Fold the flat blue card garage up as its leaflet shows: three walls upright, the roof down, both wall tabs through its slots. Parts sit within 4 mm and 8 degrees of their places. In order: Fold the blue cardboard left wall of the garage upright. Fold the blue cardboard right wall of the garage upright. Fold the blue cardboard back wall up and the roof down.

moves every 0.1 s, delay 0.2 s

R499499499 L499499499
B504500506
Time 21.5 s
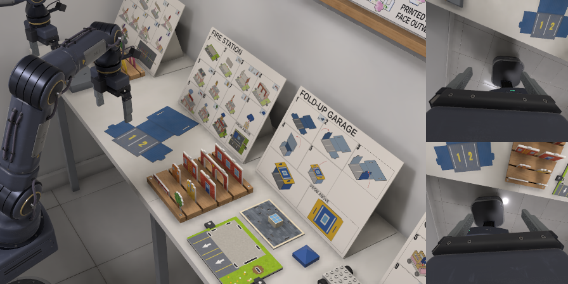C538 R430735591500600500573500432110e406665517 L369733659500600500573500432110e301666622

B516500520
B530501538
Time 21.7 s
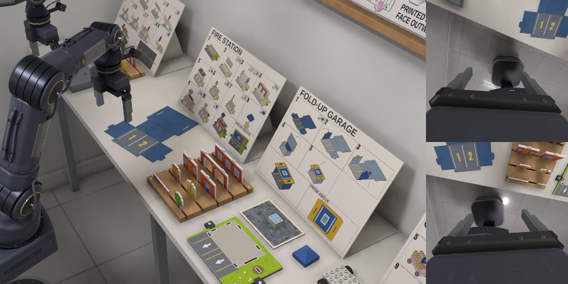C538 R430735591500600500573500432110e406665517 L369733659500600500573500432110e301666622

B542502552
R501501502 B547503560
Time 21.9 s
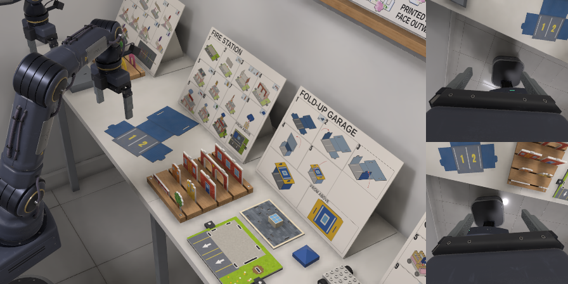C538 R431734597500600500576500435110e409665521 L367732663500600500576500435110e301666623

B548503561
B542502554
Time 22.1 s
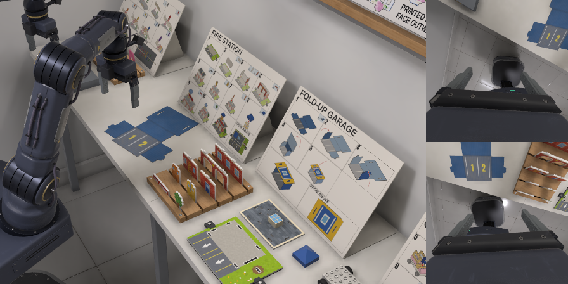C538 R433735612500600500580500441110e415665533 L364733673500600500581500441110e301666627

B529501538
B514500519
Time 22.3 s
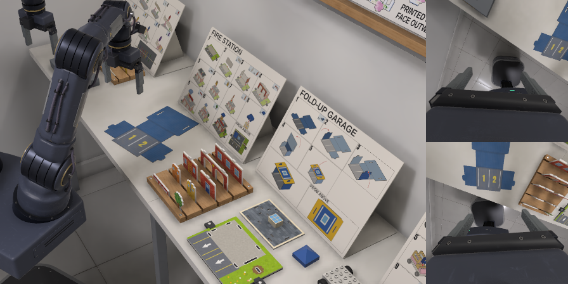C538 R433735629500600500585500448110e423665548 L359733684500600500585500448110e300666632

hold
hold
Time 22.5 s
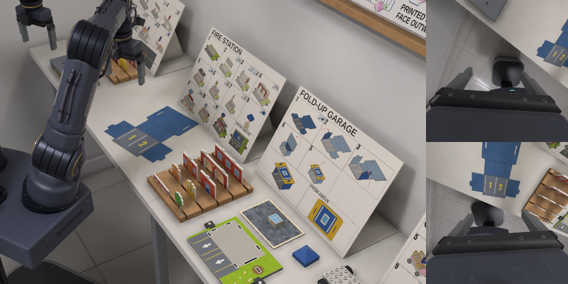C538 R432735638500600499588500452110e427665559 L356733689500600499588500452110e299666634

hold
hold
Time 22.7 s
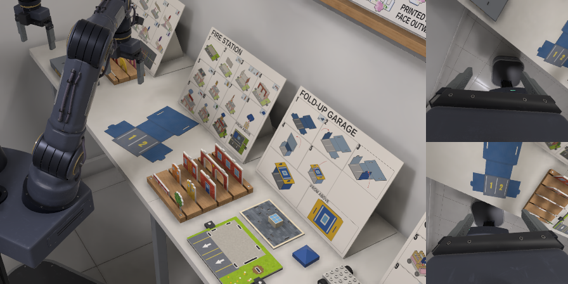C538 R432734637500600500588500452110e427665560 L355733688500600500588500452110e299666634

hold
hold
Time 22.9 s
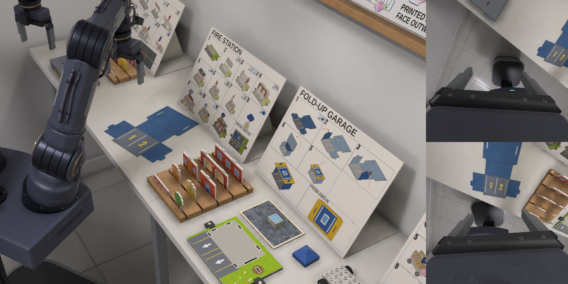C538 R432735638500600500588500452110e427665560 L356733688500600500588500452110e299666635

hold
R501507499501501502460 L511506494500501500460
R503516500503503504460 L523514490500503499460
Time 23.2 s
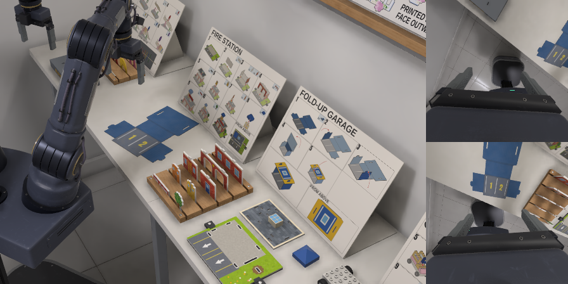C538 R432735638500600500588500452110e427665560 L356733688500600500588500452110e299666635

R505525500504504506460 L536523484500505499460
R505528499505505507500 L541527482499506499500
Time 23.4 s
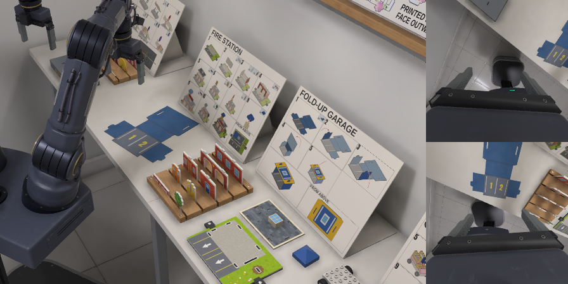C538 R432736638499600500588501452110e427665560 L357734688500600500588500452110e300666635

R505531499506505507460 L546529479499506499500
R506530500506505507460 L545529480499506499460
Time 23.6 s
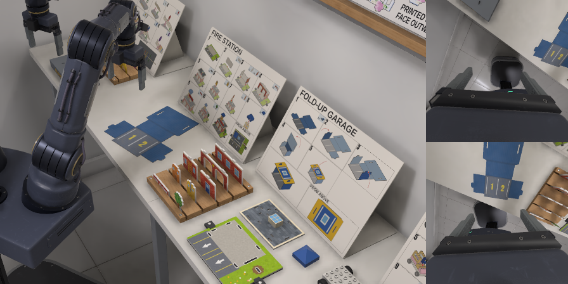C538 R433741638495600503586506449097e428665560 L364738685501600500586499449110e303666637

R505529500506505506460 L544529480500506498466
R505530500505505506460 L545530480500506498500
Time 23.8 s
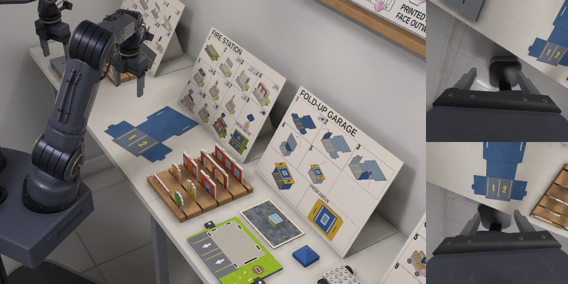C538 R434747638490599507584512446069e429666560 L374745681501600499584499445084e309667640

R504531499505505507460 L545531480500506498500
R504531499505505507500 L544532481499506499500
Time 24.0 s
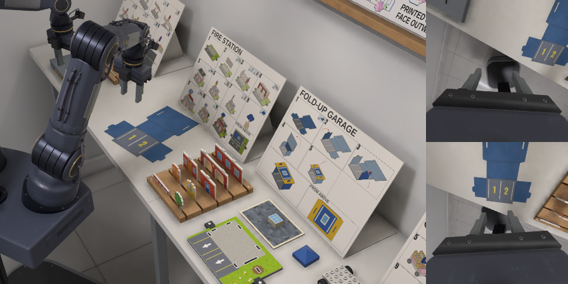C538 R436754638486598512581518444040e430666560 L383751677501600498581498442063e316669643

R504531499505504506500 L543532481499506499500
R504531500505504506500 L542534482500505498500
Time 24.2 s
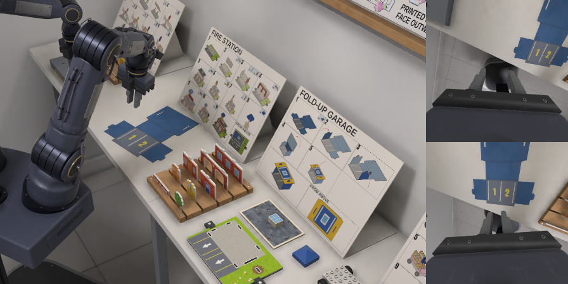C538 R437760638481597515578524442011e432667561 L392757673502600498579497438050e323671645

R504531500504504505500 L536538484500504498500
R503530500504504505500 L528543487500504499500
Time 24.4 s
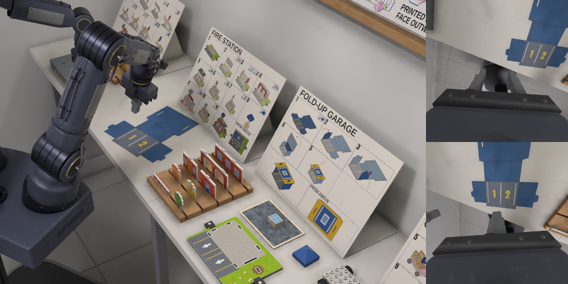C538 R438767638478595519575530441000e434668563 L401764669502600497576496435050e332675647

R503530500504503504500 L516549493
R503531499504503504500 L506553497500501499500
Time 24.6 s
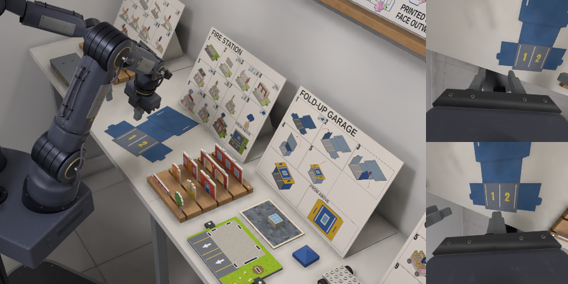C538 R439774638474594523572535440000e437670565 L410772666503600497574496433050e340679649

R502531499503503504500 L499546500
R501530500502503503500 L498536500
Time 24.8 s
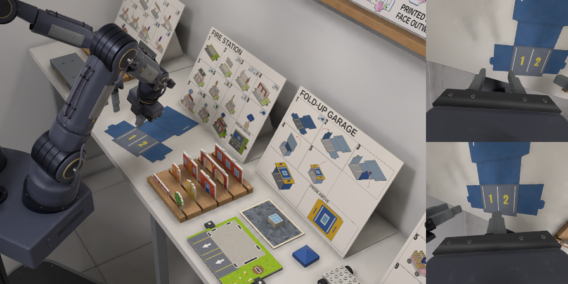C538 R440780638472592526569539439000e440672568 L414782664503600497572496431050e346684650

R500524500 L498523500
R499519499501501501500 L498517500
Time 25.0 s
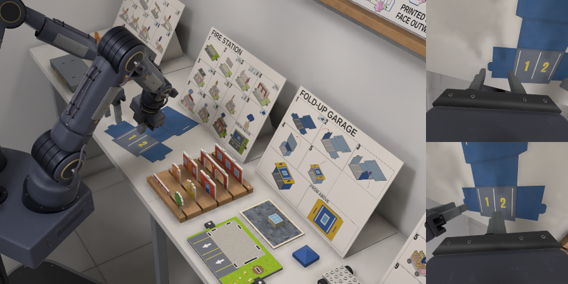C538 R440787638469591529567542438000e444675570 L414793664503600496572495431050e350688652

R499510499 L498508500
R499503500500500500500
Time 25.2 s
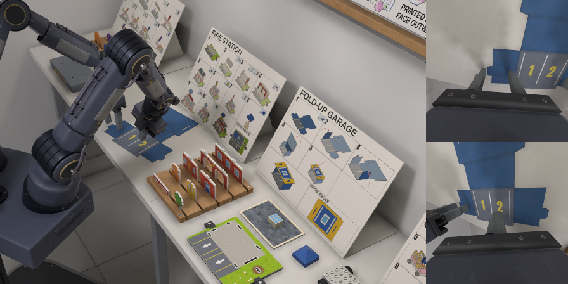C538 R441792638469590530565543438000e448678573 L414798664503600496572495431050e352690653

hold
R499499500
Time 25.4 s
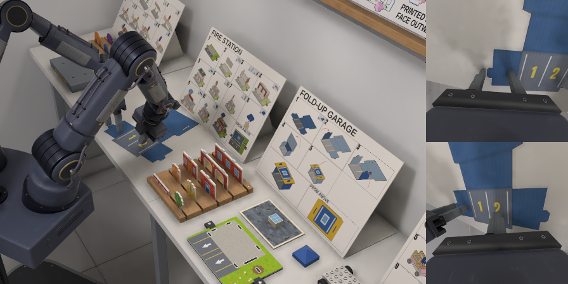C538 R441795638468590531564544438000e450680574 L414800664504600497572495431050e353691653

hold
hold
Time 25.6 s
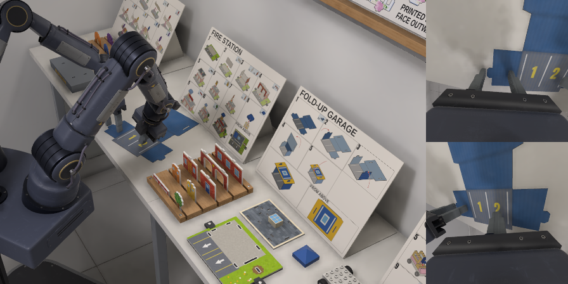C538 R441795638468590530565544438000e449680574 L414800664504600497572495431050e353691653

hold
R498498500
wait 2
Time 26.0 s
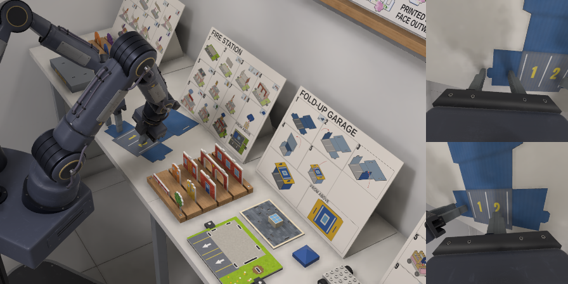C538 R441795638468590530565544438000e449680574 L414800664503600497572496431050e353691653

hold
R499505499
R499511499 L499501500
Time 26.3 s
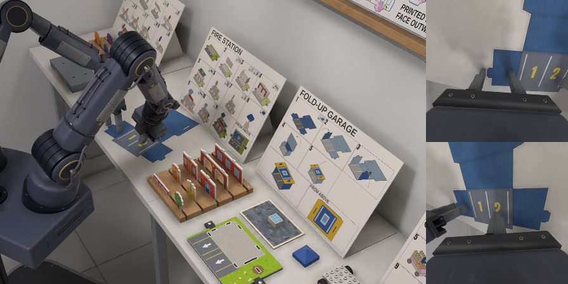C538 R440795638468590530565544438000e449680574 L414800664503600497572496431050e353691653

R499513499
R500511499 L499501499
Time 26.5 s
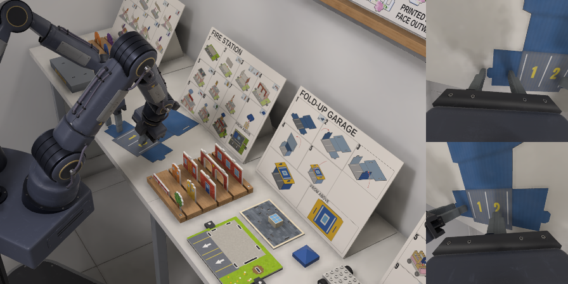C538 R440796638468590530565544438000e450680574 L414800664503600497572496431050e353691653

R500507499 L502501497
L504501494
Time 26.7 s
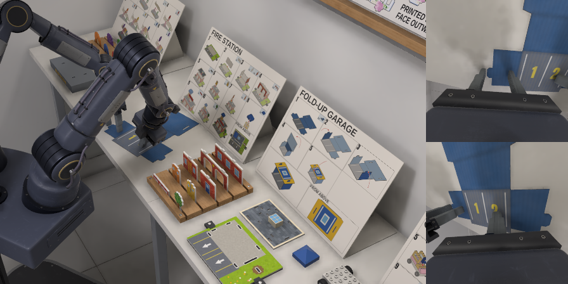C538 R440799638468590530565544438000e451682575 L414800664503600497572496431050e353691653

L504500494
L503500495
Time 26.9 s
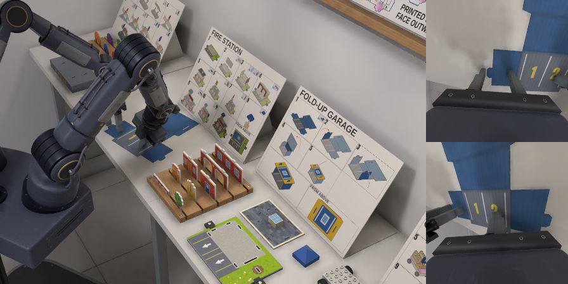C538 R440799638468590531565544438000e452682576 L414800664503600497572496431051e353691653

R500505499 L503497496
L503495496500500500500
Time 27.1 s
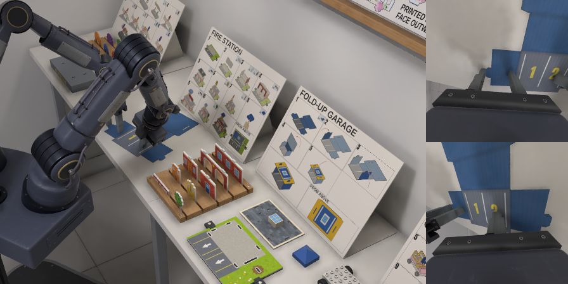C538 R440799638468590531565544438000e452682575 L415800663503600498572496431051e354691653

L503491495502500502500
L504488495503500503500
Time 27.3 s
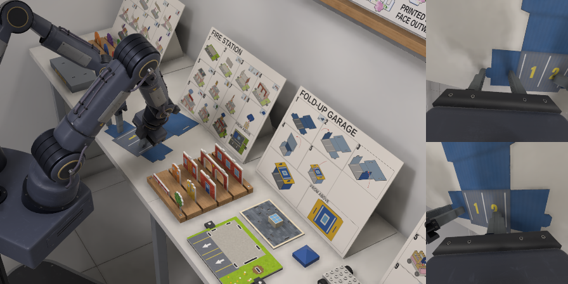C538 R440799638468590530565544438000e452682575 L415799663503600498572496431051e354691652

L505486494504500504500
L505487494503500503500
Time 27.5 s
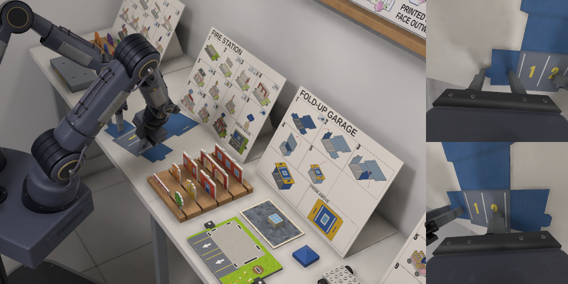C538 R440799638468590530565544438000e452682575 L415798663500600500572500431051e354690651

L502497496499500499500
L499508499494500494500
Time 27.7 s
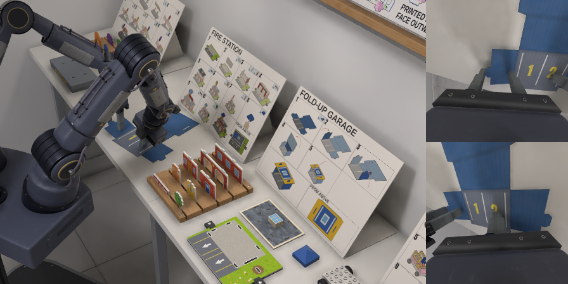C538 R441799638468590530565544438000e452682575 L415795662497600503573505431052e356689648

L496509502493500492500
L495503503494500493500
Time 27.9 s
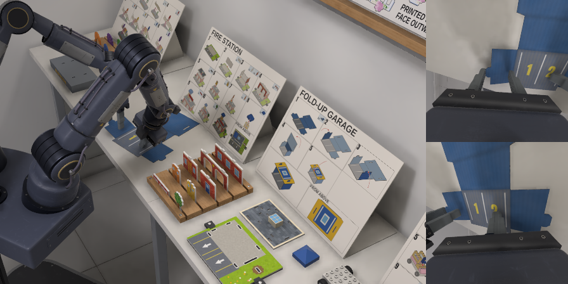C538 R441799638468590530565544438000e452682575 L415795662498600502573503431051e356689648

L496503503496500495500
L498507501497500497500
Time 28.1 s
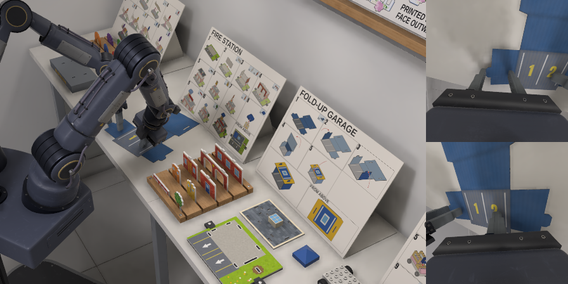C538 R441799638468590530565544438000e452682575 L415797663503600497572496431050e354690651

L501506498498500498500
L503500496498500498500
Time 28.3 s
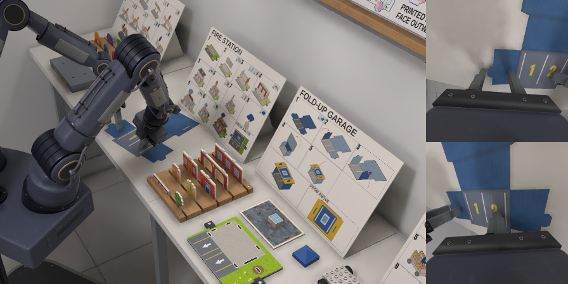C538 R441799638468590530565544438000e452682575 L414798664506600495572492431050e351690654

L504492496497500497500
L504485496496500496500
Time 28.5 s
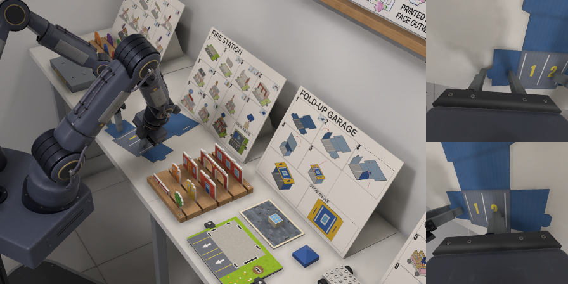C538 R441799638468590530565544438000e452682575 L414799663507600494572490431051e351691655

L506478494493500492500
L509474491491500490500
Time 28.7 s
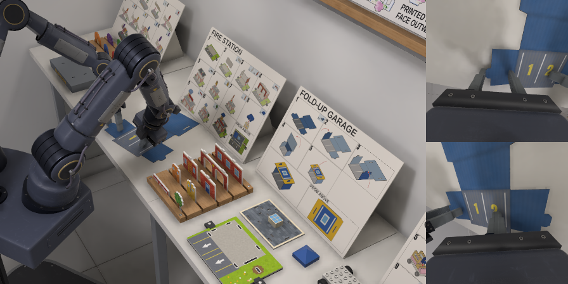C538 R441799638468590530565544438000e452682575 L415797663509599491572487432051e350691655

L513474487490501489500
L516476484490501488479
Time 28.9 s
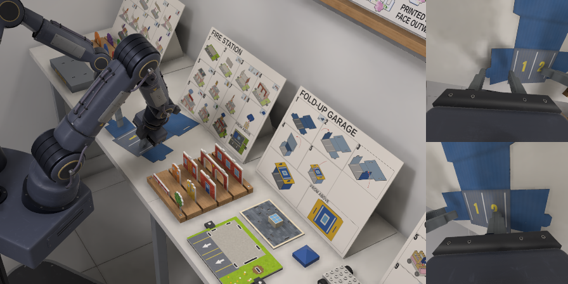C538 R441799638468590530565544438000e452682575 L416793662515598486571480433051e347689657

L515485484490500489500
L514491486491500490500
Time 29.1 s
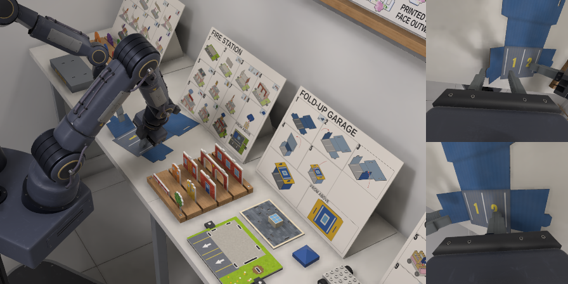C538 R441799638468590530565544438000e452682575 L419788659522595479569470434051e342689659

L515497484492500492500
L518501482493500493500
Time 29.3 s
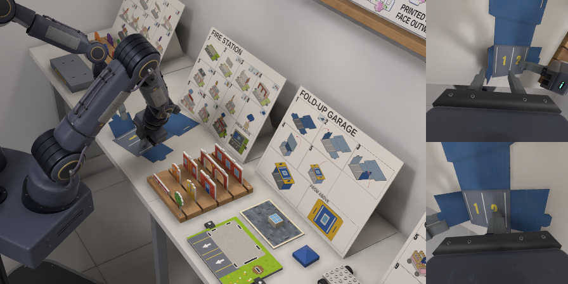C538 R441799638468590530565544438000e452682575 L422785656529592473567461437050e340689661

L519508481495500495500
L518514482
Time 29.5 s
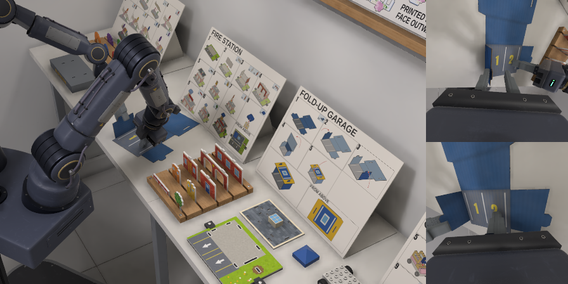C538 R441799638468590530565544438000e452682575 L425785653534589468564454439030e339691663

L514518485
L509519491e513513503
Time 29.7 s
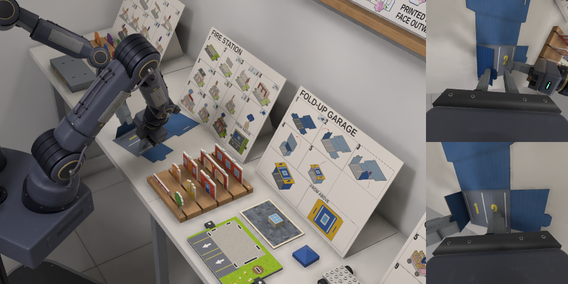C538 R441799638468590530565544438000e452682575 L429787649536587466563450440030e341694664

L505518495e510513504
L502514497e507510503
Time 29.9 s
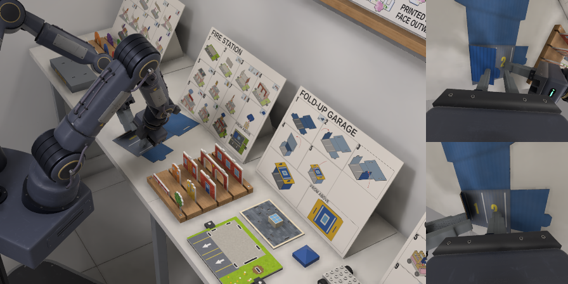C538 R441799638468590530565544438000e452682575 L432791646536587466563450440030e345696664

L501509498
hold
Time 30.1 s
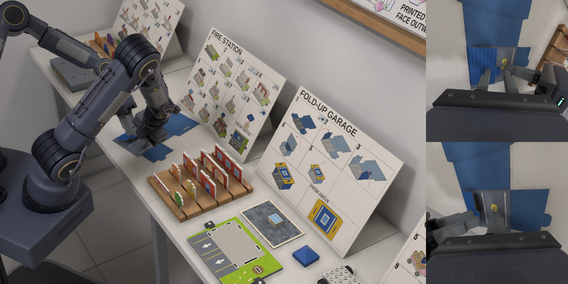C538 R441799638468590530565544438000e452682575 L433794645536586465563450440030e347699665

hold
hold
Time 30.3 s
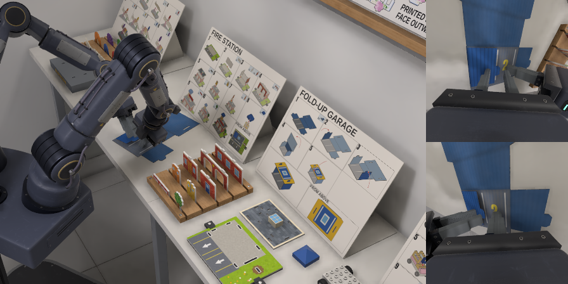C538 R441799638468590531565544438000e452682575 L433795645536587466563450440030e348700665

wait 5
L499500499
L498494500
L496486502501500501500
L492479506503500503500
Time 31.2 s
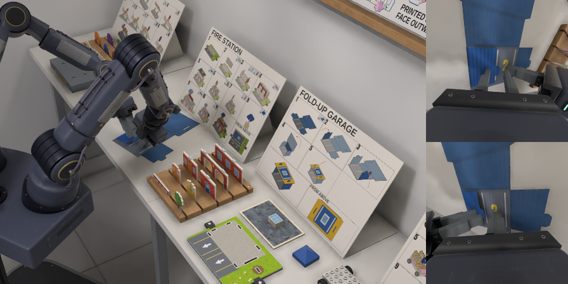C538 R441799638468590530565544438000e452682575 L433795645536587466563450440030e348700665

L488476510506500506500
L485480514509500509500
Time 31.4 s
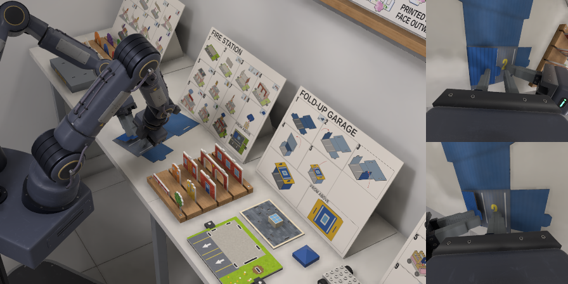C538 R441799638468590530565544438000e452682575 L433793646536587466563451440030e347698664

L484485515510500511500
L485492514509500510500
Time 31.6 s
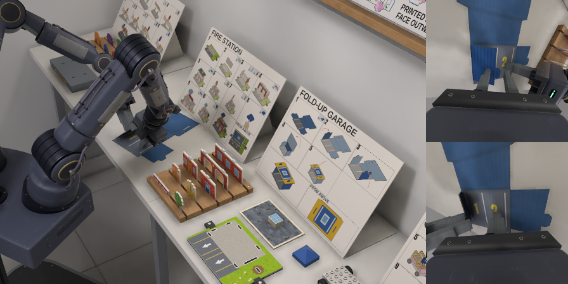C538 R441799638468590530565544438000e452682575 L430788647533589469565455438030e345694662

L487495512507500508500
L490497509505500505500
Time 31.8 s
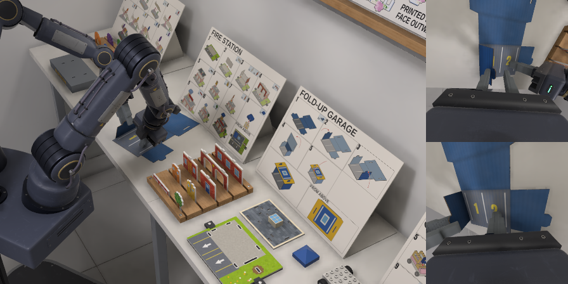C538 R441799638468590531565544438000e452682575 L427785651526594476568465435030e346689657

L491498507503500503500
hold
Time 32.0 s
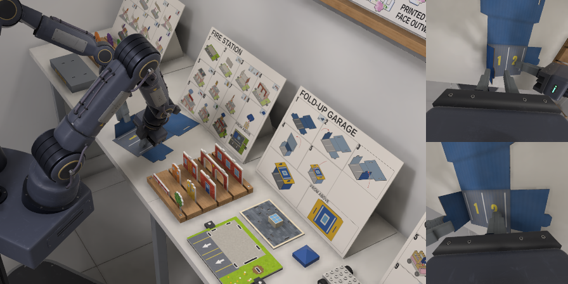C538 R441799638468590531565544438000e452682575 L425784653520596481570472434030e346688655

hold
hold
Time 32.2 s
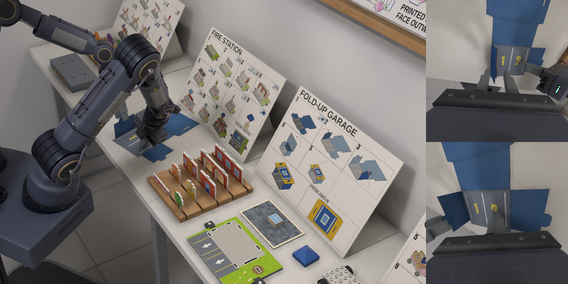C538 R441799638468590531565544438000e452682575 L423784655518597483570476433030e346687654

R499497500 L497497496505501500500
R500489500 L495495493510501499500
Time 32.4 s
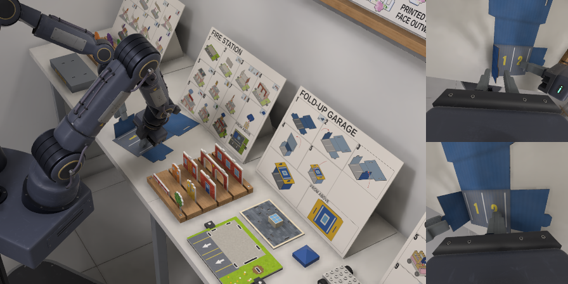C538 R441799638468590530565544438000e452682575 L423784655518597483570476433030e346687654

R501486498499500498500 L494492487515501498500
R503490495497500496540 L493493485518501497470
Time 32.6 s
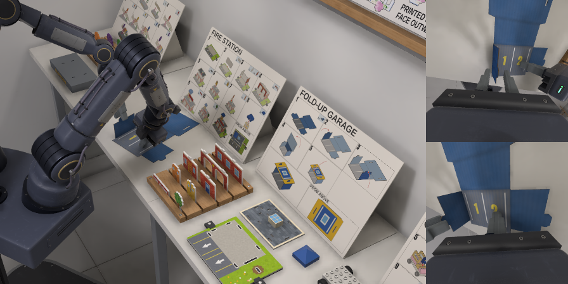C538 R441799638468590530565544438000e451682575 L422784655517597485570477432030e346686653

R505493493495500494540 L494494483519502495500
R507493492494500493540 L496496483518503492500
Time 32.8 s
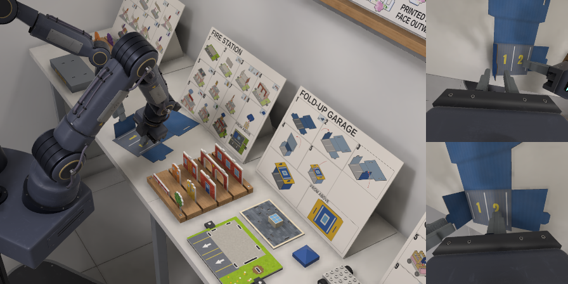C538 R441796638468590530565544438000e449680574 L422783654518598492570482431030e345681647

R508492491493500493540 L498499483517503490500
R509493490493500493540 L500502483516503489500
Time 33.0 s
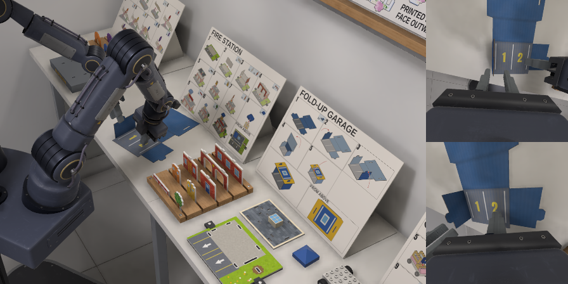C538 R442795636472592527567538436000e447678574 L420781649522597508568491427030e345676639

R511495490493500492540 L502506485516504487500
R511496489493500492500 L504511489515505487500
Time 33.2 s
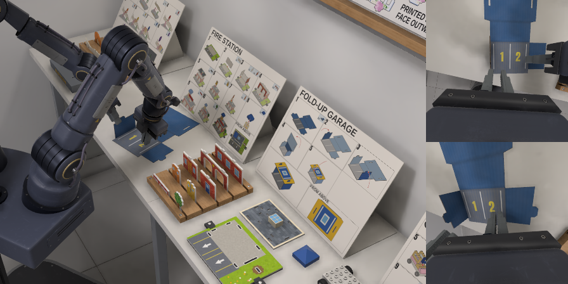C538 R444793635477595522568532434011e444676575 L420781646529594519566495425009e346672630

R511498489494500493500 L504517494512505488500
R511500488495500495500 L505520499509504489500
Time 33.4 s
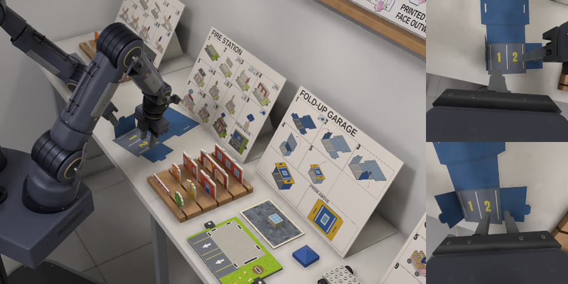C538 R446792633482597518570525433039e441674575 L421782643537588529564498423000e349671617

R511502488495500495500 L506519503508503489500
R512506487494500494500 L508520505507503490500
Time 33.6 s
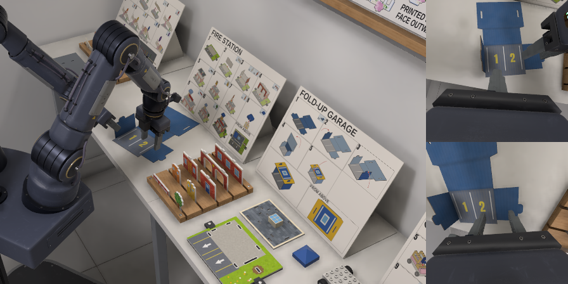C538 R449791630487598513571519432051e439673576 L422786641546582535560500420000e355674597

R512511487494500494500 L507521505506503492500
R509514491496500495500 L504518504
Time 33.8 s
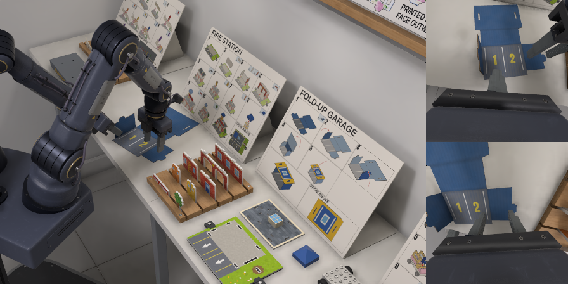C538 R452792628490599510571514432051e439673576 L423790642552577537559500419000e363685578

R504513496 L500512501
R500512498 L498511499
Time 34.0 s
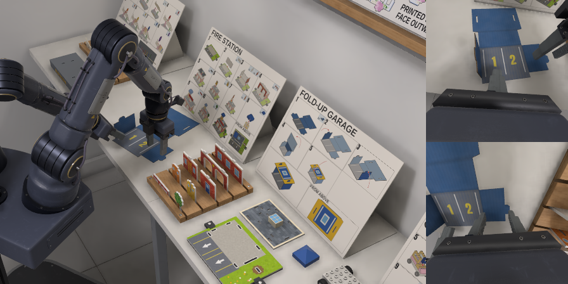C538 R454794625494600505572508431051e438674578 L425794643557572540557500418000e369698568

R499509499 L497510498
R499505499 L497508498
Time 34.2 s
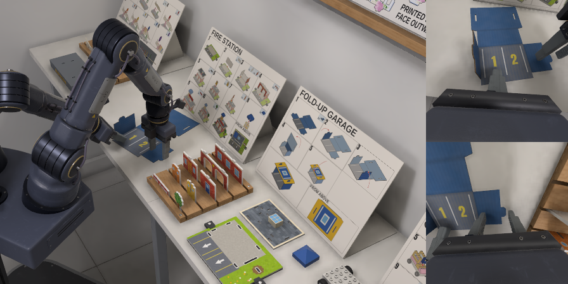C538 R456797624496600504572505431051e439675581 L425797643558571540557500418000e371702566

hold
hold
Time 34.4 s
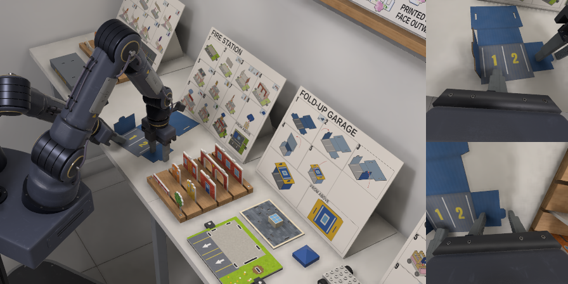C538 R455799624496600504572505431051e440676582 L425798643559570540557500418000e372704565

hold
R496500503
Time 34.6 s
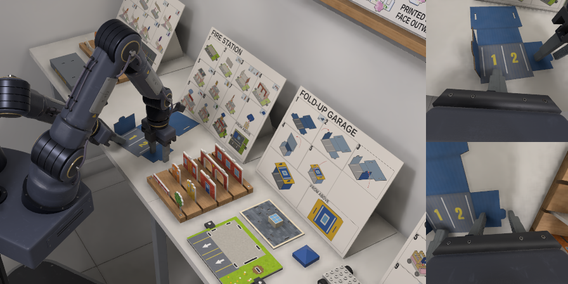C538 R455800624496600504572505431050e440676582 L425798643560569540557499418000e371705564

R494500505
R493500505
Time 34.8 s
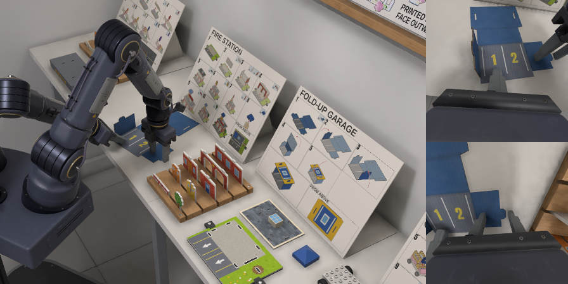C538 R455800624497600504572505431050e440676582 L425798643560569540557499418000e371705564

R496499503
R497497502500499500500
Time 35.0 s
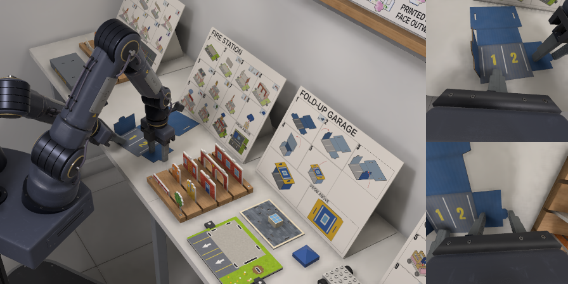C538 R455800625497600504572505431051e439676583 L425798643560569540556500417000e371705564

R497494502499499500500
R496491503498500498500
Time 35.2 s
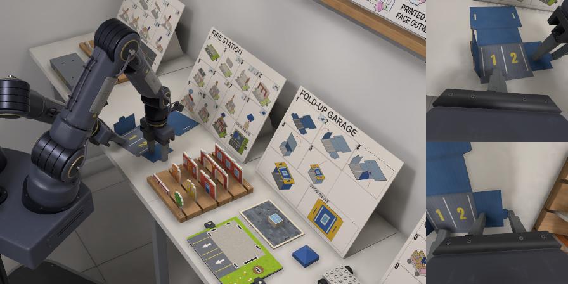C538 R454800625497600503572505431051e439676583 L425798643560569540556500417000e371705564

R496489503497500496500
R495487504496500495500
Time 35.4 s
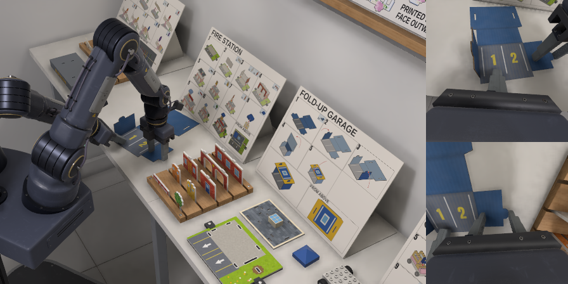C538 R454798625498600502573503431051e438675583 L425798643560569540556500417000e371705564

R495488504496500496500
R497498502501500501500
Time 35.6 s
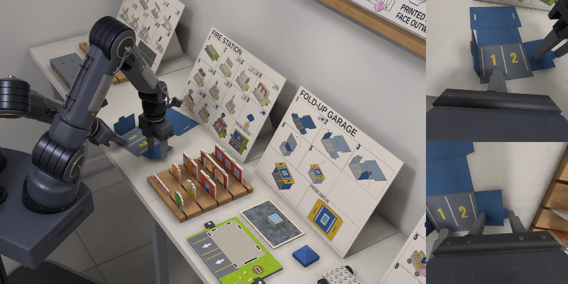C538 R454796625501600499573499431051e436674584 L425798643560569540557500417000e371705564

R500508500506500506500
R503509497507500508500
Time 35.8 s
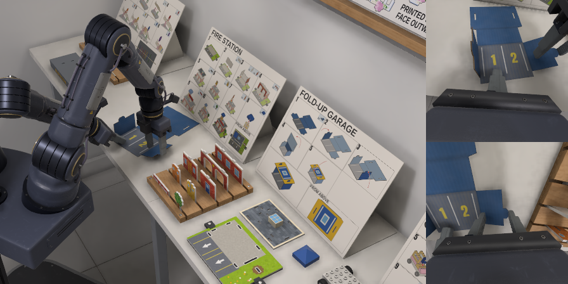C538 R454794626504600496572495431051e433673585 L425798643560569540557499418000e371705564

R504504495506500507500
R503504496504500504500
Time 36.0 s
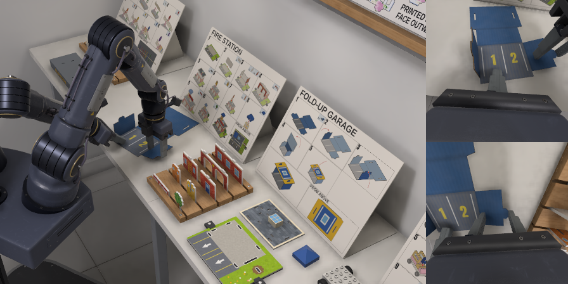C538 R454797625499600501572502431051e436674584 L425798643560569540557500417000e371705564

R501507498503500502500
R497505502502500502500
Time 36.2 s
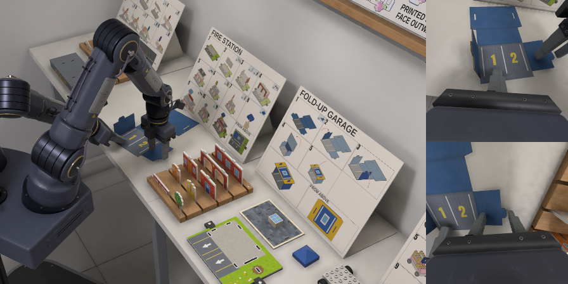C538 R455797624495600505572507431051e439675581 L425798643560569540557499418000e371705564

R495500504
R495492504502500503500
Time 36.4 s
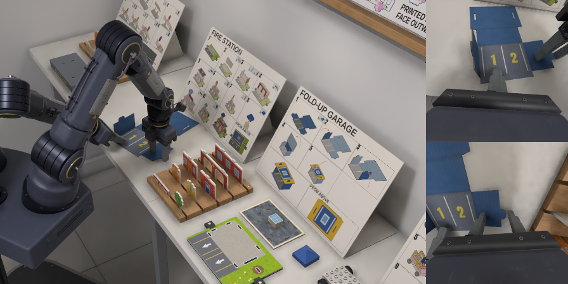C538 R455799624494600507572509432051e440676580 L425798643560569540557499418000e371705564

R496485503504500504500
R494478505507500507500
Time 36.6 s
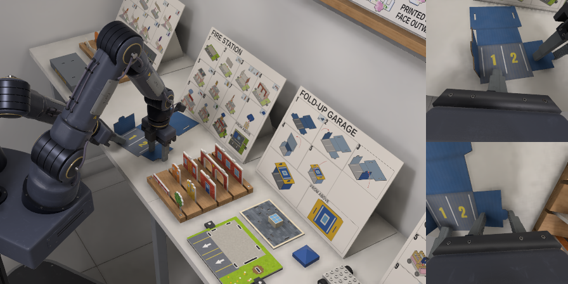C538 R454799625492599507572511432051e441676580 L425798643560569540557499418000e371705564

R490474508509500509500
R486474512511500511500
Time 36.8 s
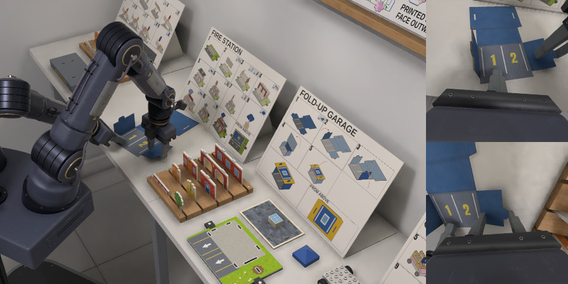C538 R454795626489599511572516432051e441675577 L425798643560569540556499417000e371705564

R484478515511500511479
R484485515510500510500
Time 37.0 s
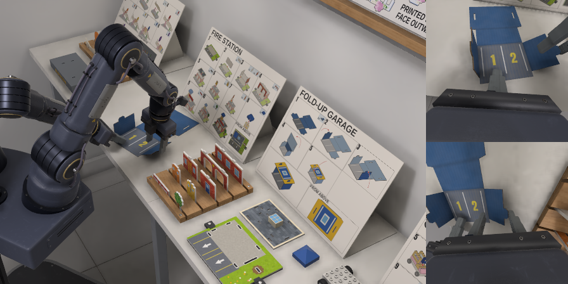C538 R452790627482597518570525433051e441674572 L425798643560569540556500417000e371705564

R485491514509500510500
R483497515508500509500
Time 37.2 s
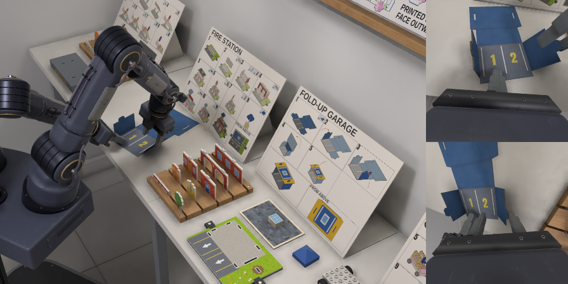C538 R449785630475593525568535436051e442673568 L425798643560569540556499417000e371705564

R481502518507500507500
R479509519504500504500
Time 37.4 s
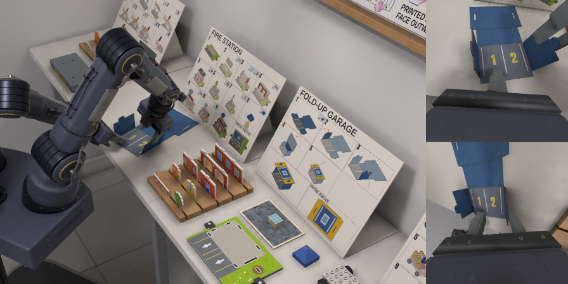C538 R446784633468590530565544438051e443674566 L425798643560569540557499417000e371705564

R480514518
R484518514
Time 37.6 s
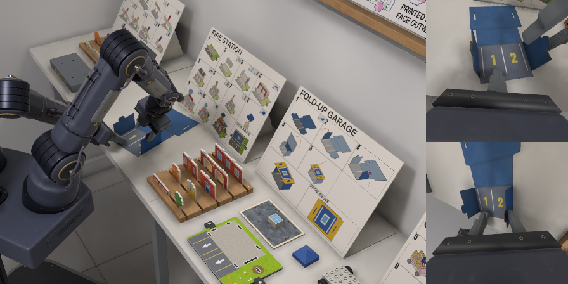C538 R442785637465587534563549440051e445675567 L425798643560569540557500417000e371705564

R490519509
R494517505
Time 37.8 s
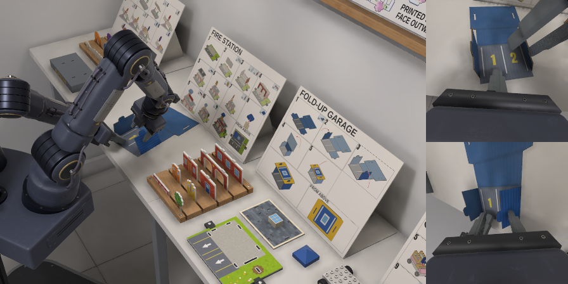C538 R438788640464587534563550440044e447677570 L425798643560569540557499418000e371705564

R496514503
R498508501
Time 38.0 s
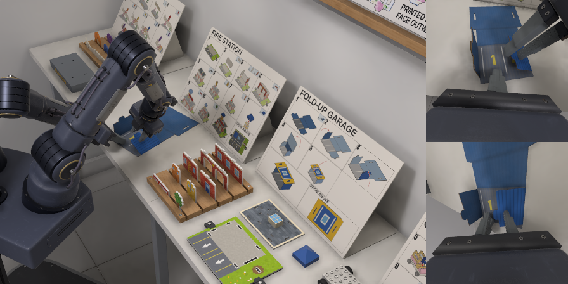C538 R437792642464587534563550440030e449679574 L425798643560569540557499417000e371705564

hold
hold
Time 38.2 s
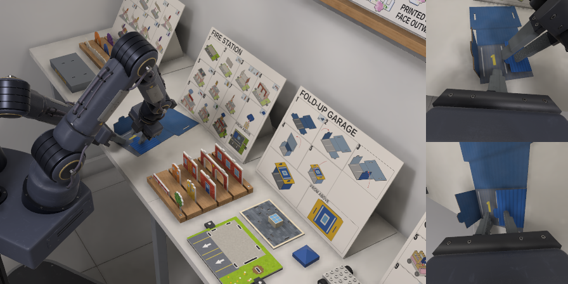C538 R436795643464587535563550440030e450681576 L425798643560569540557499417000e371705564

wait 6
R499499500
R500493499
R502486497
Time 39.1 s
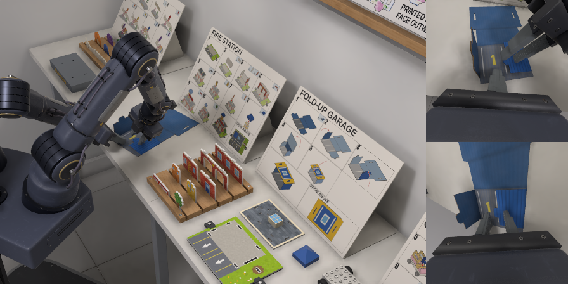C538 R436795643464587535563550440030e450682576 L425798643560569540557499417000e371705564

R506479493497500496500
R510477489493500493500
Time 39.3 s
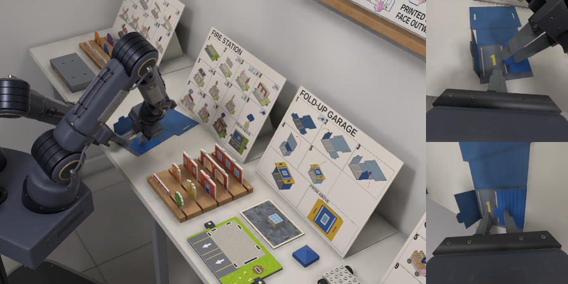C538 R436794642464587535563550440030e450681576 L425798643560569540557499417000e371705564

R514480486491500491500
R516486485490500490500
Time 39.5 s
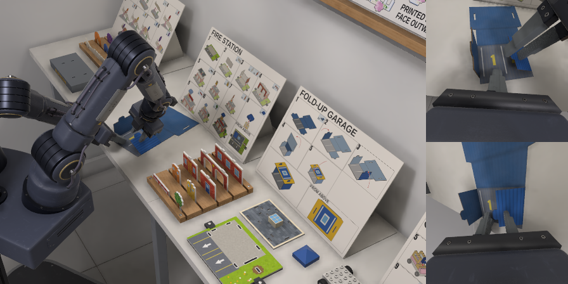C538 R437790641466588533563548440030e447678574 L425798643560569540556499417000e371705564

R514492486491500491500
R511495489493500492500
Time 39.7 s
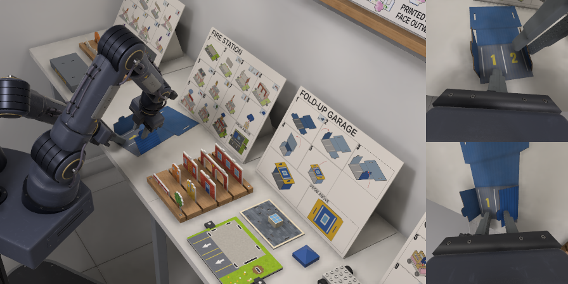C538 R440786638471592528566540437030e442674572 L425798643560569540557499418000e371705564

R509497491495500494500
R507498493497500497500
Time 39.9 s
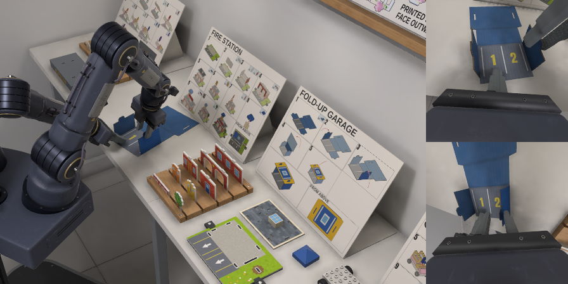C538 R443784635477595522569532434030e439672571 L425798643560569540557500418000e371705564

hold
hold
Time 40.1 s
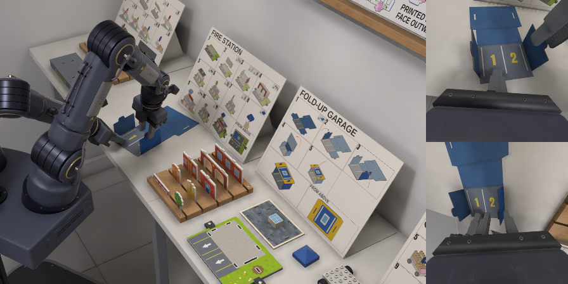C538 R445784633482597518570526433030e437671571 L425798643560569540557499418000e371705564

hold
hold
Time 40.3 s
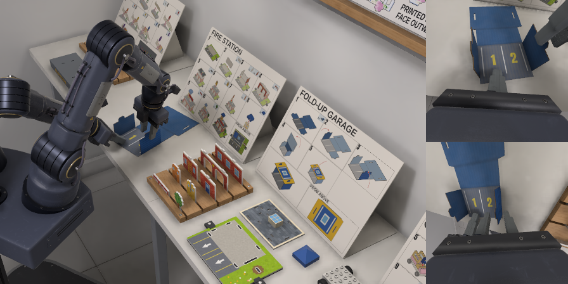C538 R447783632482597517570525433030e437671571 L425798643560569540557499417000e371705564

hold
hold
R499500501
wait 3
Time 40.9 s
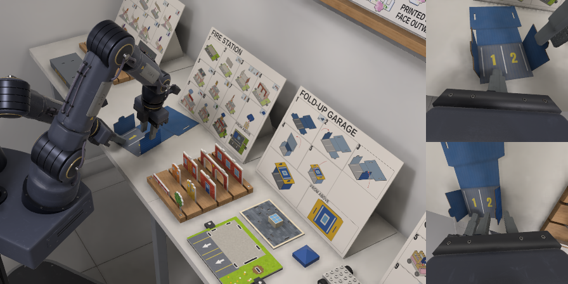C538 R447784633482597517570525433030e437671571 L425798643560569540557499417000e371705564

R503496504500495499500
R507493508500490498500
R510492513500485497500
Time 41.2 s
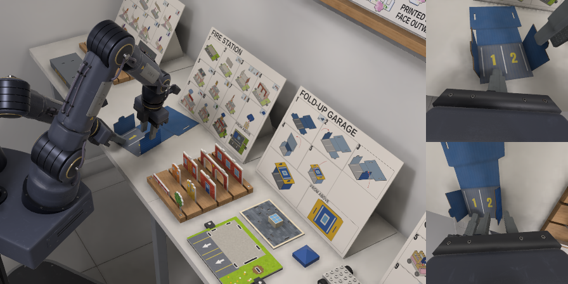C538 R447784633482597517570525433030e437671571 L425798643560569540557499417000e371705564

R511492517500482496500
R513494521500481496500
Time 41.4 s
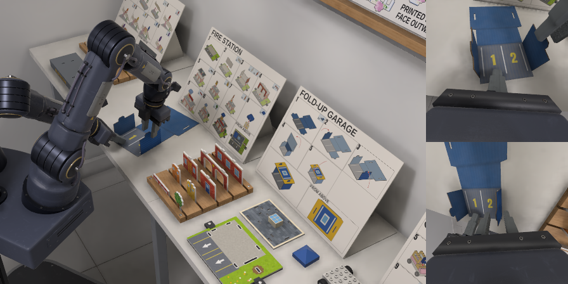C538 R448782634482597516575524438030e438672572 L425798643560569540557499417000e371705564

R513496522500480497520
R513498523500480497500
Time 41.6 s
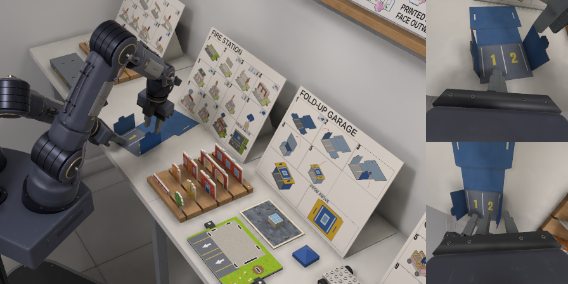C538 R451781637483598514582522448030e439673574 L425798643560569540557500417000e371705564

R513500523501480497500
R513501524501480497500
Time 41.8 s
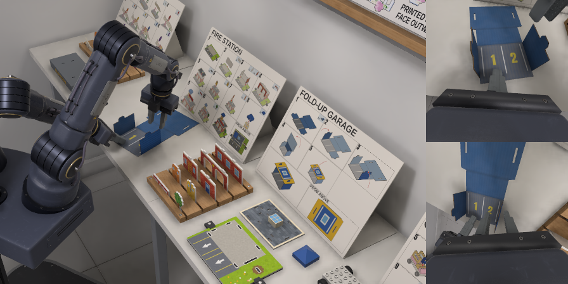C538 R454780642483598511590520460030e440675578 L425798643560569540557499417000e371705564

R513502524501480497500
R512502525501481497500
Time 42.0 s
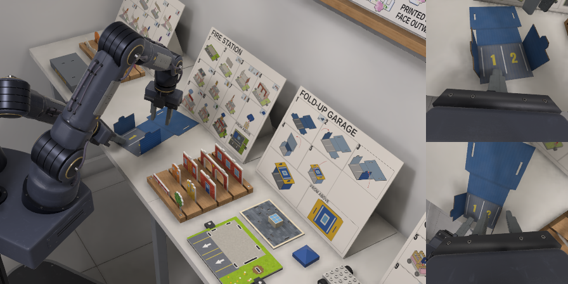C538 R456780647484598509595518473047e442677582 L425798643560569540557499417000e371705564

R512503524501481497500
R511504525500480497500
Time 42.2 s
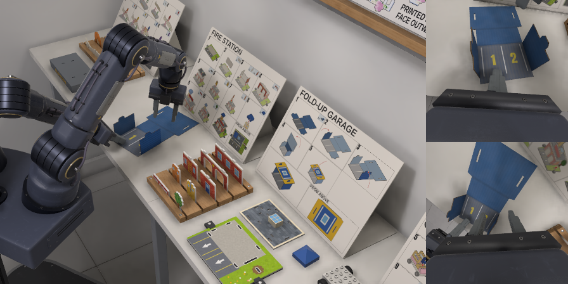C538 R459780652484598508598516488050e444681586 L425798643560569540557499417000e371705564

R509505524500480497500
R507505524500480497500
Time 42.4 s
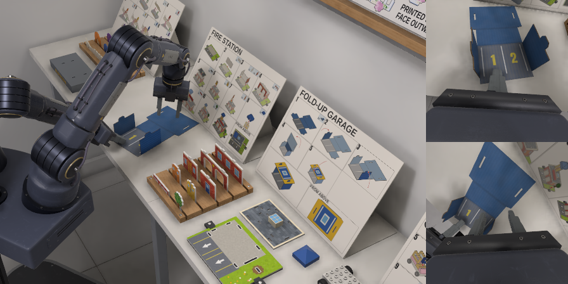C538 R462781657485599506599515501050e446684590 L425798643560569540557499417000e371705564

R505505523501481497500
R503507523501481497500
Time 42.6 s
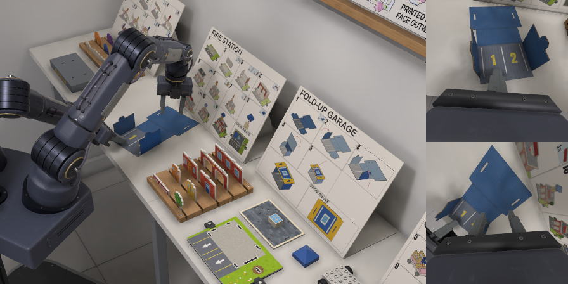C538 R464782662486599503598513516050e448688595 L425798643560569540557499417000e371705564

R502508523500480496500
R499509523500481496500
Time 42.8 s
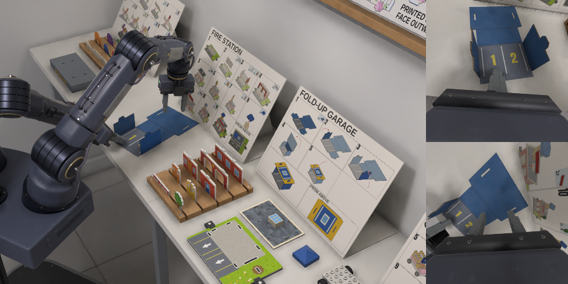C538 R466783667488599502595511529050e448692599 L425798643560569540557499417000e371705564

R497511522500481497500
R496515522499480497500
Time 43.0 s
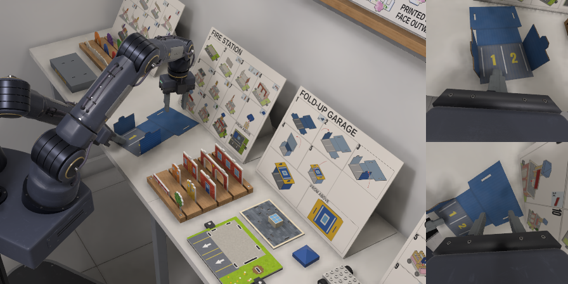C538 R467785671490600500590509543050e448696603 L425798643560569540557499418000e371705564

R495518520499481497500
R495521517500485497500
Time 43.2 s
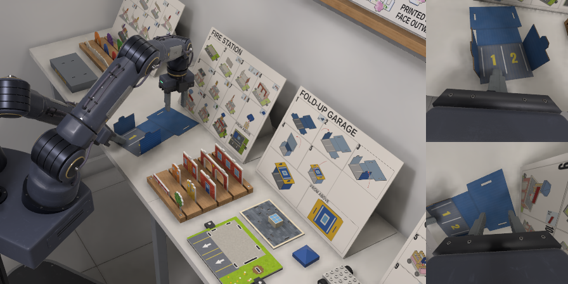C538 R466788676492600499583507555050e448700608 L425798643560569540557499418000e371705564

R497523511500490498500
R498518505500495499500
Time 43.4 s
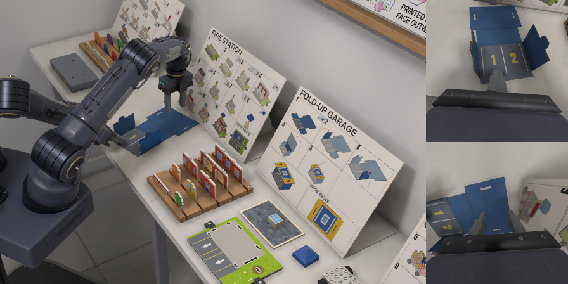C538 R465791680494600497575506566050e447705612 L425798643560569540557499417000e371705564

R499513502
R499505500
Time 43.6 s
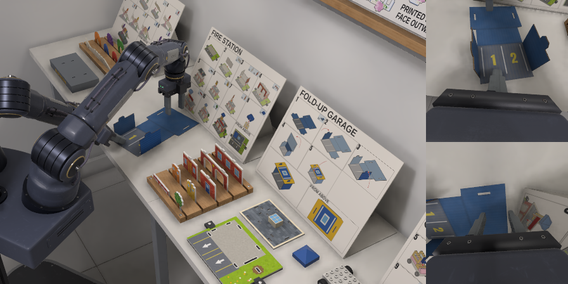C538 R465796683496600496570505572050e446709615 L425798643560569540557499417000e371705564

hold
hold
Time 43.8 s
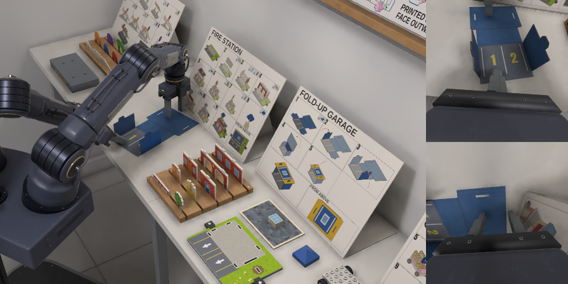C538 R465799684496600496568505573050e446711616 L425798643560569540556499417000e371705564

R497500497
R494500494
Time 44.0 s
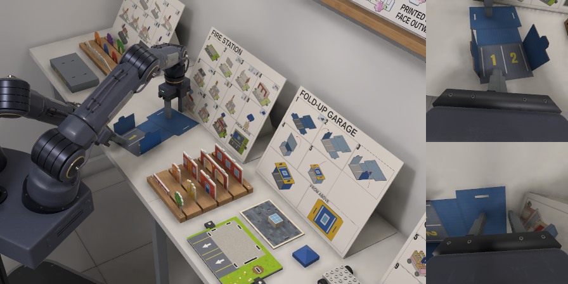C538 R465800684497600497568505573050e447711616 L425798643560569540557499417000e371705564

hold
R496499497
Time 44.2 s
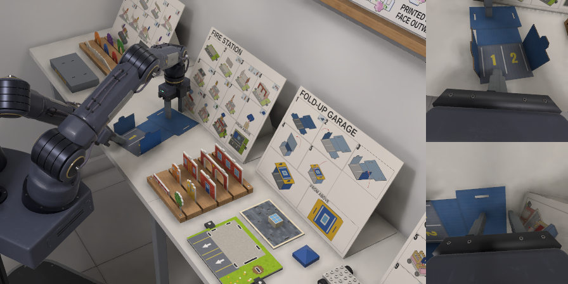C538 R465800684497600497568505573050e447710616 L425798643560569540557499417000e371705564

R496497498500500499500
R496494498502500498500
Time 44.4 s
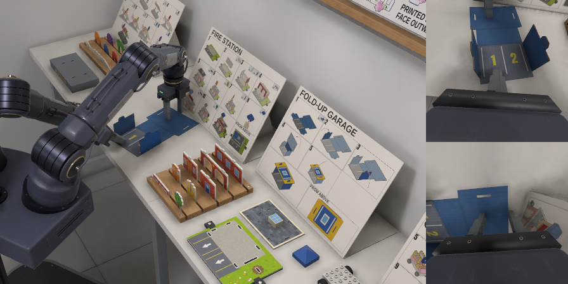C538 R464800683497600497568504573051e447709615 L425798643560569540557499417000e371705564

R496488497505500496500
R496483496507500494500
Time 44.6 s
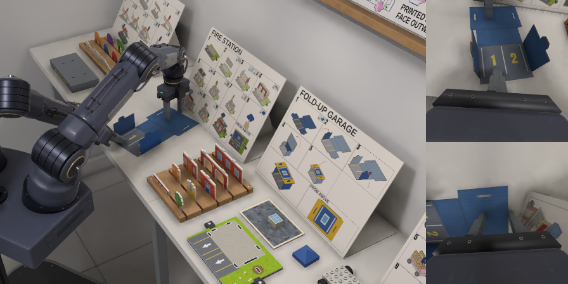C538 R464799683498600497569503573051e446708615 L425798643560569540557499417000e371705564

R495479495508500492500
R493478494510500490500
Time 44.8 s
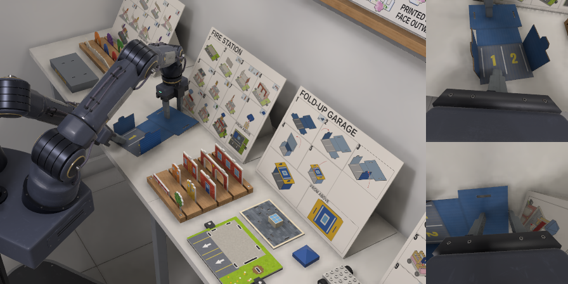C538 R464797683501600501569499573051e446705613 L425798643560569540556499417000e371705564

R491478493510500490500
R491481492509500492500
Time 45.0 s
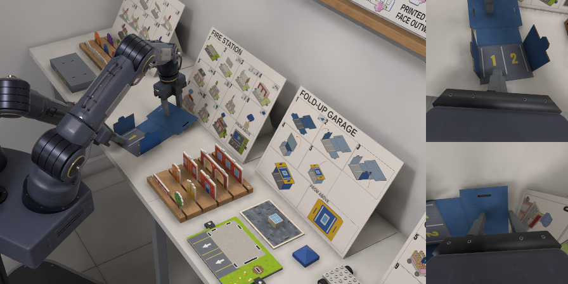C538 R463793682507599507568490572051e444698610 L425798643560569540556499417000e371705564

R495496496501500499500
R500511502493500506500
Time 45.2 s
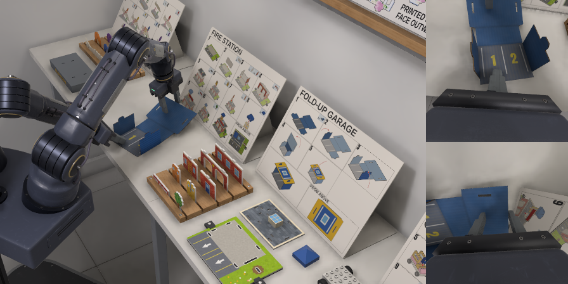C538 R462789681515598516567479571051e441691606 L425798643560569540557499417000e371705564

R503521505489500510500
R502519504490500510500
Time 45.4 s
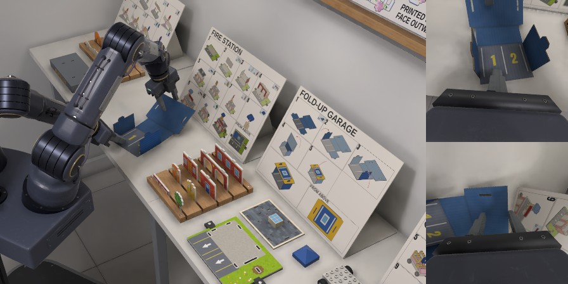C538 R461787680517597519566474570051e440688604 L425798643560569540557500417000e371705564

R502511503494500506500
R503503504497500503460
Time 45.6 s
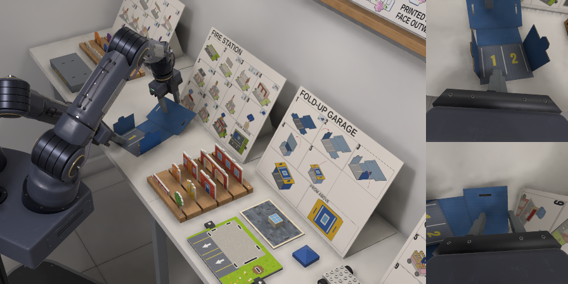C538 R463791681511599511568484572051e443695608 L425798643560569540557499417000e371705564

R506497508501500499460
R509494511503500497460
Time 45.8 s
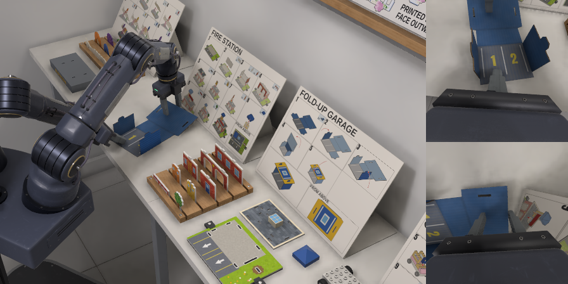C538 R463794682506600506569491572050e444699610 L425798643560569540556499417000e371705564

R510493512504500496460
R510493511504500496473
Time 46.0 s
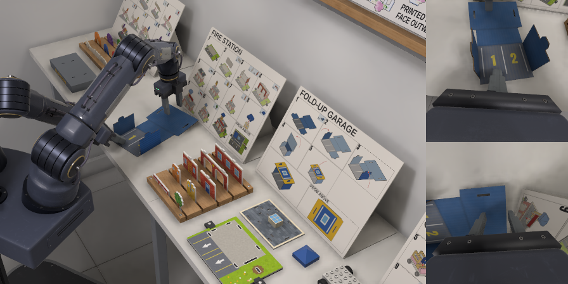C538 R465793683506600506569491572042e445701611 L425798643560569540556499417000e371705564

R506496507503500497500
hold
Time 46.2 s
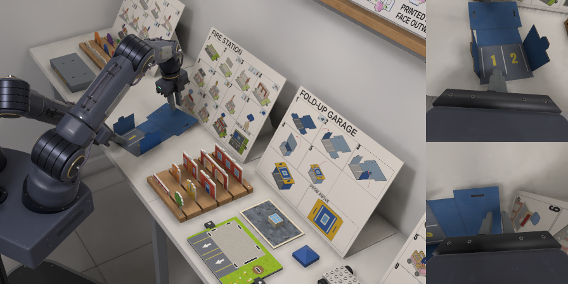C538 R467792686509599509568488572013e444701612 L425798643560569540556499417000e371705564

hold
hold
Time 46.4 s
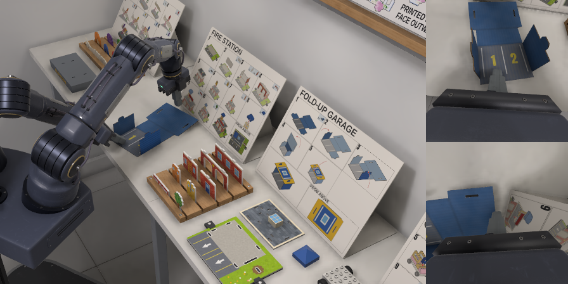C538 R468791688511599511568485572000e444701612 L425798643560569540557499417000e371705564

hold
hold
R500499499
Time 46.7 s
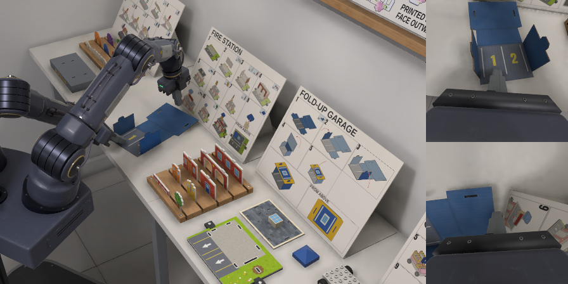C538 R469791688511599512568484572000e444701612 L425798643560569540557499417000e371705564

hold
hold
hold
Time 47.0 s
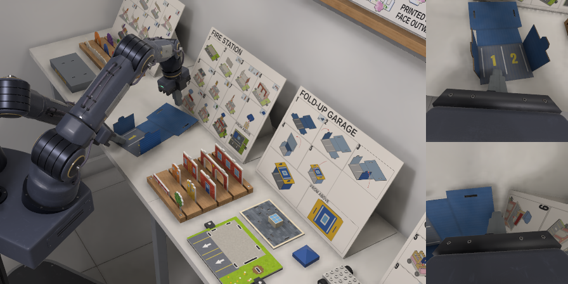C538 R469791688511599512568484572000e444701612 L425798643560569540557499417000e371705564

R502505503
R504511505501500499500
R503515504
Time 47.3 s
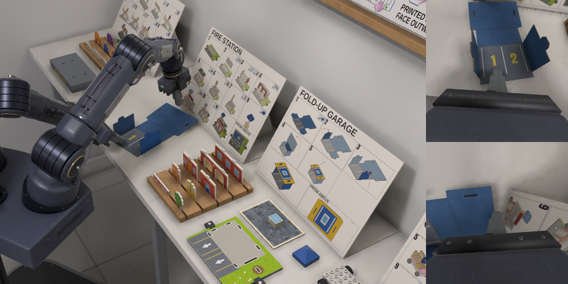C538 R469791688511599512568484572000e444701612 L425798643560569540556499417000e371705564

R500513501
R497507498499500501500
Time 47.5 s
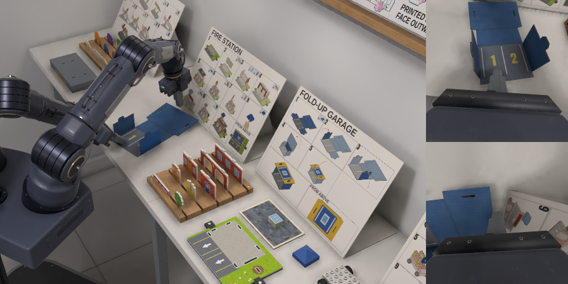C538 R470793689511599512568483572000e444703613 L425798643560569540556499417000e371705564

R495502496497500503500
R496495496495500505500
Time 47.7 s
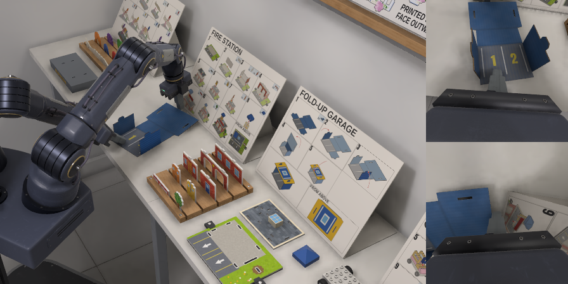C538 R470796689512599512568483572000e445704614 L425798643560569540556499417000e371705564

R495491496492500507500
R493484494489500510500
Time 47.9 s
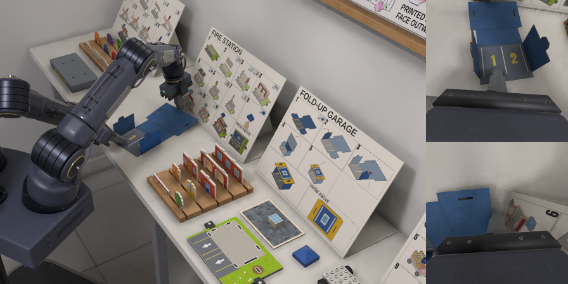C538 R470797689510599511568485572000e445705614 L425798643560569540557499417000e371705564

R491480492488500512500
R487476488486500513500
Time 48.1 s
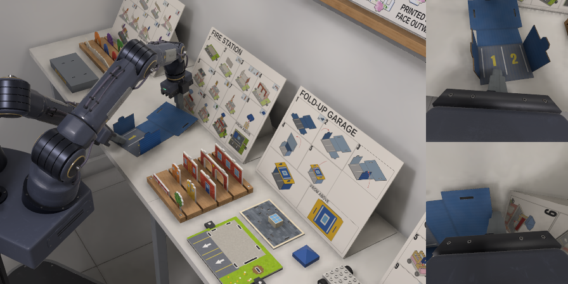C538 R469795688506600506569492572000e445707615 L425798643560569540557499417000e371705564

R484476484485500513500
R478477479486500514500
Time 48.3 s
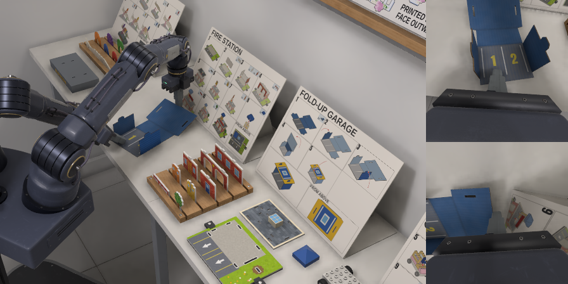C538 R468791687498600498569503572000e446710617 L425798643560569540556499417000e371705564

R474481475486500513500
R473491473486500513500
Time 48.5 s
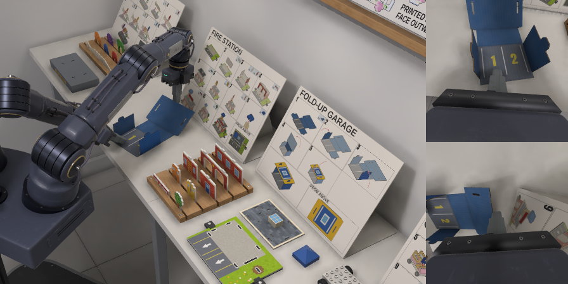C538 R467787685491599491568513572000e445713619 L425798643560569540557499417000e371705564

R474501474486500513500
R479514478488500511500
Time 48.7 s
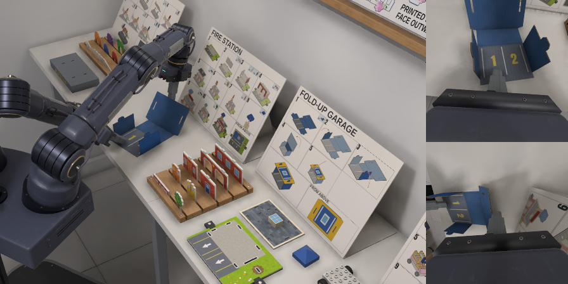C538 R461782679480596479566529569000e445714619 L425798643560569540556499417000e371705564

R482521481491499509540
R486520486493500506540
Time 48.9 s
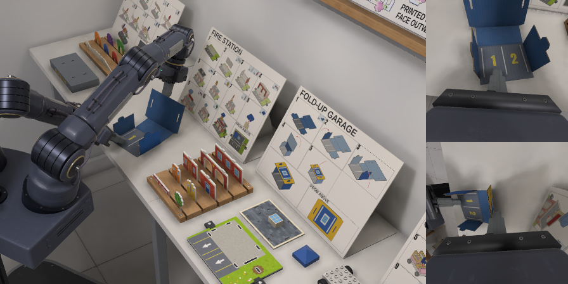C538 R456782674472591470563541566000e445715619 L425798643560569540556499417000e371705564

R490513490495500504540
R494507495498500503540
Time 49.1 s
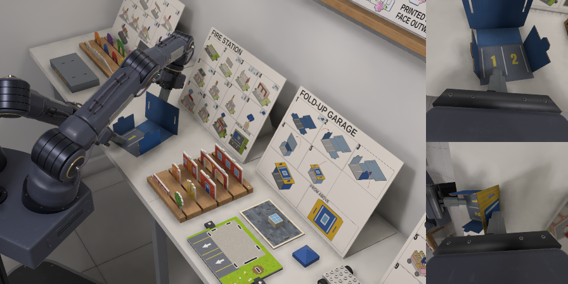C538 R453786670466587464560549563000e446717620 L425798643560569540556499417000e371705564

R497502498500500501540
R499500499500500500540
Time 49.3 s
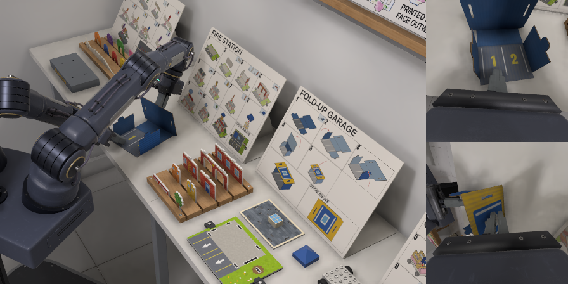C538 R451789669464585462559553562005e447719620 L425798643560569540556499417000e371705564

R499499499500500500534
hold
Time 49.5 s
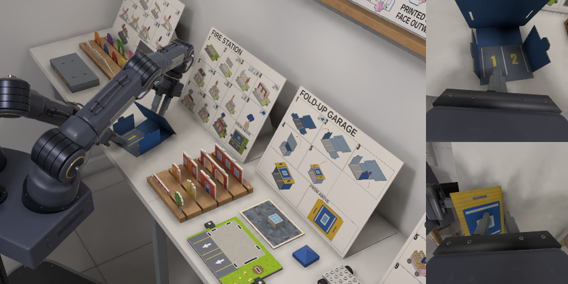C538 R450790668462584461558554561041e447719620 L425798643560569540556499417000e371705564

hold
hold
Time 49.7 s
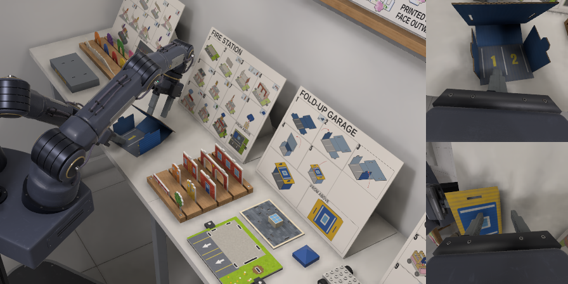C538 R450790668462584461558554561069e447719620 L425798643560569540556499417000e371705564

R494501494496500503500
R489502488492500507500
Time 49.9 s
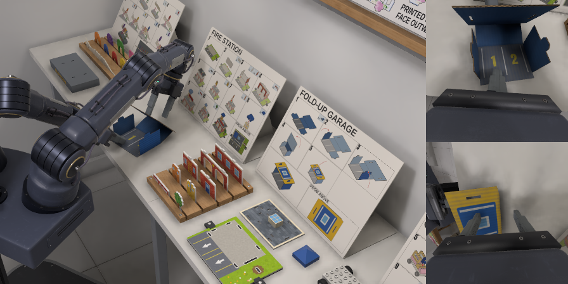C538 R450790668462584461557554561074e447719620 L425798643560569540556499417000e371705564

R487501486490501509500
R487498487491501508500
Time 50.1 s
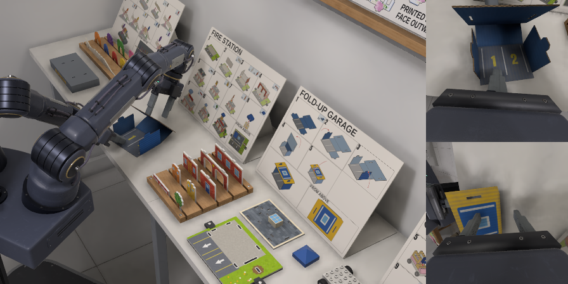C538 R449790667461583459557556560075e447720620 L425798643560569540556499417000e371705564

R488492488
R487488487499499501471
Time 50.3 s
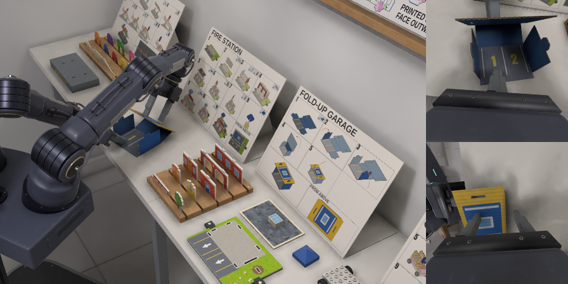C538 R447791664456577454553564556075e448723621 L425798643560569540556499417000e371705564

R488487487501500499500
R487491488502500498500
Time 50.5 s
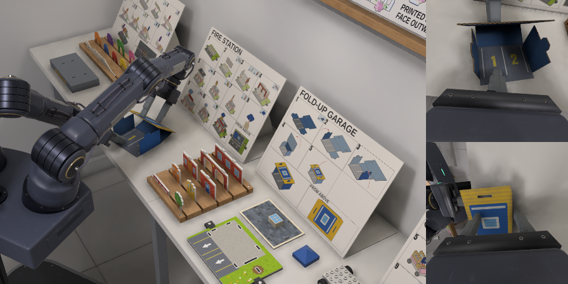C538 R445790662453573451551568552075e448722620 L425798643560569540556499417000e371705564

R488494489503500498500
R488496489503500498500
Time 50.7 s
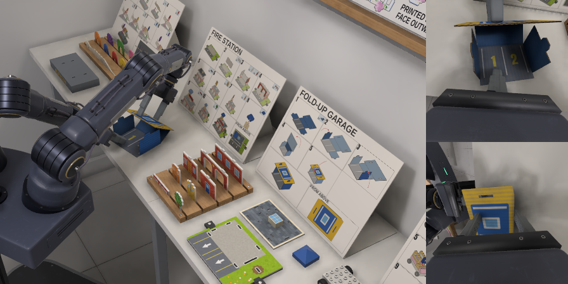C538 R442787659453574451551568553075e449716617 L425798643560569540556499417000e371705564

R490498490
R491499491500500499500
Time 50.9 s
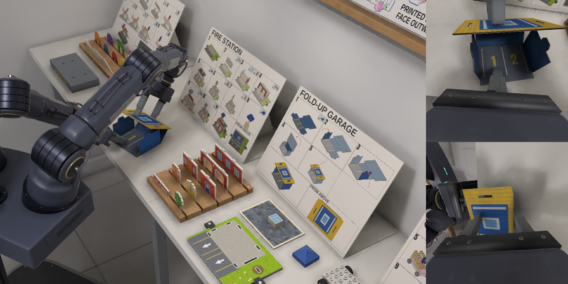C538 R440786657455576453552565555064e449711615 L425798643560569540556499417000e371705564

hold
hold
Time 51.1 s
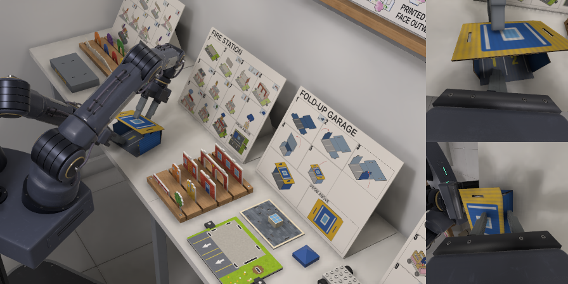C538 R438785655455577454553564556046e449708612 L425798643560569540556499417000e371705564

hold
R499502499
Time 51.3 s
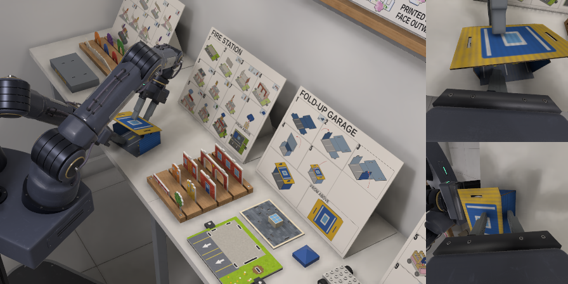C538 R437785654456577454553564556046e449707612 L425798643560569540556499417000e371705564

R499505499
R499506499
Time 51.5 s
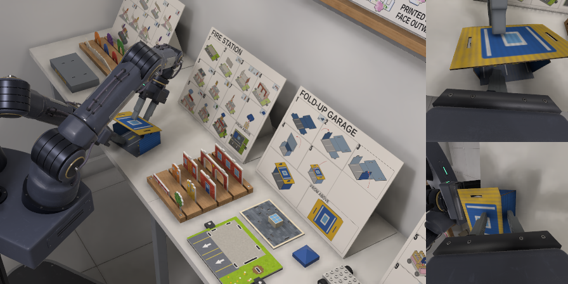C538 R437785654456577454553564555046e449707612 L425798643560569540556499417000e371705564

R499505500
R499505500
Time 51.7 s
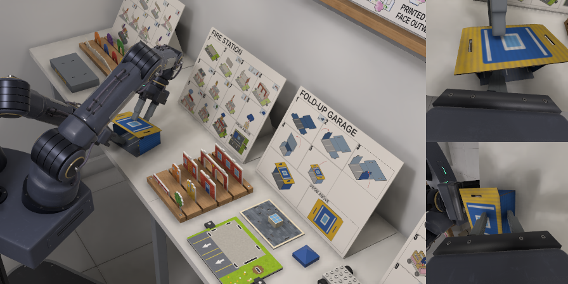C538 R437786654456577454553564555046e449707612 L425798643560569540556499417000e371705564

R499506500
hold
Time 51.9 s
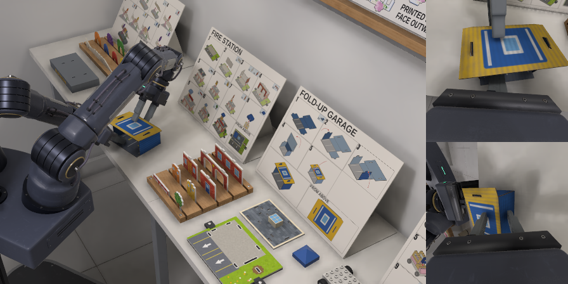C538 R437787654456577454553564555046e449708612 L425798643560569540556499417000e371705564

hold
hold
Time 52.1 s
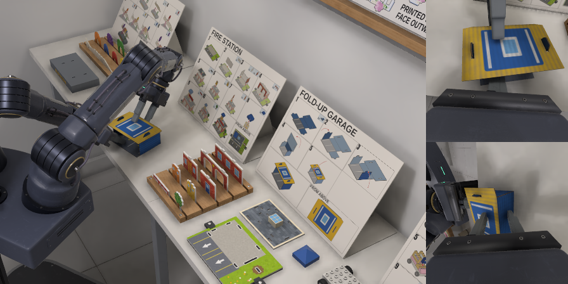C538 R437788654456577453553564555046e449708612 L425798643560569540556499417000e371705564

R501498501501500500509
R502495502
R502495502 L498508499e503496509
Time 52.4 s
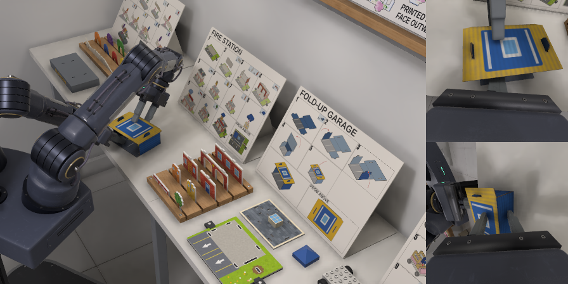C538 R437788654455576453553565555046e449709613 L425798643560569540557499417000e371705564

Le503489516
Le503486521
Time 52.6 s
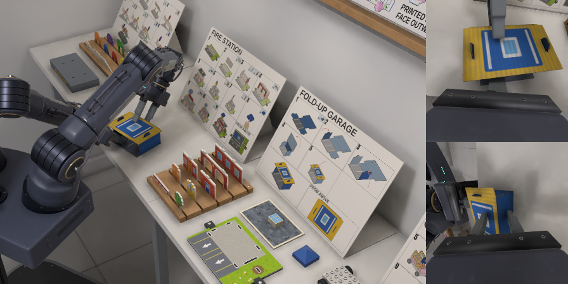C538 R438788654455577454553564556046e450709612 L425798643560569540557499417000e371705564

R499498501500500499540 Le503487521
R501494502500500499540 L496504499
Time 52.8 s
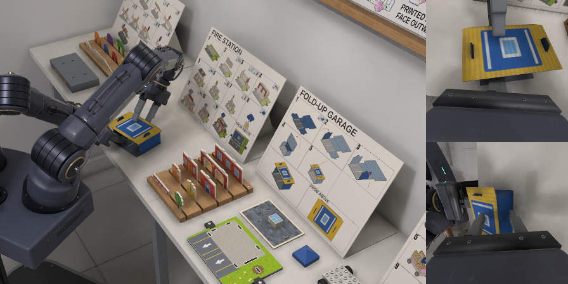C538 R438787654455577454553564556055e449708612 L425798643560569540557500417000e371702566

R504488503500500499540 L494499498
R507482503501500499526 L488494493
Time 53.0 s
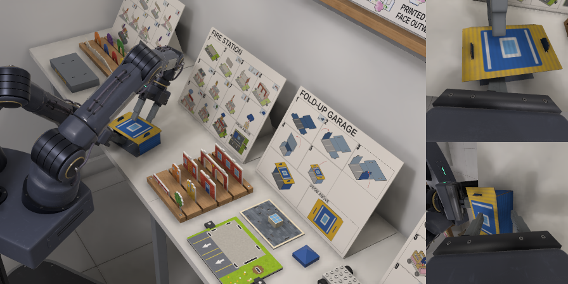C538 R438787655456577454553564556069e449708613 L425798643560569540556499417000e371699570

R509478502502500498500 L481489488
R511477501503500497500 L471486487498501504500
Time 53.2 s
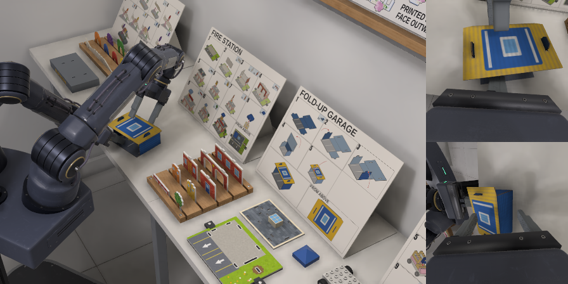C538 R439785655456577454553564556095e449708612 L424798642559570540556500417000e370698571

R513478499504500497500 L465484490495501508540
R515478498504500496500 L467479497492501511540
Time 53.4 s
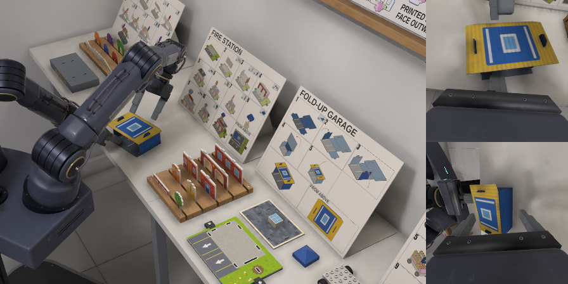C538 R441781656457578455554562556108e449706611 L421796640559571540556500417000e367695569

R515480497504500495500 L473475503490501514540
R515480496505500495500 L478468507490501514540
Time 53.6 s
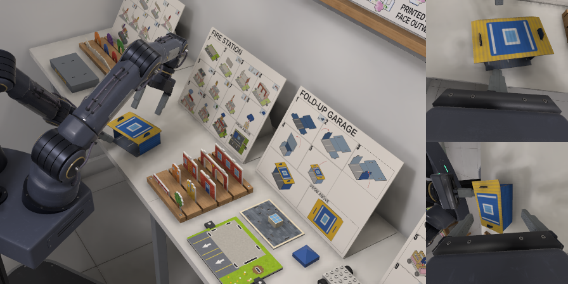C538 R444776656459580457555560558110e449703610 L414792638555575537556500417000e361686573

R514482495505500495500 L482463509492500513540e432464602
R514484494505500495500 L485463507493500512540e440482578
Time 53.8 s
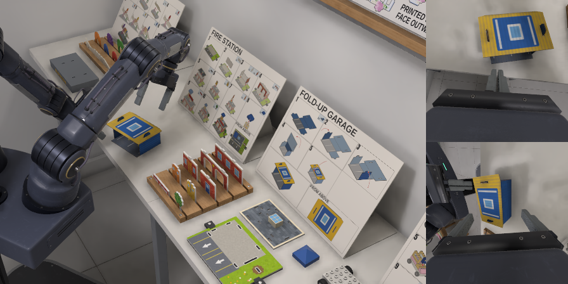C538 R446773655461582459557557559110e449700607 L409789638550580533555500417003e352673589

R511487494504500496500 L487469505494500510540
R506492496 L492481502496500506540
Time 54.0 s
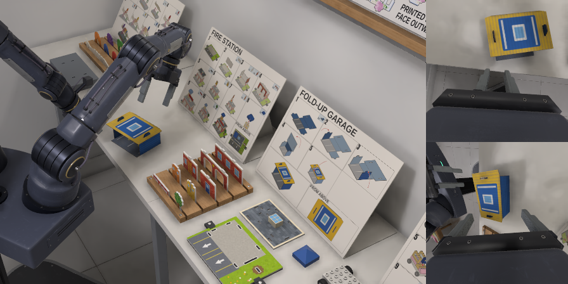C538 R451768654464586463559552562110e449697604 L404781640540588526555500417039e338665610

R502497498501500499500 L497492500498500503540
L499499499499500501528
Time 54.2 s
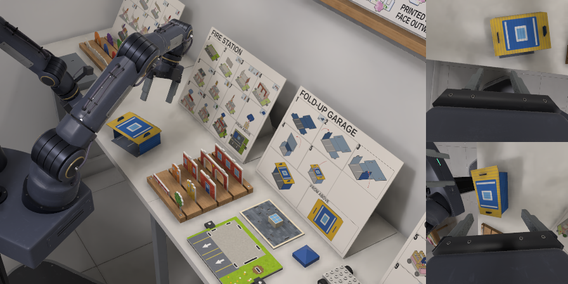C538 R453765653467588465561548563110e449694601 L402774641534591523555500416068e329664620

L499500500
hold
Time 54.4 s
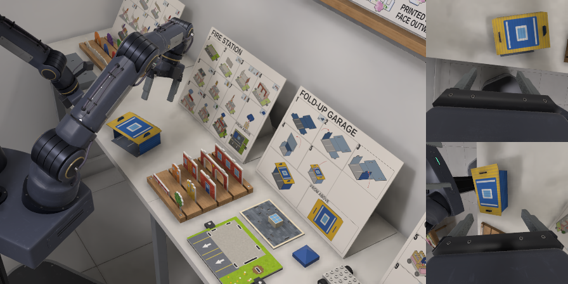C538 R454765653467588466561547564110e448694601 L401772641531593521555500416097e327663622

hold
hold
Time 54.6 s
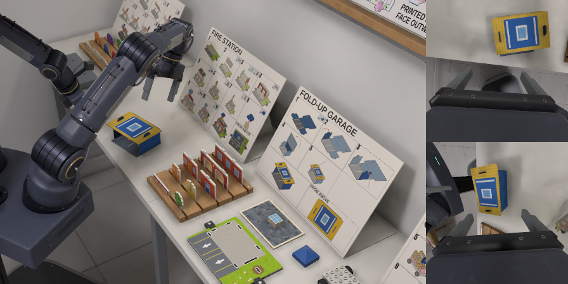C538 R454765653468588466561547564110e448694601 L401772641531593521555500417110e327664622

hold
hold
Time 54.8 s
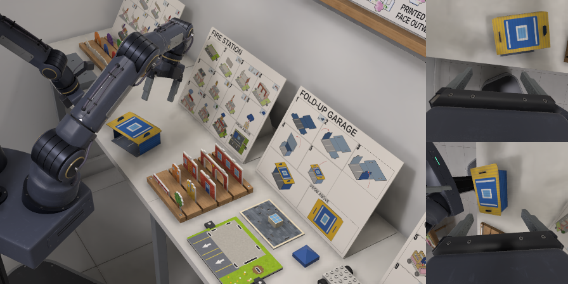C538 R454765653468588466561547564110e448694601 L401772641531593521555500417110e327664622

hold
hold
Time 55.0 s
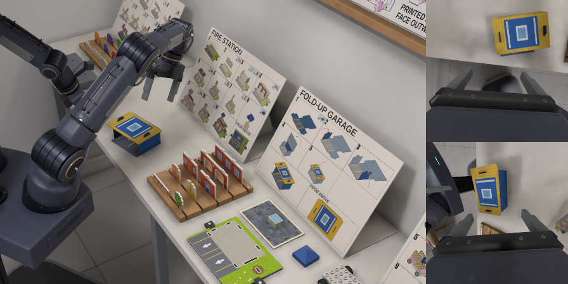C538 R454765653468588466561547564110e448694601 L401772641531593521555500417110e327664622

hold
hold
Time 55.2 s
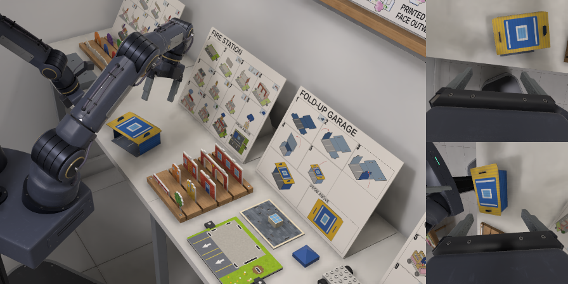C538 R454765653468588466561547564110e448694601 L401772641531593521555500417110e327664622

hold
hold
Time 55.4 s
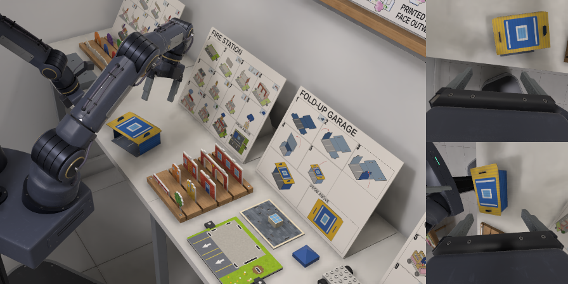C538 R454765653468588466561547564110e448694601 L401772641531593521555500417110e327664622

done
